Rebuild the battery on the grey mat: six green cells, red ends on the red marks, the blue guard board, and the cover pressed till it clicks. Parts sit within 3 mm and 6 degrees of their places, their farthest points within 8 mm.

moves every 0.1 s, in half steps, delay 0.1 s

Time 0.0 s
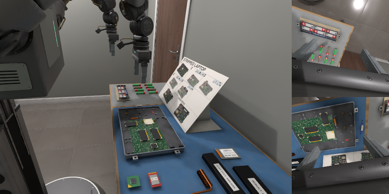C525 R499558427500600500470500595110e490448375 L449551527500600500470500595110e393455534

hold
B501500503
B504500511
B509500523
L500502503 B513500535
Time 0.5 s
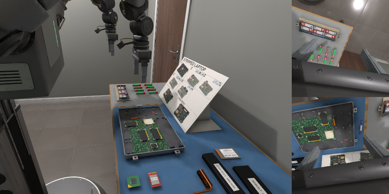C525 R499558429500600500468500595110e490448377 L447551528500600500468500595110e392455534

B516501545
B520501554
R497500502 L496500501 B523501561
L497498500 B525502568
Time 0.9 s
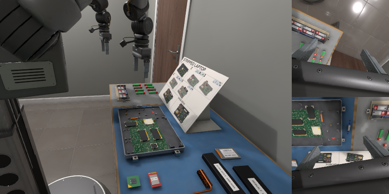C525 R499558447500600500455500589110e497448392 L433551538500600500455500589110e379455536

B527502574
L498500501 B529502576
B529502577
B529502578
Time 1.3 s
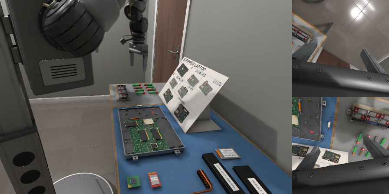C525 R494558474500600500436500577110e504448419 L408551548500600500436500577110e357455534

B528502575
R499498498 B527502572
B525502568
B522502560
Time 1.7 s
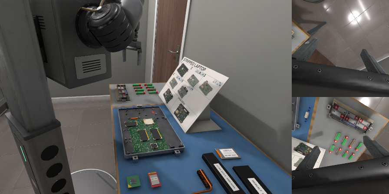C525 R482558500500600500420500560110e505448450 L382551552500600500420500560110e335455527

B519502553
L502498499 B516501542
B512501532
B508501521
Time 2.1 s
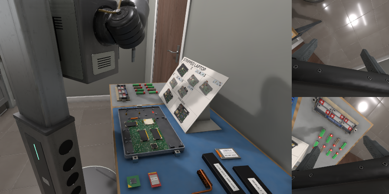C525 R471558515500600500412500548110e501448470 L365551552500600500412500548110e321455519

R503500498 L503498498 B504501511
R503498498 L503498498
hold
hold
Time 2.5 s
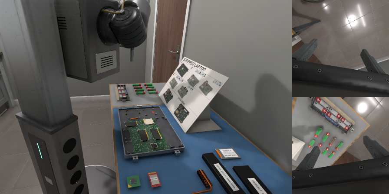C525 R470558518500600500411500545110e500448475 L362551552500600500411500545110e318455517

hold
hold
R504504502500506500465 B500500500
R509508505500514500500e517516509
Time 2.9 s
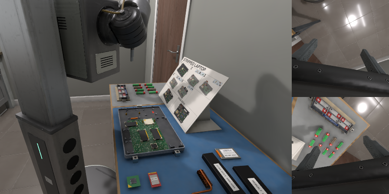C525 R470558518500600500411500545110e500448475 L362551552500600500411500545110e318455517

R517516509500526500500e531530517
R525524516500538500500
R534534524500554500500e539546521
R539538528500564500500e547558525
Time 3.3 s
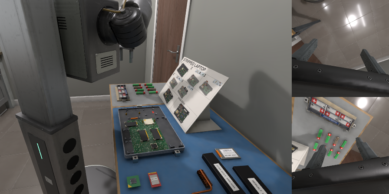C525 R474562520500600500423500564075e504453478 L362551552500600500411500545110e318455517

R544542527500570500500
R546544527500572500500
R545544529500572500500
R543542530502572499500
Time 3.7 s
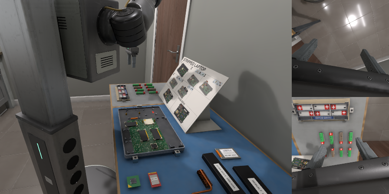C525 R483570526500600499463500593075e513465482 L362551552500600500411500545110e318455517

R543542530502572499500
R545544529500572500500
R545544529500570500500
R545544529502570499500
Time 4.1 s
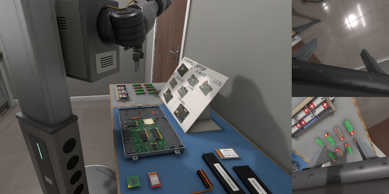C525 R492579532500600499515501599075e519476485 L362551552500600500411500545110e318455517

R543542530502570499500
R543542530500572500500
R545542529500572500500
R545544529500572500500
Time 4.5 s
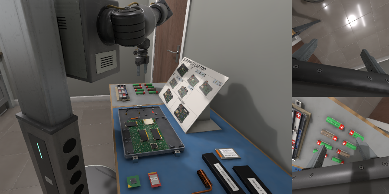C525 R501588538500600500561501579075e522487487 L362551552500600500411500545110e318455517

R545542529502570499500
R542540528502566499500
R534538524502556499500
R526534518500546500500
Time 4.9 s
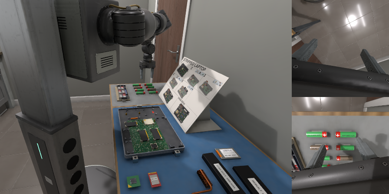C525 R510597544500600500591500540075e522499488 L362551552500600500411500545110e318455517

R517530512500530500500
R509524505
R501514502502502499500
R501504502
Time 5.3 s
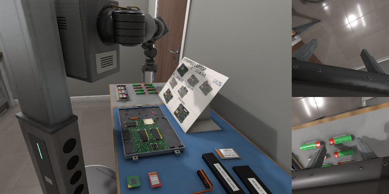C525 R513603546499600500597501523075e519507489 L362551552500600500411500545110e318455517

hold
R500500500500500500500
hold
R499506498
R499516496
R498524494
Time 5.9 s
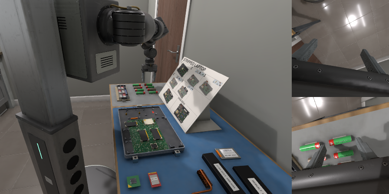C525 R513604546500600500597500523075e519508489 L362551552500600500411500545110e318455517

R499526498
R500520500
R500510500
hold
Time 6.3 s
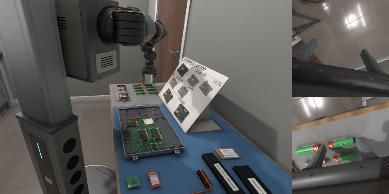C525 R513608546500600500597500523075e518511489 L362551552500600500411500545110e318455517

hold
hold
R500500500499500498486
hold
R500500500500500500500
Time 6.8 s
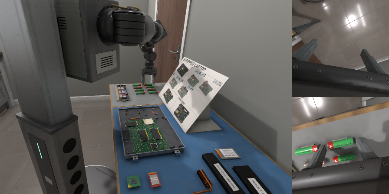C525 R513609546500600500597500523075e518512490 L362551552500600500411500545110e318455517

hold
hold
hold
R500494500500500500496
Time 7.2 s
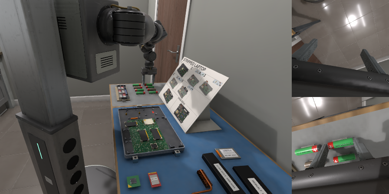C525 R513609546500600500597500523065e518512490 L362551552500600500411500545110e318455517

R499482498
R499468498
R500460500
R500456500
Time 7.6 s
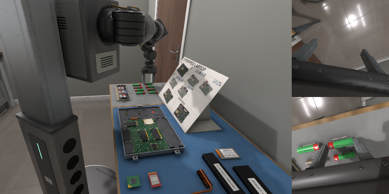C525 R513606546500600500597500523065e519509489 L362551552500600500411500545110e318455517

R500460500
R491472495500510500500
R472488484500528500500
R454498473500544500500
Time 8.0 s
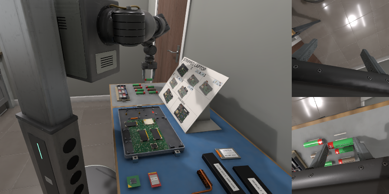C525 R512598546500600500598500521065e521503489 L362551552500600500411500545110e318455517

R440502465498556501500
R432502461498564501500
R429502461500568500500
R429502461500568500500e497504502
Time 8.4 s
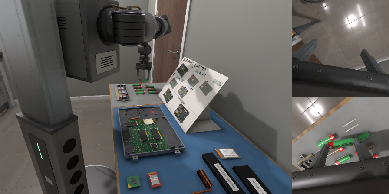C525 R501598539500600500599500483065e524505488 L362551552500600500411500545110e318455517

R429502461500568500500e488498507
R429502461498568501500e482496506
R428502459498568501500e478496507
R431502460500568500500e475492510
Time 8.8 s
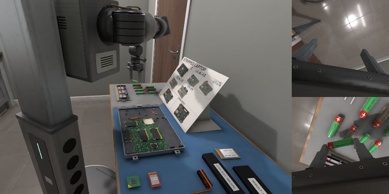C525 R486598531500600500579500439065e522505488 L362551552500600500411500545110e318454517

R432500461500568500500e472500509 Le499500498
R438502465500562500500e470502510
R447502470498552501500e472496509
R462502477498538501500
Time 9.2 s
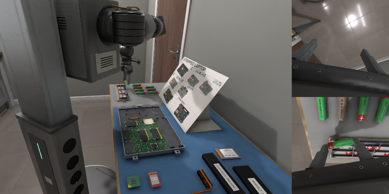C525 R472599523500600500543500410065e516505490 L362551552500600500411500545110e318455517

R475500484498526501500
R487500493500514500500
hold
hold
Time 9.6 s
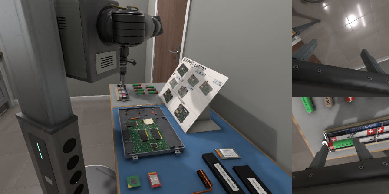C525 R466599520500600500524500403065e513505491 L362551552500600500411500545110e318455517

hold
R500510500500502500490
R503522500
R503528500
R503528500
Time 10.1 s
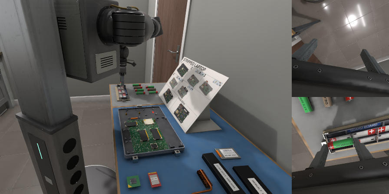C525 R466601520500600500523500403064e513507491 L362551552500600500411500545110e318455517

R500526500
R499522498
R499518498
hold
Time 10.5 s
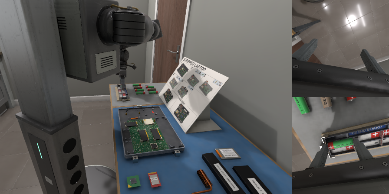C525 R466606520500600500523500403064e512510491 L362551551500600500411500545110e318455517

R500512497
hold
hold
R500506497500500500511
R500502497
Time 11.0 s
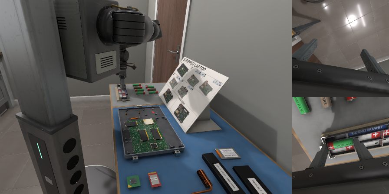C525 R466606520500600500523500403064e512510491 L362551551500600500411500545110e318455517

R500500497
R500498500
R500486500
R501476502500496500500
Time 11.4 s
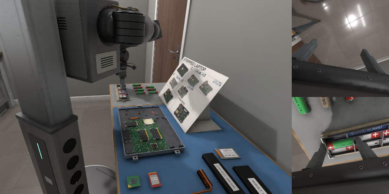C525 R466606520500600500523500403075e512510491 L362551552500600500411500545110e318455517

R508468507500484500500
R518468514500468500500
R530480522500448500500
R539494531500432500500
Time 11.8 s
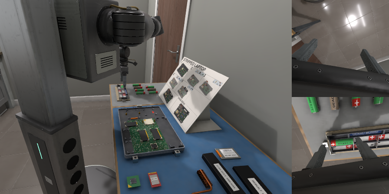C525 R468600522500600500538500407075e514506491 L362551552500600500411500545110e318455517

R541502534498424501500e502476499
R541504537500424500500e496474501
R541504537500422500500
R542504535500422500500
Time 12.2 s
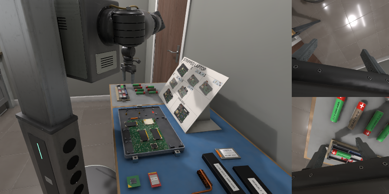C525 R477600529500600500580500439075e514501491 L362551552500600500411500545110e318455517

R544506534500422500500
R542504535501422502500e504502499
R538504533501426502500e507516500
R536508530500432500500e504524502
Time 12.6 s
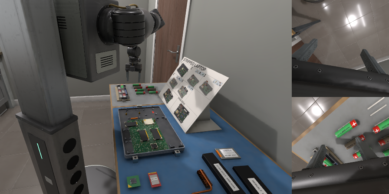C525 R486601536500600499600500491075e513499491 L362551552500600500411500545110e318455517

R527520522502450499500e500530503
R517536512502468499500
R508536507
R501530502500494500500
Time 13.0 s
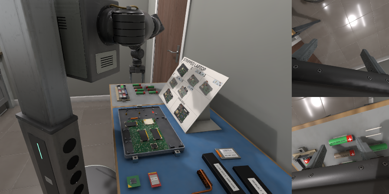C525 R491606540500600500597500523075e513505491 L362551552500600500411500545110e318454517

R500514500
hold
hold
hold
R499500498500502500486
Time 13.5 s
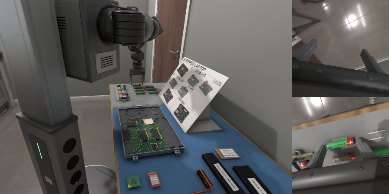C525 R491609541500600500597500524075e512507491 L362551552500600500411500545110e318455517

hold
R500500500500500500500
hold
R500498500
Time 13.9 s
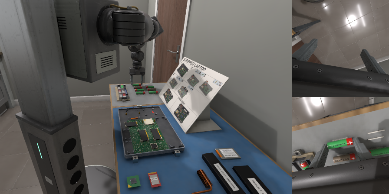C525 R491609540500600500597500523065e512508491 L362551552500600500411500545110e318455517

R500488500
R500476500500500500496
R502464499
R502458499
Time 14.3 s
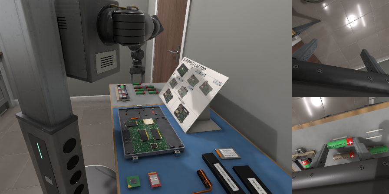C525 R491606541500600500597500523065e512506491 L362551552500600500411500545110e318455517

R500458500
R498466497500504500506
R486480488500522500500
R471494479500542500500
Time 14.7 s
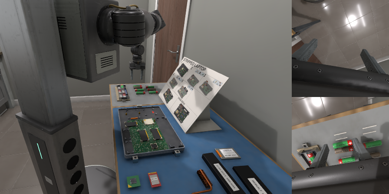C525 R490598540500600500598500521061e514500491 L362551552500600500411500545110e318455517

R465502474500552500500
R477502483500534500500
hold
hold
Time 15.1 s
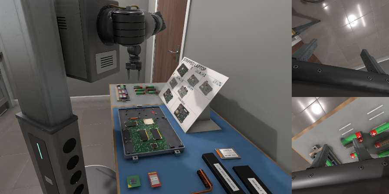C525 R485598536500600500600500493061e516501490 L362551552500600500411500545110e318455517

hold
R506502498500494500514
R514506495500486500500
R527512489500472500500
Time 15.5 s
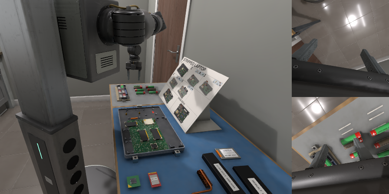C525 R486598536500600500600500496072e516501490 L362551552500600500411500545110e318455517

R537520486500460500500
R536532488500464500500
R524544492500476500500
R511542494500488500500
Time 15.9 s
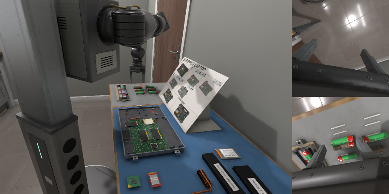C525 R492603534500600500598500520075e520502489 L363551552500600500411500545110e318455517

R503530498
R500514500
hold
R500500500
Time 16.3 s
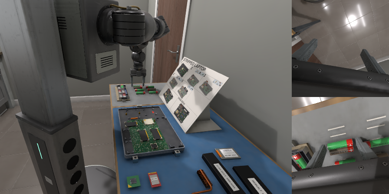C525 R493609533500600500597500523075e520506489 L362551552500600500411500545110e318455517

hold
hold
R500500500500500500486
hold
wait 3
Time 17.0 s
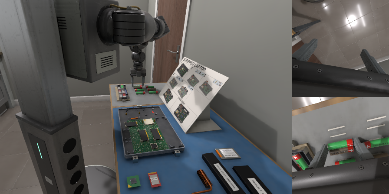C525 R493609533500600500597500523065e520506489 L362551552500600500411500545110e318455517

hold
R500494500500500500496
R500482500
R500468500
R500460497
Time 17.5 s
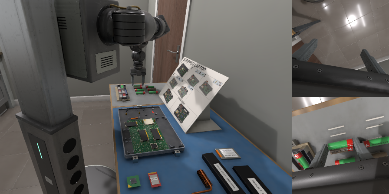C525 R493607533500600500597500523065e520505489 L362551552500600500411500545110e318455517

R500458497
R500462500
R492472496498512501500
R477488490498532501500
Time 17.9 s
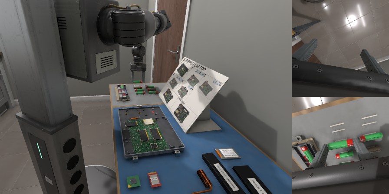C525 R493599533500600500597500522065e522499488 L362551552500600500411500545110e318455517

R464500482500554500500
R453502478500568500500
R446502476500574500500
R443504476500578500500
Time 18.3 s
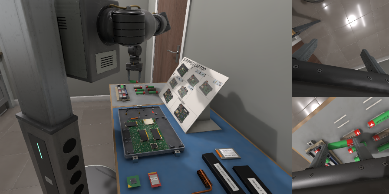C525 R485598530500600500598500483065e522501488 L362551552500600500411500545110e318455517

R445504474500580500500e482522506
R445502474500578500500e475504510
R445502474500578500500e470500510
R446502476500578500500e469502509
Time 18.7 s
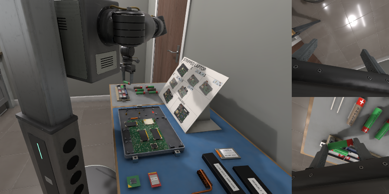C525 R473599525500600500574500433065e518505490 L362551552500600500411500545110e318455516

R450504475498572501500e472504509
R457502480498562501500e475506507
R469502486500548500500e481508505
R480500490500532500500e488510504
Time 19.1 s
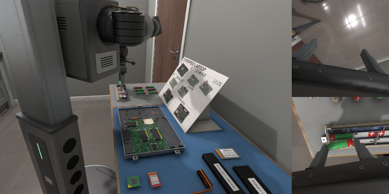C525 R463600520500600500534500406065e512506491 L362551552500600500411500545110e318455517

R488500494500518500500
hold
hold
hold
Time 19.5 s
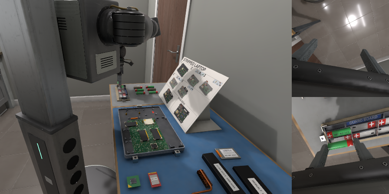C525 R461600519500600500523500403065e510507492 L362551552500600500411500545110e318455516

R502510499500500500490
R502520499
R502528499
R500528500
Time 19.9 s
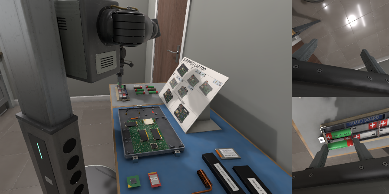C525 R461602519500600500523500403064e510509492 L362551552500600500411500545110e318455516

R499526498
R500520497
R502516499
R502514499
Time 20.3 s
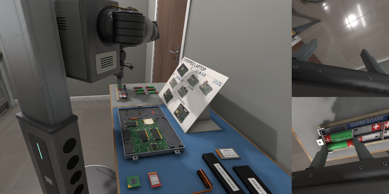C525 R461606519500600501523501403064e509512492 L362551551500600500411500545110e318455517

hold
hold
R502508499497500500511
R502502499
hold
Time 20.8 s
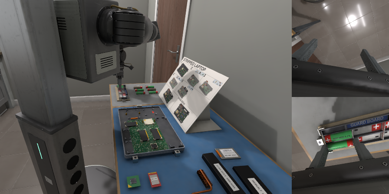C525 R461606519499600501523501403064e510512492 L362551551500600500411500545110e318455517

R501500502
R502490499
R504478502499498498500
R516468505500488500500
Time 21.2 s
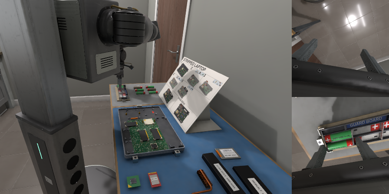C525 R462605519500600500523500403075e510512492 L362551552500600500411500545110e318455516

R533466507500472500500
R554480514500456500500
R567494519500444500500
R577502521500436500500
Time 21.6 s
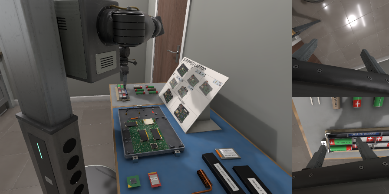C525 R469600521500600500545500411075e514506491 L362551551500600500411500545110e318455516

R580504522500434500500e541472488
R581504521500434500500
R580502522500434500500
R579504520500434500500
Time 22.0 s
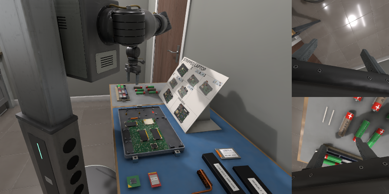C525 R486600525500600500581500441075e523501488 L362551552500600500411500545110e318454517

R578504523500434500500
R580504522500432500500
R577504521501434502500
R576504520503438500500e526502488
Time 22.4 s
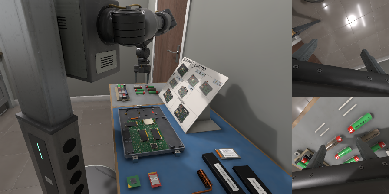C525 R502601530500600499599500485075e528498486 L362551552500600500411500545110e318455517

R569508517502442499500e523514490
R550522512500458500500e516528495
R530534510500474500500e507540500
R512536503500488500500e502538499
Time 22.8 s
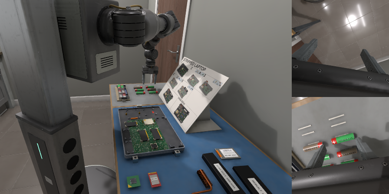C525 R515604533499600500598501520075e532500484 L363551552500600500411500545110e318455517

R503526500e502530499
R500514500
R500506500502500499500
hold
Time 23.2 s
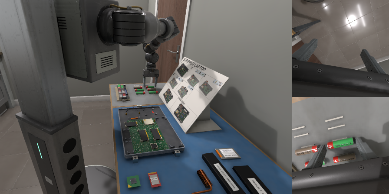C525 R516609534499600500597501523075e533507484 L362551552500600500411500545110e318455517

hold
R500498500500500500486
hold
hold
hold
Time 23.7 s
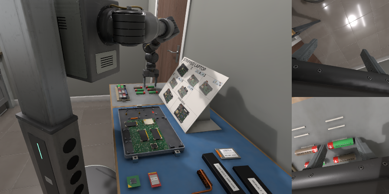C525 R516609534500600500597500523066e533507484 L362551552500600500411500545110e318455517

R500498500
R500488500500500500496
R500476500
R500464500
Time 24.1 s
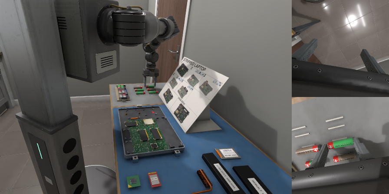C525 R516607534500600500597500523065e533506484 L362551552500600500411500545110e318455517

R500458497
R502458499
R496466495498504501500
R483480481500518500500
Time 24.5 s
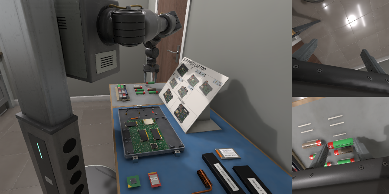C525 R516600533500600500597500523065e535500483 L362551552500600500411500545110e318455517

R466494463500536500500
R452502444500552500500
R444502434498562501500
R441502430498566501500
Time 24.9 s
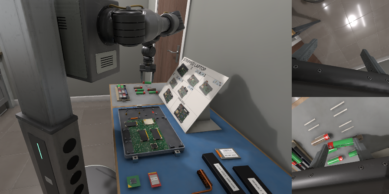C525 R508598525500600501600500495065e538500481 L362551552500600500411500545110e318455517

R439502431500566500500
R438504429499568498500
R438504429497568500500e494518505 Le500500500
R438504429498566501500e484502512
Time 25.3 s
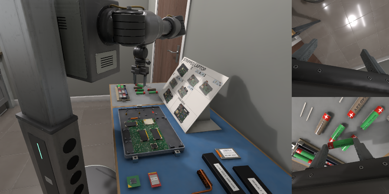C525 R495599511500600500586500449065e541504479 L362551552500600500411500545110e318455517

R439502431500568500500e477494516
R440502432500566500500e471500518
R440502432498564501500e463492521 Le497502500
R448500439498558501500e463492521
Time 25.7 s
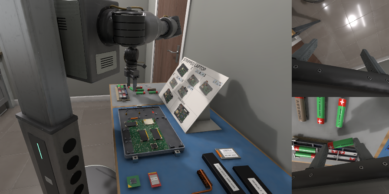C525 R483599496500600501554500416065e536505482 L362551552500600500411500545110e318455517

R458502449498548501500e468502517
R472502466498534501500
R484502479498520501500
R493500490500510500500
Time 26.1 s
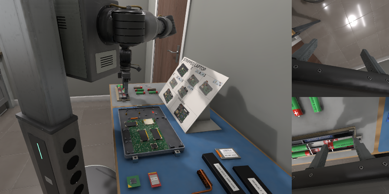C525 R475600487500600500526500403065e530504485 L362551552500600500411500545110e318455517

hold
hold
hold
R501510502500500500490
R501520502500502500500
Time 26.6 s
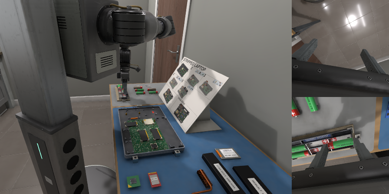C525 R474600486500600500523500403065e529505486 L362551552500600500411500545110e318455517

R500528500
R500528500
R500526500
R500522500
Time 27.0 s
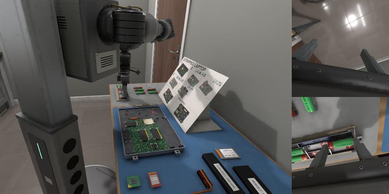C525 R474605487500600500523500403064e529509486 L362551552500600500411500545110e318455517

hold
R502512499
hold
hold
hold
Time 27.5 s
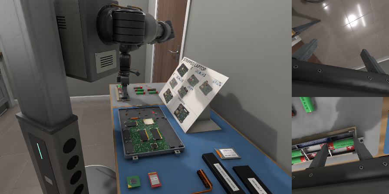C525 R474606487500600500522500403064e529511485 L362551551500600500411500545110e318455517

R502506499499500498511
R502502499
hold
R502498499
R500488500
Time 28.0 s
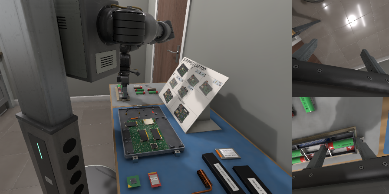C525 R474606487500600500522500403075e528511486 L362551552500600500411500545110e318455517

R503476500500498500500
R512468506500488500500
R528464514500474500500
R546478523500456500500
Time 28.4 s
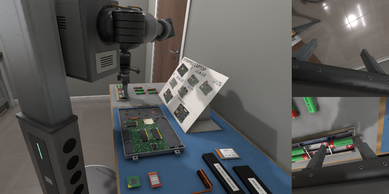C525 R475602487500600500526500403075e529507485 L362551552500600500411500545110e318455517

R560494529500442500500e547476476
R569504530498436501500e549482472
R570502532501434502500
R570502532501432502500
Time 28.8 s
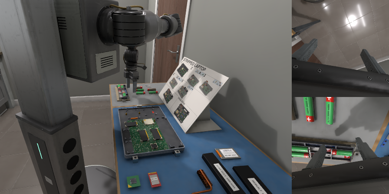C525 R486600493500600500559500419075e538502481 L362551552500600500411500545110e318455517

R570504532500432500500
R570504535500434500500
R570504535502434499500
R570504532502432499500e521484481
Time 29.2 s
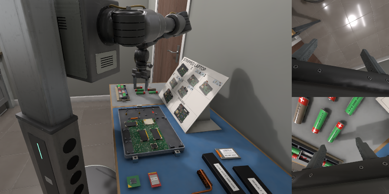C525 R501600499500600500590500456075e547500475 L362551552500600500411500545110e318455517

R568504533500432500500e516482485
R564504531500436500500
R559508528500442500500
R545522519500458500500
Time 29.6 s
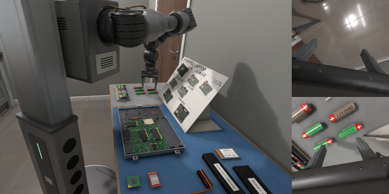C525 R515601506500600500600500501075e551497471 L362551552500600500411500545110e318455516

R525534513500474500500
R511536504500488500500
R502526503
R500514500
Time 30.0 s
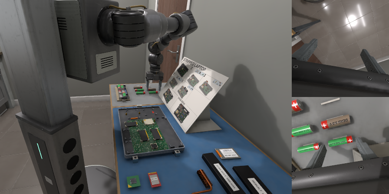C525 R521607509500600499597500523075e551500471 L363551552500600500411500545110e318455517

hold
hold
hold
R500498500502500499486
hold
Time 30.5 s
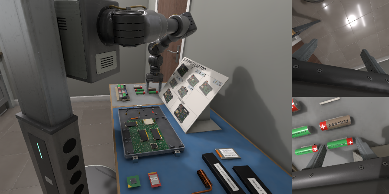C525 R521609509500600499597500523075e551501471 L362551552500600500411500545110e318455517

hold
hold
R500494500
R500484500500500500496
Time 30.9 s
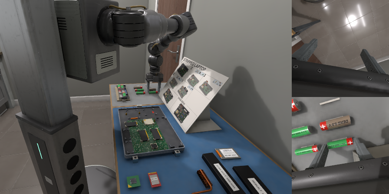C525 R521609509500600500597500523065e551501471 L362551552500600500411500545110e318455517

R500470500
R502460499
R500456500
R500460500498500501500
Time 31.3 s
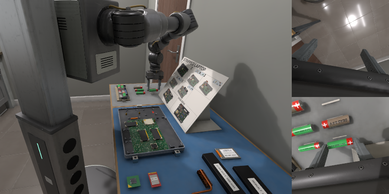C525 R522603509501600500597499523065e552497470 L362551552500600500411500545110e318455517

R488472494498510501500
R468488484500528500500
R448500475500544500500e490504510
R433502469500558500500e479510519
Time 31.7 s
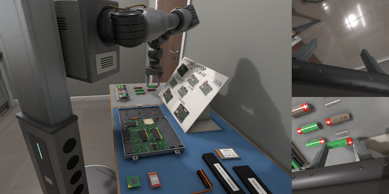C525 R519598508500600500599500515065e552494470 L362551552500600500411500545110e318455517

R423504466500564500500e474514522
R419504464500566500500
R421502463498568501500
R422502464498568501500
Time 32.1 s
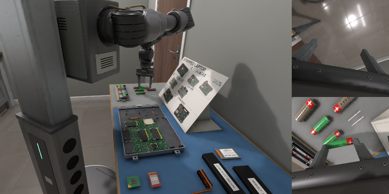C525 R504598501500600500596500472065e547496474 L362551552500600500411500545110e318455516

R422504464500568500500
R422502464500568500500
R421502463500568500500
R422502464500566500500e440514534
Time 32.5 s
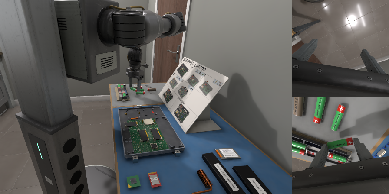C525 R488599494500600500572500430065e539501480 L363551552500600500411500545110e318455516

R430504465498562501500e439512532 Le500498503
R441502472498552501500e448512525
R456502479500540500500
R470500488500526500500
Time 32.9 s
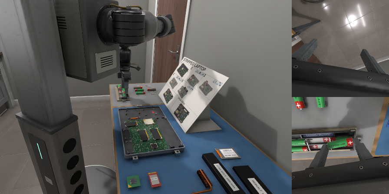C525 R473600487500600500536500407065e527504486 L362551552500600500411500545110e318455517

R484500492500514500500
hold
R499500498500502500500
hold
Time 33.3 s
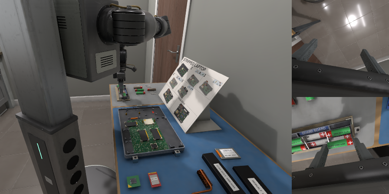C525 R469600485500600500524500403065e523505488 L362551552500600500411500545110e318455517

hold
R502510499500500500490
R502520499
R500526500
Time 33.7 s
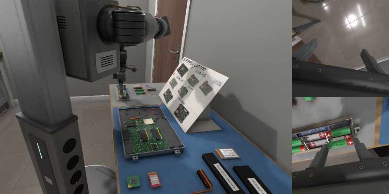C525 R469601485500600500523500403065e523506488 L362551552500600500411500545110e318455517

R500526500
R500524500
R501522502
R501518502
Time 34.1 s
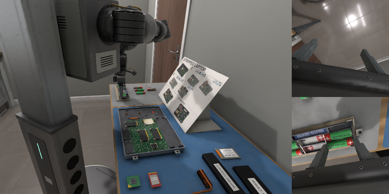C525 R469606485500600500523500403064e523510488 L362551552500600500411500545110e318455517

hold
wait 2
R501506502500500500511
R501502502
R501500502
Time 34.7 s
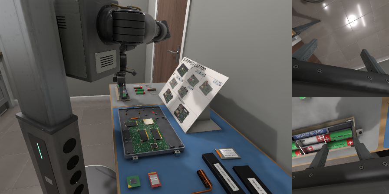C525 R469606485500600499523499403064e523511488 L362551551500600500411500545110e318455517

R502498499
R502488499
R503476500503498500500
R510468507503484500500
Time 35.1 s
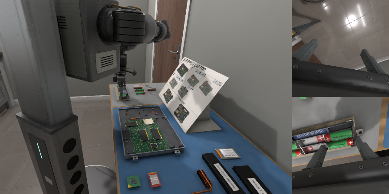C525 R469605485500600499523499403075e523510488 L362551552500600500411500545110e318455517

R523468513500466500500
R537480522500448500500
R546496527500434500500e538478483 Le502500499
R552504531500426500500
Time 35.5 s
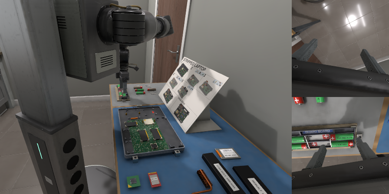C525 R473599488500600500544500410075e528504486 L362551552500600500411500545110e318455517

R553504532500422500500
R553504532500422500500
R552504531500424500500
R552504531500422500500
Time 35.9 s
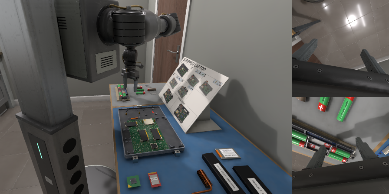C525 R484600495500600500584500445075e535501482 L362551552500600500411500545110e318455517

R552504531500422500500e522484486
R550504529502426499500e520482487
R546508527502432499500e519490488
R533522520500450500500e511502494
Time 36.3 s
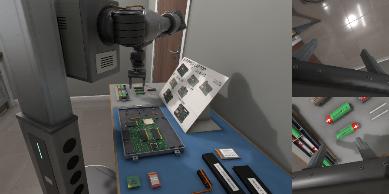C525 R494601501500600500600500497075e540499479 L362551552500600500411500545110e318455517

R520536513500468500500
R509536505500484500500
R504528502
R500514500
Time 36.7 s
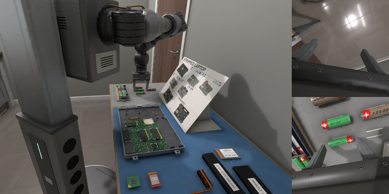C525 R499607504500600500597500523075e541501479 L362551552500600500411500545110e318455517

hold
hold
hold
R500500500500500500486
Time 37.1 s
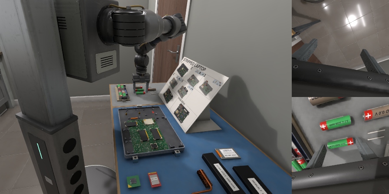C525 R499609504500600500597500523075e541503479 L362551552500600500411500545110e318455517

hold
hold
hold
R500496500
R500488500
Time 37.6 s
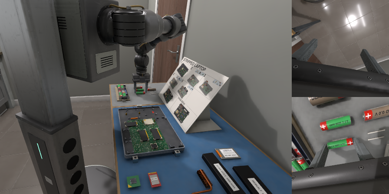C525 R499609504500600500597500523065e541503479 L362551552500600500411500545110e318455517

R500476500500500500496
R502464499
R502458499
R500458500
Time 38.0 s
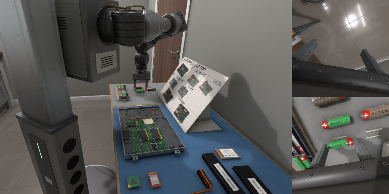C525 R499605504500600500597500523065e542499478 L362551552500600500411500545110e318455517

R497464500500504500500
R486480501500522500500
R472496499500542500500
R459502499500560500500
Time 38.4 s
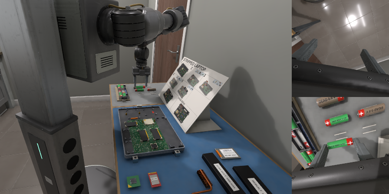C525 R498598504500600500599500517065e542495478 L362551552500600500411500545110e318455517

R453504498500572500500e472514519
R450504498500578500500
R449504499500580500500
R448504498500580500500
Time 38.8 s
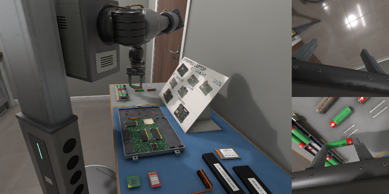C525 R489598504500600500595500469065e537498481 L362551552500600500411500545110e318454517

R449502499500580500500
R449502499500580500500
R450504498500576500500
R458504497500566500500e467514516
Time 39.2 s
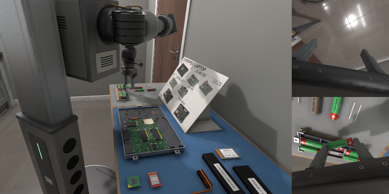C525 R478599504500600500563500422065e529503485 L362551552500600500411500545110e318455517

R466502498500554500500
R477500500500538500500
R484500499500524500500
R494500499500512500500
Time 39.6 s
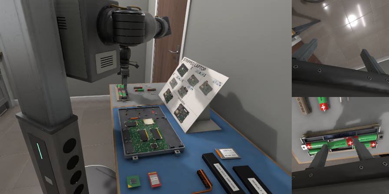C525 R471600504500600500528500404065e524506488 L362551552500600500411500545110e318455517

hold
hold
R499500498
hold
R499506498500500500490
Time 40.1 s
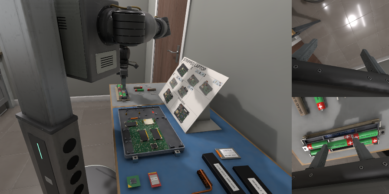C525 R470600503500600500523500403065e523506488 L362551552500600500411500545110e318455517

R500516500
R500522500
R500522500
R500516500
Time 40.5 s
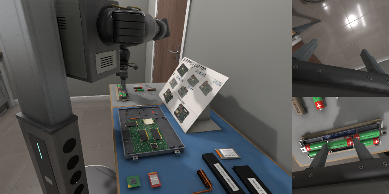C525 R470602503500600500523500403064e523508488 L362551552500600500411500545110e318455517

R502508499
R502502499
hold
hold
R500502500500500500511
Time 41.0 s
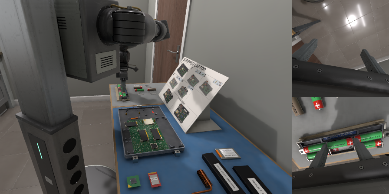C525 R470604503500600500523500403064e523510488 L362551552500600500411500545110e318455517

hold
hold
R500500500
R500494500
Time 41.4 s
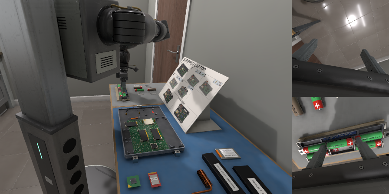C525 R470605503500600500523500403075e522510488 L362551552500600500411500545110e318455517

R500482500500498500500
R507474502500490500500
R515474506500474500500
R528482514500454500500
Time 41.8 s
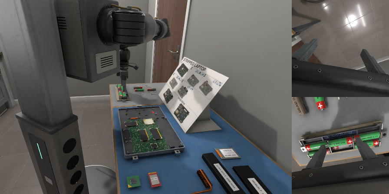C525 R471601504500600500528500404075e523508488 L362551552500600500411500545110e318455517

R536494518500438500500
R543502520500430500500e524476492
R546504523500426500500
R546504523500424500500
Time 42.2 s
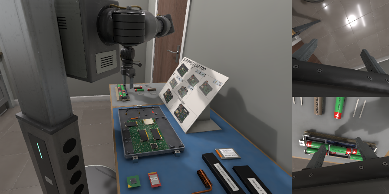C525 R478600507500600500567500425075e527503486 L362551552500600500411500545110e318455517

R544504521500422500500
R544504521500422500500
R547504522500422500500
R544504521501426502500
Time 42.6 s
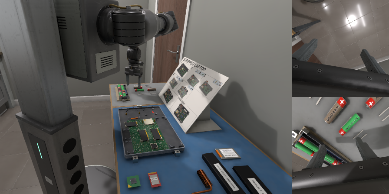C525 R488601512500600500596500471075e531500485 L362551552500600500411500545110e318455517

R540504519501430502500
R532514516500442500500e503492498
R523528510500460500500e492506503
R512536506500478500500
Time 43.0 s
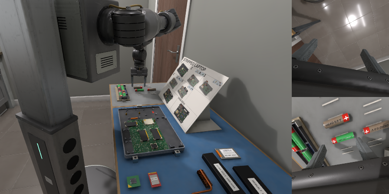C525 R495603516500600500599500517075e533498483 L363551551500600500411500545110e318455517

R505530504
R503520500502498499500
R500508500
R499502498
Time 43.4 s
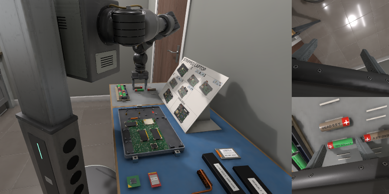C525 R497609516500600500597500523075e533501484 L362551552500600500411500545110e318455517

hold
hold
R500500500500500500486
hold
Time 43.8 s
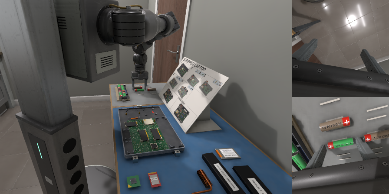C525 R497609516500600500597500523075e532501484 L362551552500600500411500545110e318455517

hold
hold
R500498500
R500488500500500500496
R500476500
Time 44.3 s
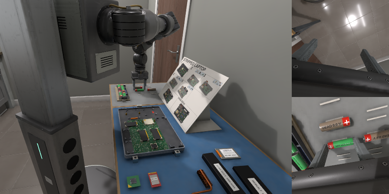C525 R497609516500600500597500523065e532501484 L362551552500600500411500545110e318455517

R500464500
R500458500
R502458499
R498464497498504501500
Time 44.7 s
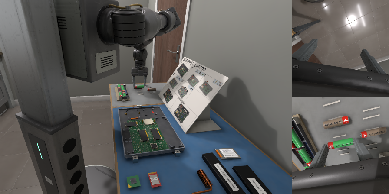C525 R497601516500600500597500523065e533496483 L362551552500600500411500545110e318455517

R484480492498522501500
R469494486500542500500
R457504480500562500500
R450502478500572500500
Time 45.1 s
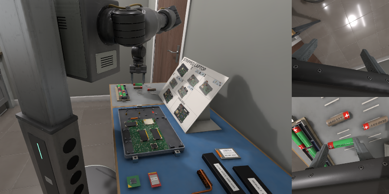C525 R492598514500600500600500503065e533494483 L362551552500600500411500545110e318455517

R445504474500578500500e477520513
R442504474500578500500
R442504474500580500500
R445502474500580500500
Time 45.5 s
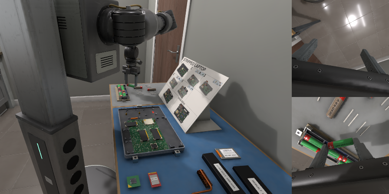C525 R481598509500600500586500450065e529499485 L362551552500600500411500545110e318455517

R446502476498578501500
R446504476498576501500
R453504478500568500500
R463502481500556500500e471510512
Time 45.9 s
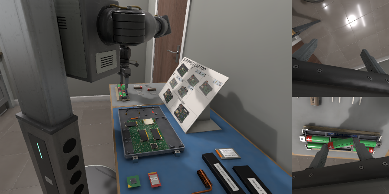C525 R470599504500600500547500412065e523504488 L362551552500600500411500545110e318455517

R473500488500538500500e476496508
R484500492500524500500e483492508
R494500495500512500500e492496503
Re498498501
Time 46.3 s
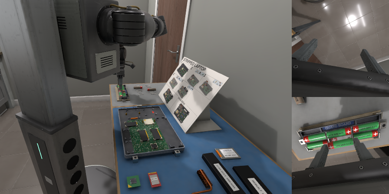C525 R465600502500600500524500403065e518505490 L362551552500600500411500545110e318455517

hold
R500500500
hold
R500506500500500500490
R500516500500502500500
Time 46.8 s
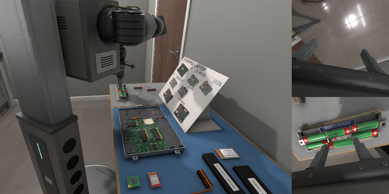C525 R465600502500600500523500403065e518505490 L362551552500600500411500545110e318455517

R500524500
R500524500
R500518500
hold
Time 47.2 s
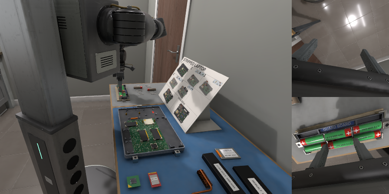C525 R465604502500600500523500403064e518508490 L362551552500600500411500545110e318455517

hold
R502502499500500500511
hold
hold
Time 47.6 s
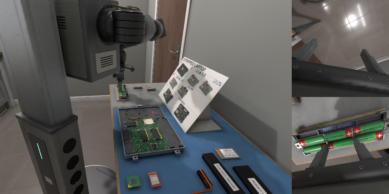C525 R465605502500600500522500403069e518509490 L362551552500600500411500545110e318455517

hold
hold
R500494500
R500488500
R500484500
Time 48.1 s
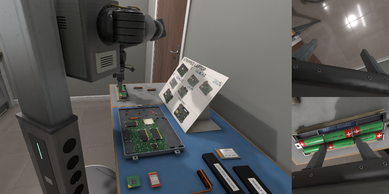C525 R465604502500600500522500403075e518509490 L362551552500600500411500545110e318455517

R500484500
R500490500
R500496500
hold
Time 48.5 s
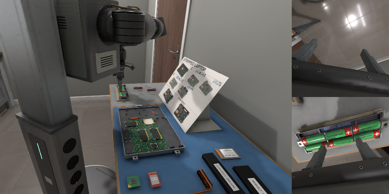C525 R465602502500600500522500403075e518507490 L362551552500600500411500545110e318455517

hold
R500500500500500500465
hold
hold
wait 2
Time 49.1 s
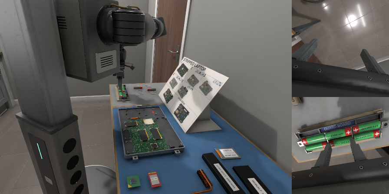C525 R465602502500600500522500403041e518507490 L362551552500600500411500545110e318455517

hold
R500504500
R500510500
R499516498500498500500
R500520500
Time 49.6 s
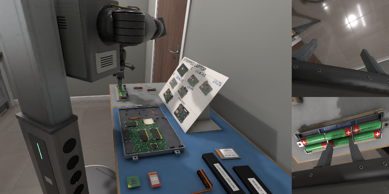C525 R465603502500600500522500403040e518507490 L362551552500600500411500545110e318455517

R502520499
R502524499
R500522497
hold
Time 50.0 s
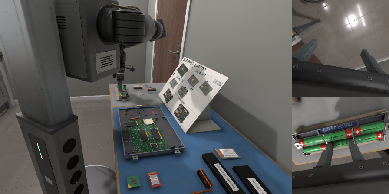C525 R465605502500600500523500403040e517509490 L362551551500600500411500545110e318455517

R500514497
R500502497
R510492500
R529482505
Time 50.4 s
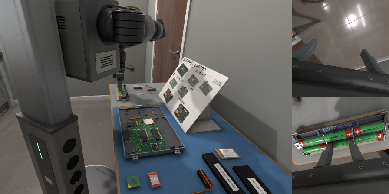C525 R465605502500600500523500403040e517509490 L362551552500600500411500545110e318455517

R533486507
R524508504
R508524501
R503526500
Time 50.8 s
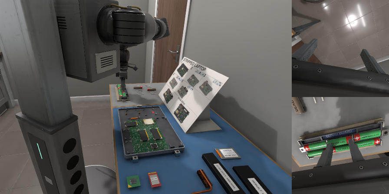C525 R470604503500600500523500403040e522508488 L363551551500600500411500545110e318455517

R500522500
hold
hold
hold
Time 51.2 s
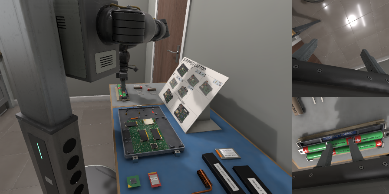C525 R470605503500600500523500403040e522509488 L362551551500600500411500545110e318455517

hold
R502510499
R503496498500498500500
R509476488500490500500e510472497
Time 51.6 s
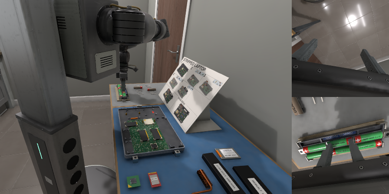C525 R470605503500600500523500403040e522509488 L362551551500600500411500545110e318455517

R518460474500478500500
R529468452500460500500
R537486436500444500500
R545498430498438501500
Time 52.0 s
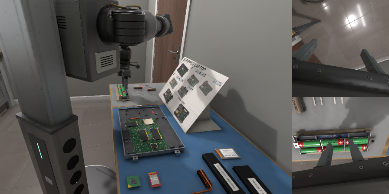C525 R474599496501600500543500410040e526503487 L362551551500600500411500545110e318455517

R546500429498436501500
R546500429500434500500
R545500427500434500500
R543500429500436500500e543498474
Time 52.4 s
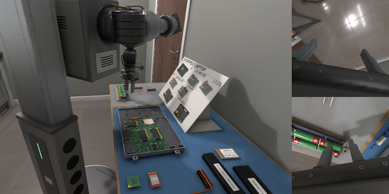C525 R484599482500600500579500439040e536502482 L363551552500600500411500545110e318455517

R543502431500440500500e537500476
R538500441500446500500
R531500451499456498500
R522502466499470498500
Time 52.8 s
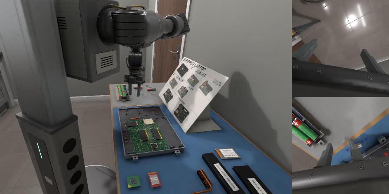C525 R492599468500600501597500476040e545502477 L362551552500600500411500545110e318455517

R513500480499482498500
R505500491
R502500496500498500500
hold
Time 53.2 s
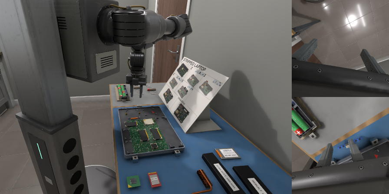C525 R494599464500600500599500488040e547503475 L362551552500600500411500545110e318455517

R500500500
hold
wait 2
R500502500e502500499 L500502500e501494504
Re503502498 Le502490509
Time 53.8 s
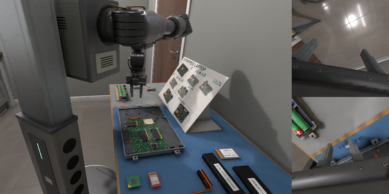C525 R494599464500600500599500488040e547503475 L362551552500600500411500545110e318455517

Re503502498 Le501488512
Re503502498 Le500488513
Re502500496 Le501486514
Re504500495 Le499484516
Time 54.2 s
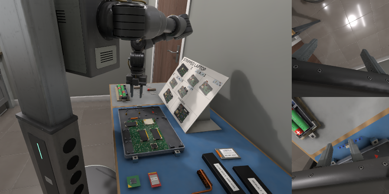C525 R494599465500600500599500488040e547503474 L362551552500600500411500545110e318452519

Re502500493 Le501482517
Re504498492 Le502480519
Re503498490 Le505480519
Re503496490 Le505480519
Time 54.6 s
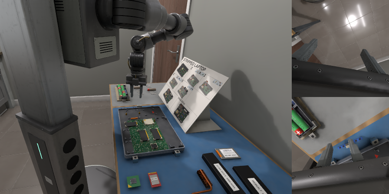C525 R494599464500600500599500488040e548503473 L362551552500600500411500545110e319449522

Re503496490 Le505480519
Re503494488 Le506480518
Re503494488 Le506480518
Re503492488 Le506482518
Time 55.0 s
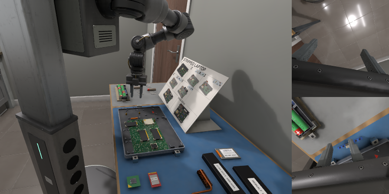C525 R494599464500600500599500488040e548502471 L362551552500600500411500545110e320444526

Re501492489 Le505482516
Re501492489 Le505484514
Re500492490 Le507486512
R500498500e501492492 L500498500e506488511
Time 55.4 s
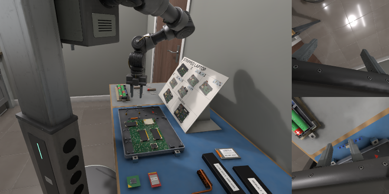C525 R494599464500600500599500488040e548501469 L362551552500600500411500545110e322441530

Re501492492 Le505490509
hold
Re501496494 Le502494503
R500498500
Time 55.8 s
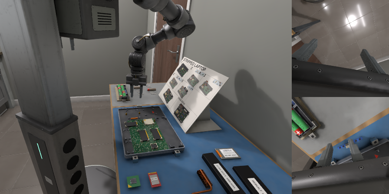C525 R494599464500600500599500488040e548499467 L362551552500600500411500545110e323438532

hold
hold
hold
R505498494500494500500
R511496484498486501500
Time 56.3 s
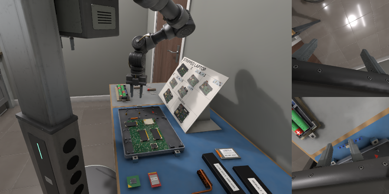C525 R494599465500600500599500488040e548499467 L362551552500600500411500545110e323438532

R518494471498476501500e528504474
R523492464501470502500e535510460
R521494469501472502500e529508465
R516496478500480500500e519504478
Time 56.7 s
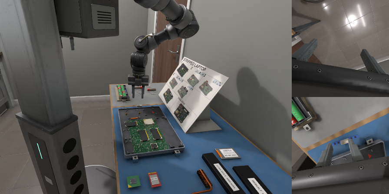C525 R497598460500600500600500503040e553500462 L362551552500600500411500545110e323438532

R507498490500490500500
R500500497
hold
hold
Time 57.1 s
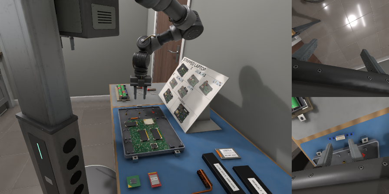C525 R499598457499600500599501512040e555501459 L362551552500600500411500545110e323438532

hold
R502510499
R500524500
R501540502
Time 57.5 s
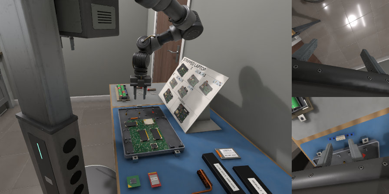C525 R499598457499600500599501512040e555501459 L362551552500600500411500545110e323438532

R501548502 L500498500
R501542502
R500530500
R500514500
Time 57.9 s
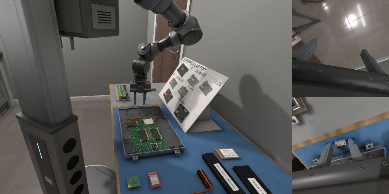C525 R499607457499600500599501512040e555507456 L362551552500600500411500545110e323438532

hold
hold
R500500500500500500484
hold
hold
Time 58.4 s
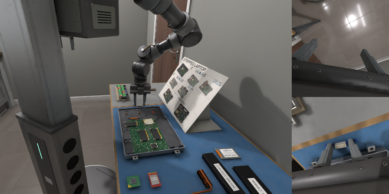C525 R499609457499600500599501512040e554508455 L362551552500600500411500545110e323438532

hold
R500498500
R500488500
R500476500500500500496
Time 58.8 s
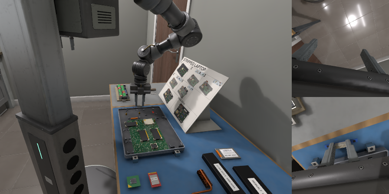C525 R499609457499600500599501512028e554508455 L362551552500600500411500545110e323438532

R500464500
R500456503499502498500
R491462517499516498500
R481474535500530500500e478476537
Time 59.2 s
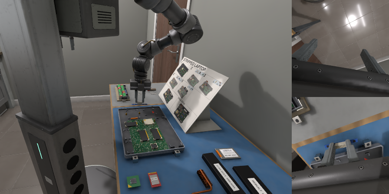C525 R499602457500600500599500512027e555504457 L362551552500600500411500545110e323438532

R472488552500546500500e468486540
R466496567500558500500
R464502571500562500500
R462502572500564500500
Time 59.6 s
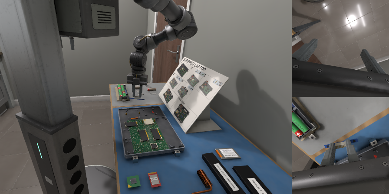C525 R494599467500600500598500482027e549501465 L362551552500600500411500545110e323438532

R463502569500564500500
R463500569500564500500
R464502571500562500500
R463502574502564499500
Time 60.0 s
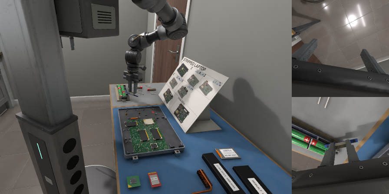C525 R487599482500600499580500440027e540503471 L362551552500600500411500545110e323438532

R462500572502564499500
R464500565500560500500
R470500556500550500500
R477500546500540500500
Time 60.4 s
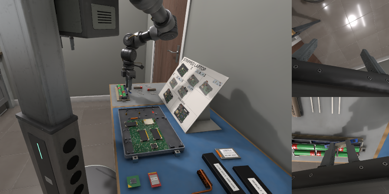C525 R479600497500600499545500411027e530505476 L362551552500600500411500545110e323438532

R484500532502528499500
R490500520502518499500
R496500508501508502500
R500500503
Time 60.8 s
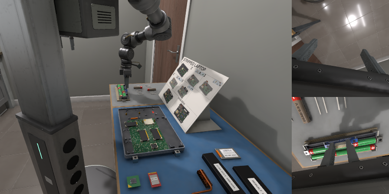C525 R475600504500600500524500403027e524506479 L362551552500600500411500545110e323438532

R502500499500500500500
hold
hold
R498504501507500490490
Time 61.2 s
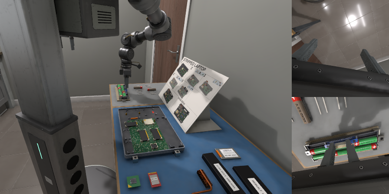C525 R475600504500600500523500403027e524506479 L362551552500600500411500545110e323438532

R498506501514500479500e464498515
R497506500518500474500e450488523
R497504500518500474500e442484527
R497504500516500475500
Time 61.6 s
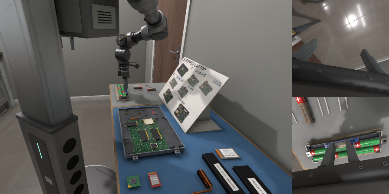C525 R475601505511599508523505403027e518506481 L362551552500600500411500545110e323438532

R498504501514500479500e441494518
R498506501509500485500
R500508500
R498506497 L502500499
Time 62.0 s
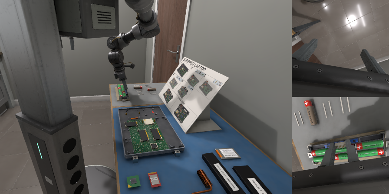C525 R474602505526595517525511404027e507504485 L362551552500600500411500545110e323438532

R496502498
R496504498499500506500
R497506500497500510500
R502508499495498519500
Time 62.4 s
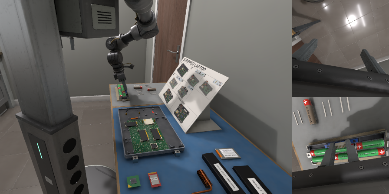C525 R474603505526595517525511404027e507505485 L362551552500600500411500545110e323438532

R503508498494498528500
R506506498493498530500
R506504498493498530500
R506502498494498522500
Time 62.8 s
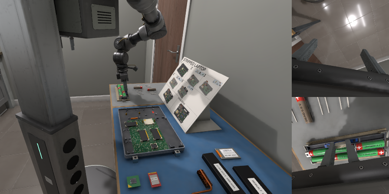C525 R474604504509599513524511403027e519505481 L362551552500600500411500545110e323438532

R503502498495500514500
R502504496494500505500
R502506499489500499500
R500508500486500495500
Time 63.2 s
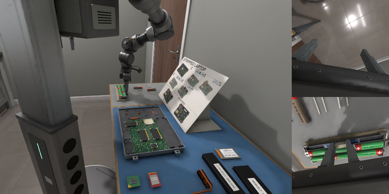C525 R475605504498600509523510403027e526505478 L362551552500600500411500545110e323438532

R500508500488500497500
R500504500492500499500
R500504500
R500504500499500498500
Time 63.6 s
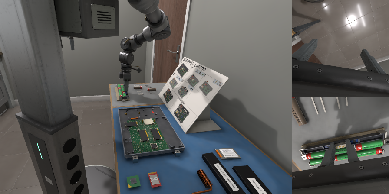C525 R475606504499600501523501403027e522505480 L362551552500600500411500545110e323438532

hold
hold
R501504502499500498540
R501504502499500498540
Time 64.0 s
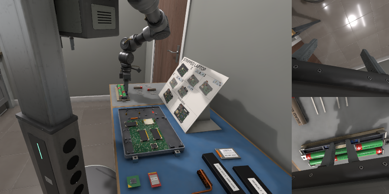C525 R475606504500600500523500403027e521505480 L362551551500600500411500545110e323438532

R501504502500500500540
R500502500500500500540
R500498500500500500526
hold
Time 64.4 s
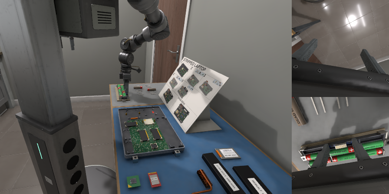C525 R475607504500600500523500403063e521505480 L362551552500600500411500545110e323438532

R500498500
R500488500
R502474499
R509454488500502500500
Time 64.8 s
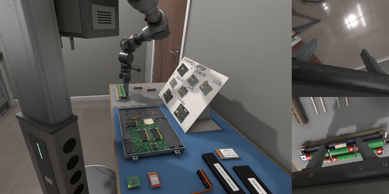C525 R475606504500600500523500403076e521505481 L362551552500600500411500545110e323438532

R518442471500506500500e540462499
R535456438500516500500e562474482
R554480406500524500500
R564496387498528501500
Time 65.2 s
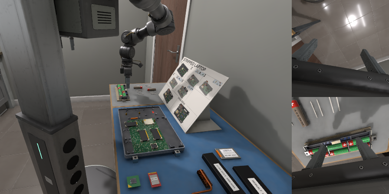C525 R478596499500600500518500402076e529499480 L362551552500600500411500545110e323438532

R568500385498530501500
R568502385498530501500
R566502386499528498500e576512429
R565502384499528498500e573508424
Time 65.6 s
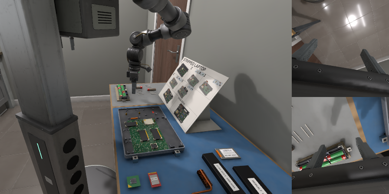C525 R492595475499600500497500400076e547502466 L363551552500600500411500545110e323438532

R564502387499528498500e572506417
R566502386498530501500e575506397
R566502386498528501500e575502384
R566500386500528500500
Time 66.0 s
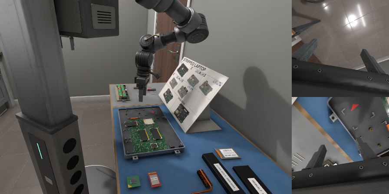C525 R505596452500600500477500403076e562504448 L362551552500600500411500545110e323438532

R565500384500528500500
R564498387500530500500
R566498386499530498500
R566498386500528500500
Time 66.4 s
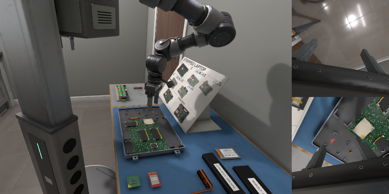C525 R518596428500600500457500410076e576502417 L363551552500600500411500545110e323438532

R566498386500528500500
R569496386500530500500
R569496389500530500500
R573496391500530500500
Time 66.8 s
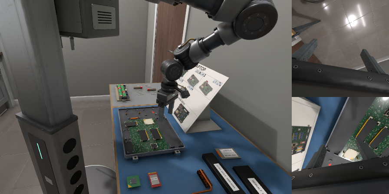C525 R532595404500600499439499421076e579489377 L363551551500600500411500545110e323438532

R575496394502528499500
R576498396502528499500
R577500397500530500500
R582500396500530500500e475450451
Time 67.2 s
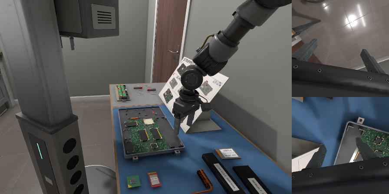C525 R547595382500600500424500435076e574472356 L362551552500600500411500545110e323438532

R584502400500530500500e477460457
R585504404500530500500e483476475
R588504404500530500500e496482495
R587506403500528500500
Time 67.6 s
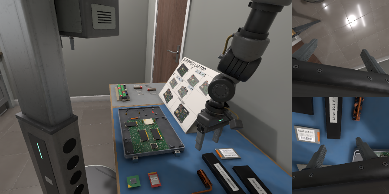C525 R564595361500600500412500453076e570464348 L362551551500600500411500545110e323438532

R592504406500528500500
R590506410500528500500e512522519
R586506411499528498500e517532525
R575508420499524498500e518544527
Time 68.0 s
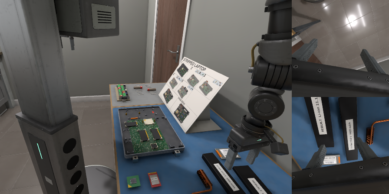C525 R583596341499600500404499472076e571465350 L363551552500600500411500545110e323438533

R561510438499520498500
R539514462500512500500
R519518483502506499500
R505514494
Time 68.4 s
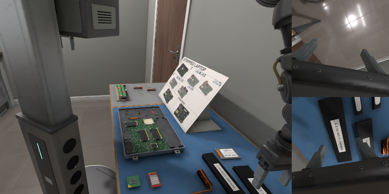C525 R596598328499600500401499486076e573474354 L363551552500600500411500545110e323438532

hold
R500500500499500498500
hold
hold
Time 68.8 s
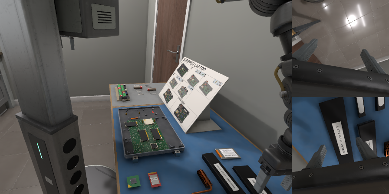C525 R596600327500600500401500487076e573477355 L362551551500600500411500545110e323438532

R499512506
R500524510
R499540511e498542504
R500548507
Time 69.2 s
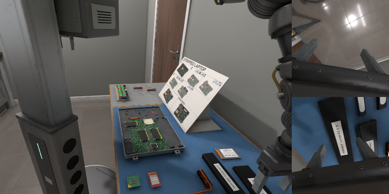C525 R596602328500600500401500487076e573480356 L362551551500600500411500545110e323438532

R497544502
R500530503
R500516500
hold
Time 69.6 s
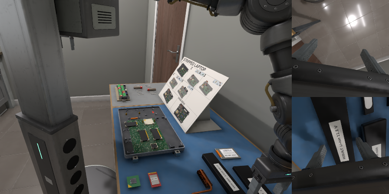C525 R596611329500600500401500487076e572488357 L363551551500600500411500545110e323438532

hold
hold
R500500500500500500477
hold
hold
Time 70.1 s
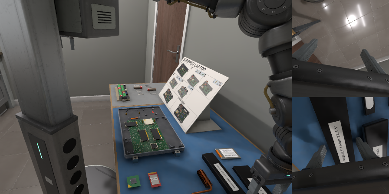C525 R596612329500600500401500487076e572489357 L362551552500600500411500545110e323438532

hold
hold
hold
R500492500500500500494
R500482500
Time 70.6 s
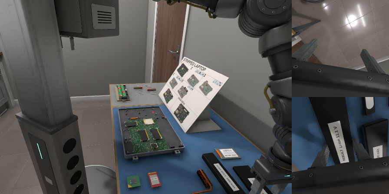C525 R596612329500600500401500487058e572489357 L363551552500600500411500545110e323438532

R500470500
R499458498
R492442506
R479430516500496500500
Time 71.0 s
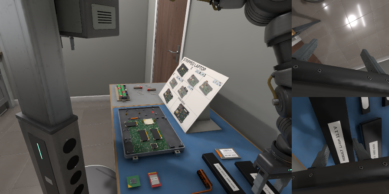C525 R596605329500600500401500487058e573483356 L363551551500600500411500545110e323438532

R455438540501490502500
R424462566501484502500
R403482587501482502500
R396490595500482500500
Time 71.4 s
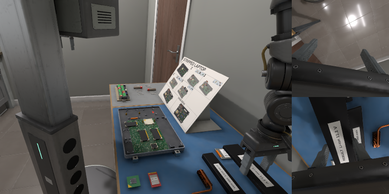C525 R585594339500600500402500479058e572465353 L362551551500600500411500545110e323438532

R398492597500482503500
R399494598500484503500
R401496604501488502500
R406500608500490500500
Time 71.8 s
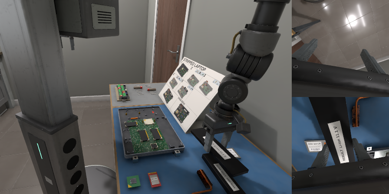C525 R564593359500600499405500468058e572460352 L363551551500600500411500545110e323438532

R410502612500492500500
R412502616
R416504618
R420508619
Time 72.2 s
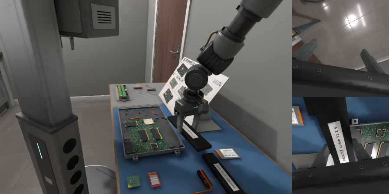C525 R546593383500600500407500463058e574469356 L362551551500600500411500545110e323438532

R423508623501502502500e515612585
R427508622e510620614
R430508625498504501500e506622649
R430508622497506500500e494614676
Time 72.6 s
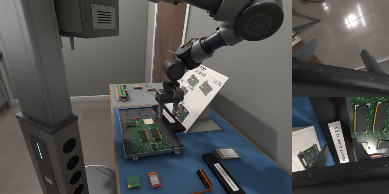C525 R530594408500600501407500464058e577491372 L363551551500600500411500545110e323438532

R430508625499506498500e477594702
R428508623499506498500e465556719
R428506623497506500500e452514726
R430504622497506500500e439480716
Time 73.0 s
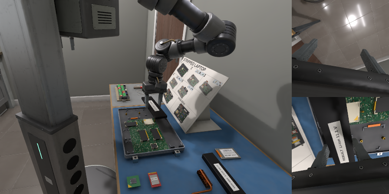C525 R515596434500600501405500468058e574510411 L363551552500600500411500545110e323438532

R428504623499506498500e429478683
R427504622500506500500e420486645
R427504622500506500500e417482625
R429504621501506502500e418478606
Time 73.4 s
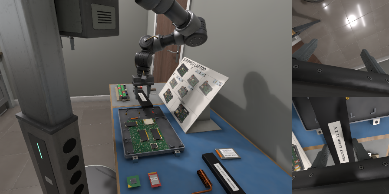C525 R501597460500600500404500472058e560507450 L362551552500600500411500545110e323438532

R434502614501506502500
R444502594
R458502573500504500500
R474500545
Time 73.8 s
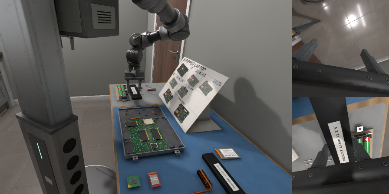C525 R488598482500600499403500476058e544504468 L362551552500600500411500545110e323438532

R486500524
R495500509
hold
hold
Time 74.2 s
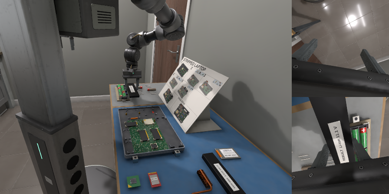C525 R486598487500600499403500477058e539504472 L362551552500600500411500545110e323438532

R492500506500500500490
R481502517
R462502537
R448504553
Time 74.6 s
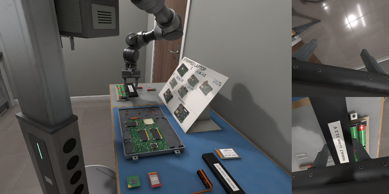C525 R483598489500600499403500477057e537504473 L363551551500600500411500545110e323438532

R436504564
R436506562e426498535
R456516544503502500500e444502523
R478526524
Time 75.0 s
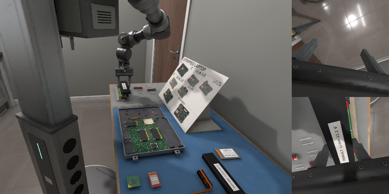C525 R471600502500600499403500477057e523505480 L362551552500600500411500545110e323438532

R495528506
R500522500
R502520499
R500520500
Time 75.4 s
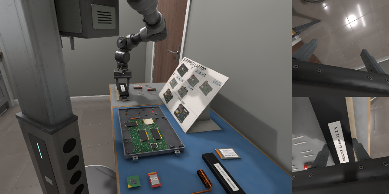C525 R469605503500600500403500478057e518507480 L363551551500600500411500545110e323438532

R502520499
R502522499500500500500
R502522499
hold
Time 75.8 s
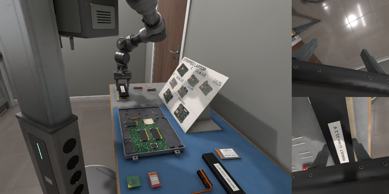C525 R469606503500600500403500477057e517509480 L362551551500600500411500545110e323438532

hold
hold
hold
R502516499
R502510499
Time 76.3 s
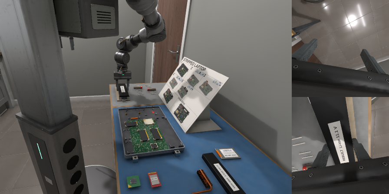C525 R469606503500600500403500477057e517509480 L362551551500600500411500545110e323438532

R502502499
R502498499
R502496499
hold
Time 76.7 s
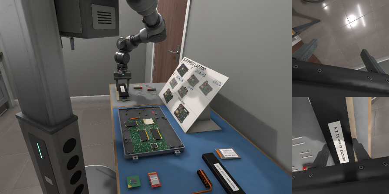C525 R469606503500600500403500477057e518509480 L362551552500600500411500545110e323438532

hold
R502496499498500501533
hold
hold
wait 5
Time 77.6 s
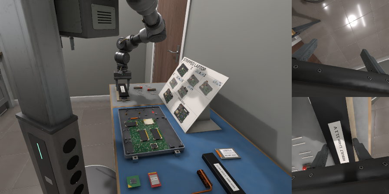C525 R469606503500600500403500477068e518509480 L362551552500600500411500545110e323438532

R500500500500500500500
hold
R500494500
R500484500
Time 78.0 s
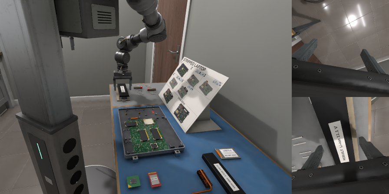C525 R469606503500600500403500477090e518508480 L362551552500600500411500545110e323438532

R502466499
R502444499
R512424499e523438517
R532410498e539414518
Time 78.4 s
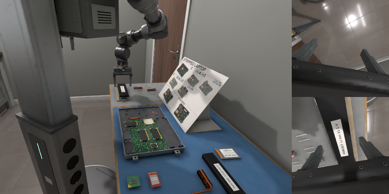C525 R469597503500600500403500477090e520505481 L362551552500600500411500545110e323438532

R549414495e549410511
R556428494e556416500
R551450494e542440495
R535468496
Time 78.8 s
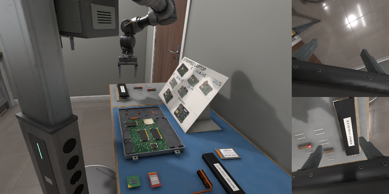C525 R479580503500600501403500477090e529487483 L362551552500600500411500545110e323438532

R519484498
hold
R500498500
hold
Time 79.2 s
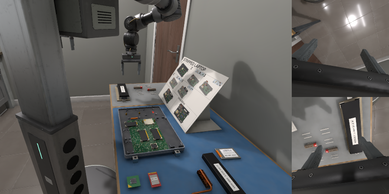C525 R483578502500600500403500477090e533483482 L362551552500600500411500545110e323438532

hold
hold
hold
hold
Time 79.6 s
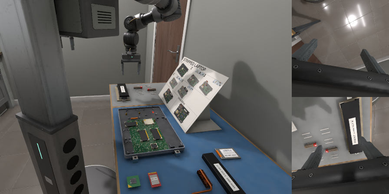C525 R483577502500600500403500477090e533483482 L362551552500600500411500545110e323438532

hold
hold
hold
hold
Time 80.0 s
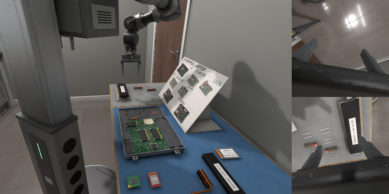C525 R482577502500600500403500477090e533483482 L362551552500600500411500545110e323438532

done
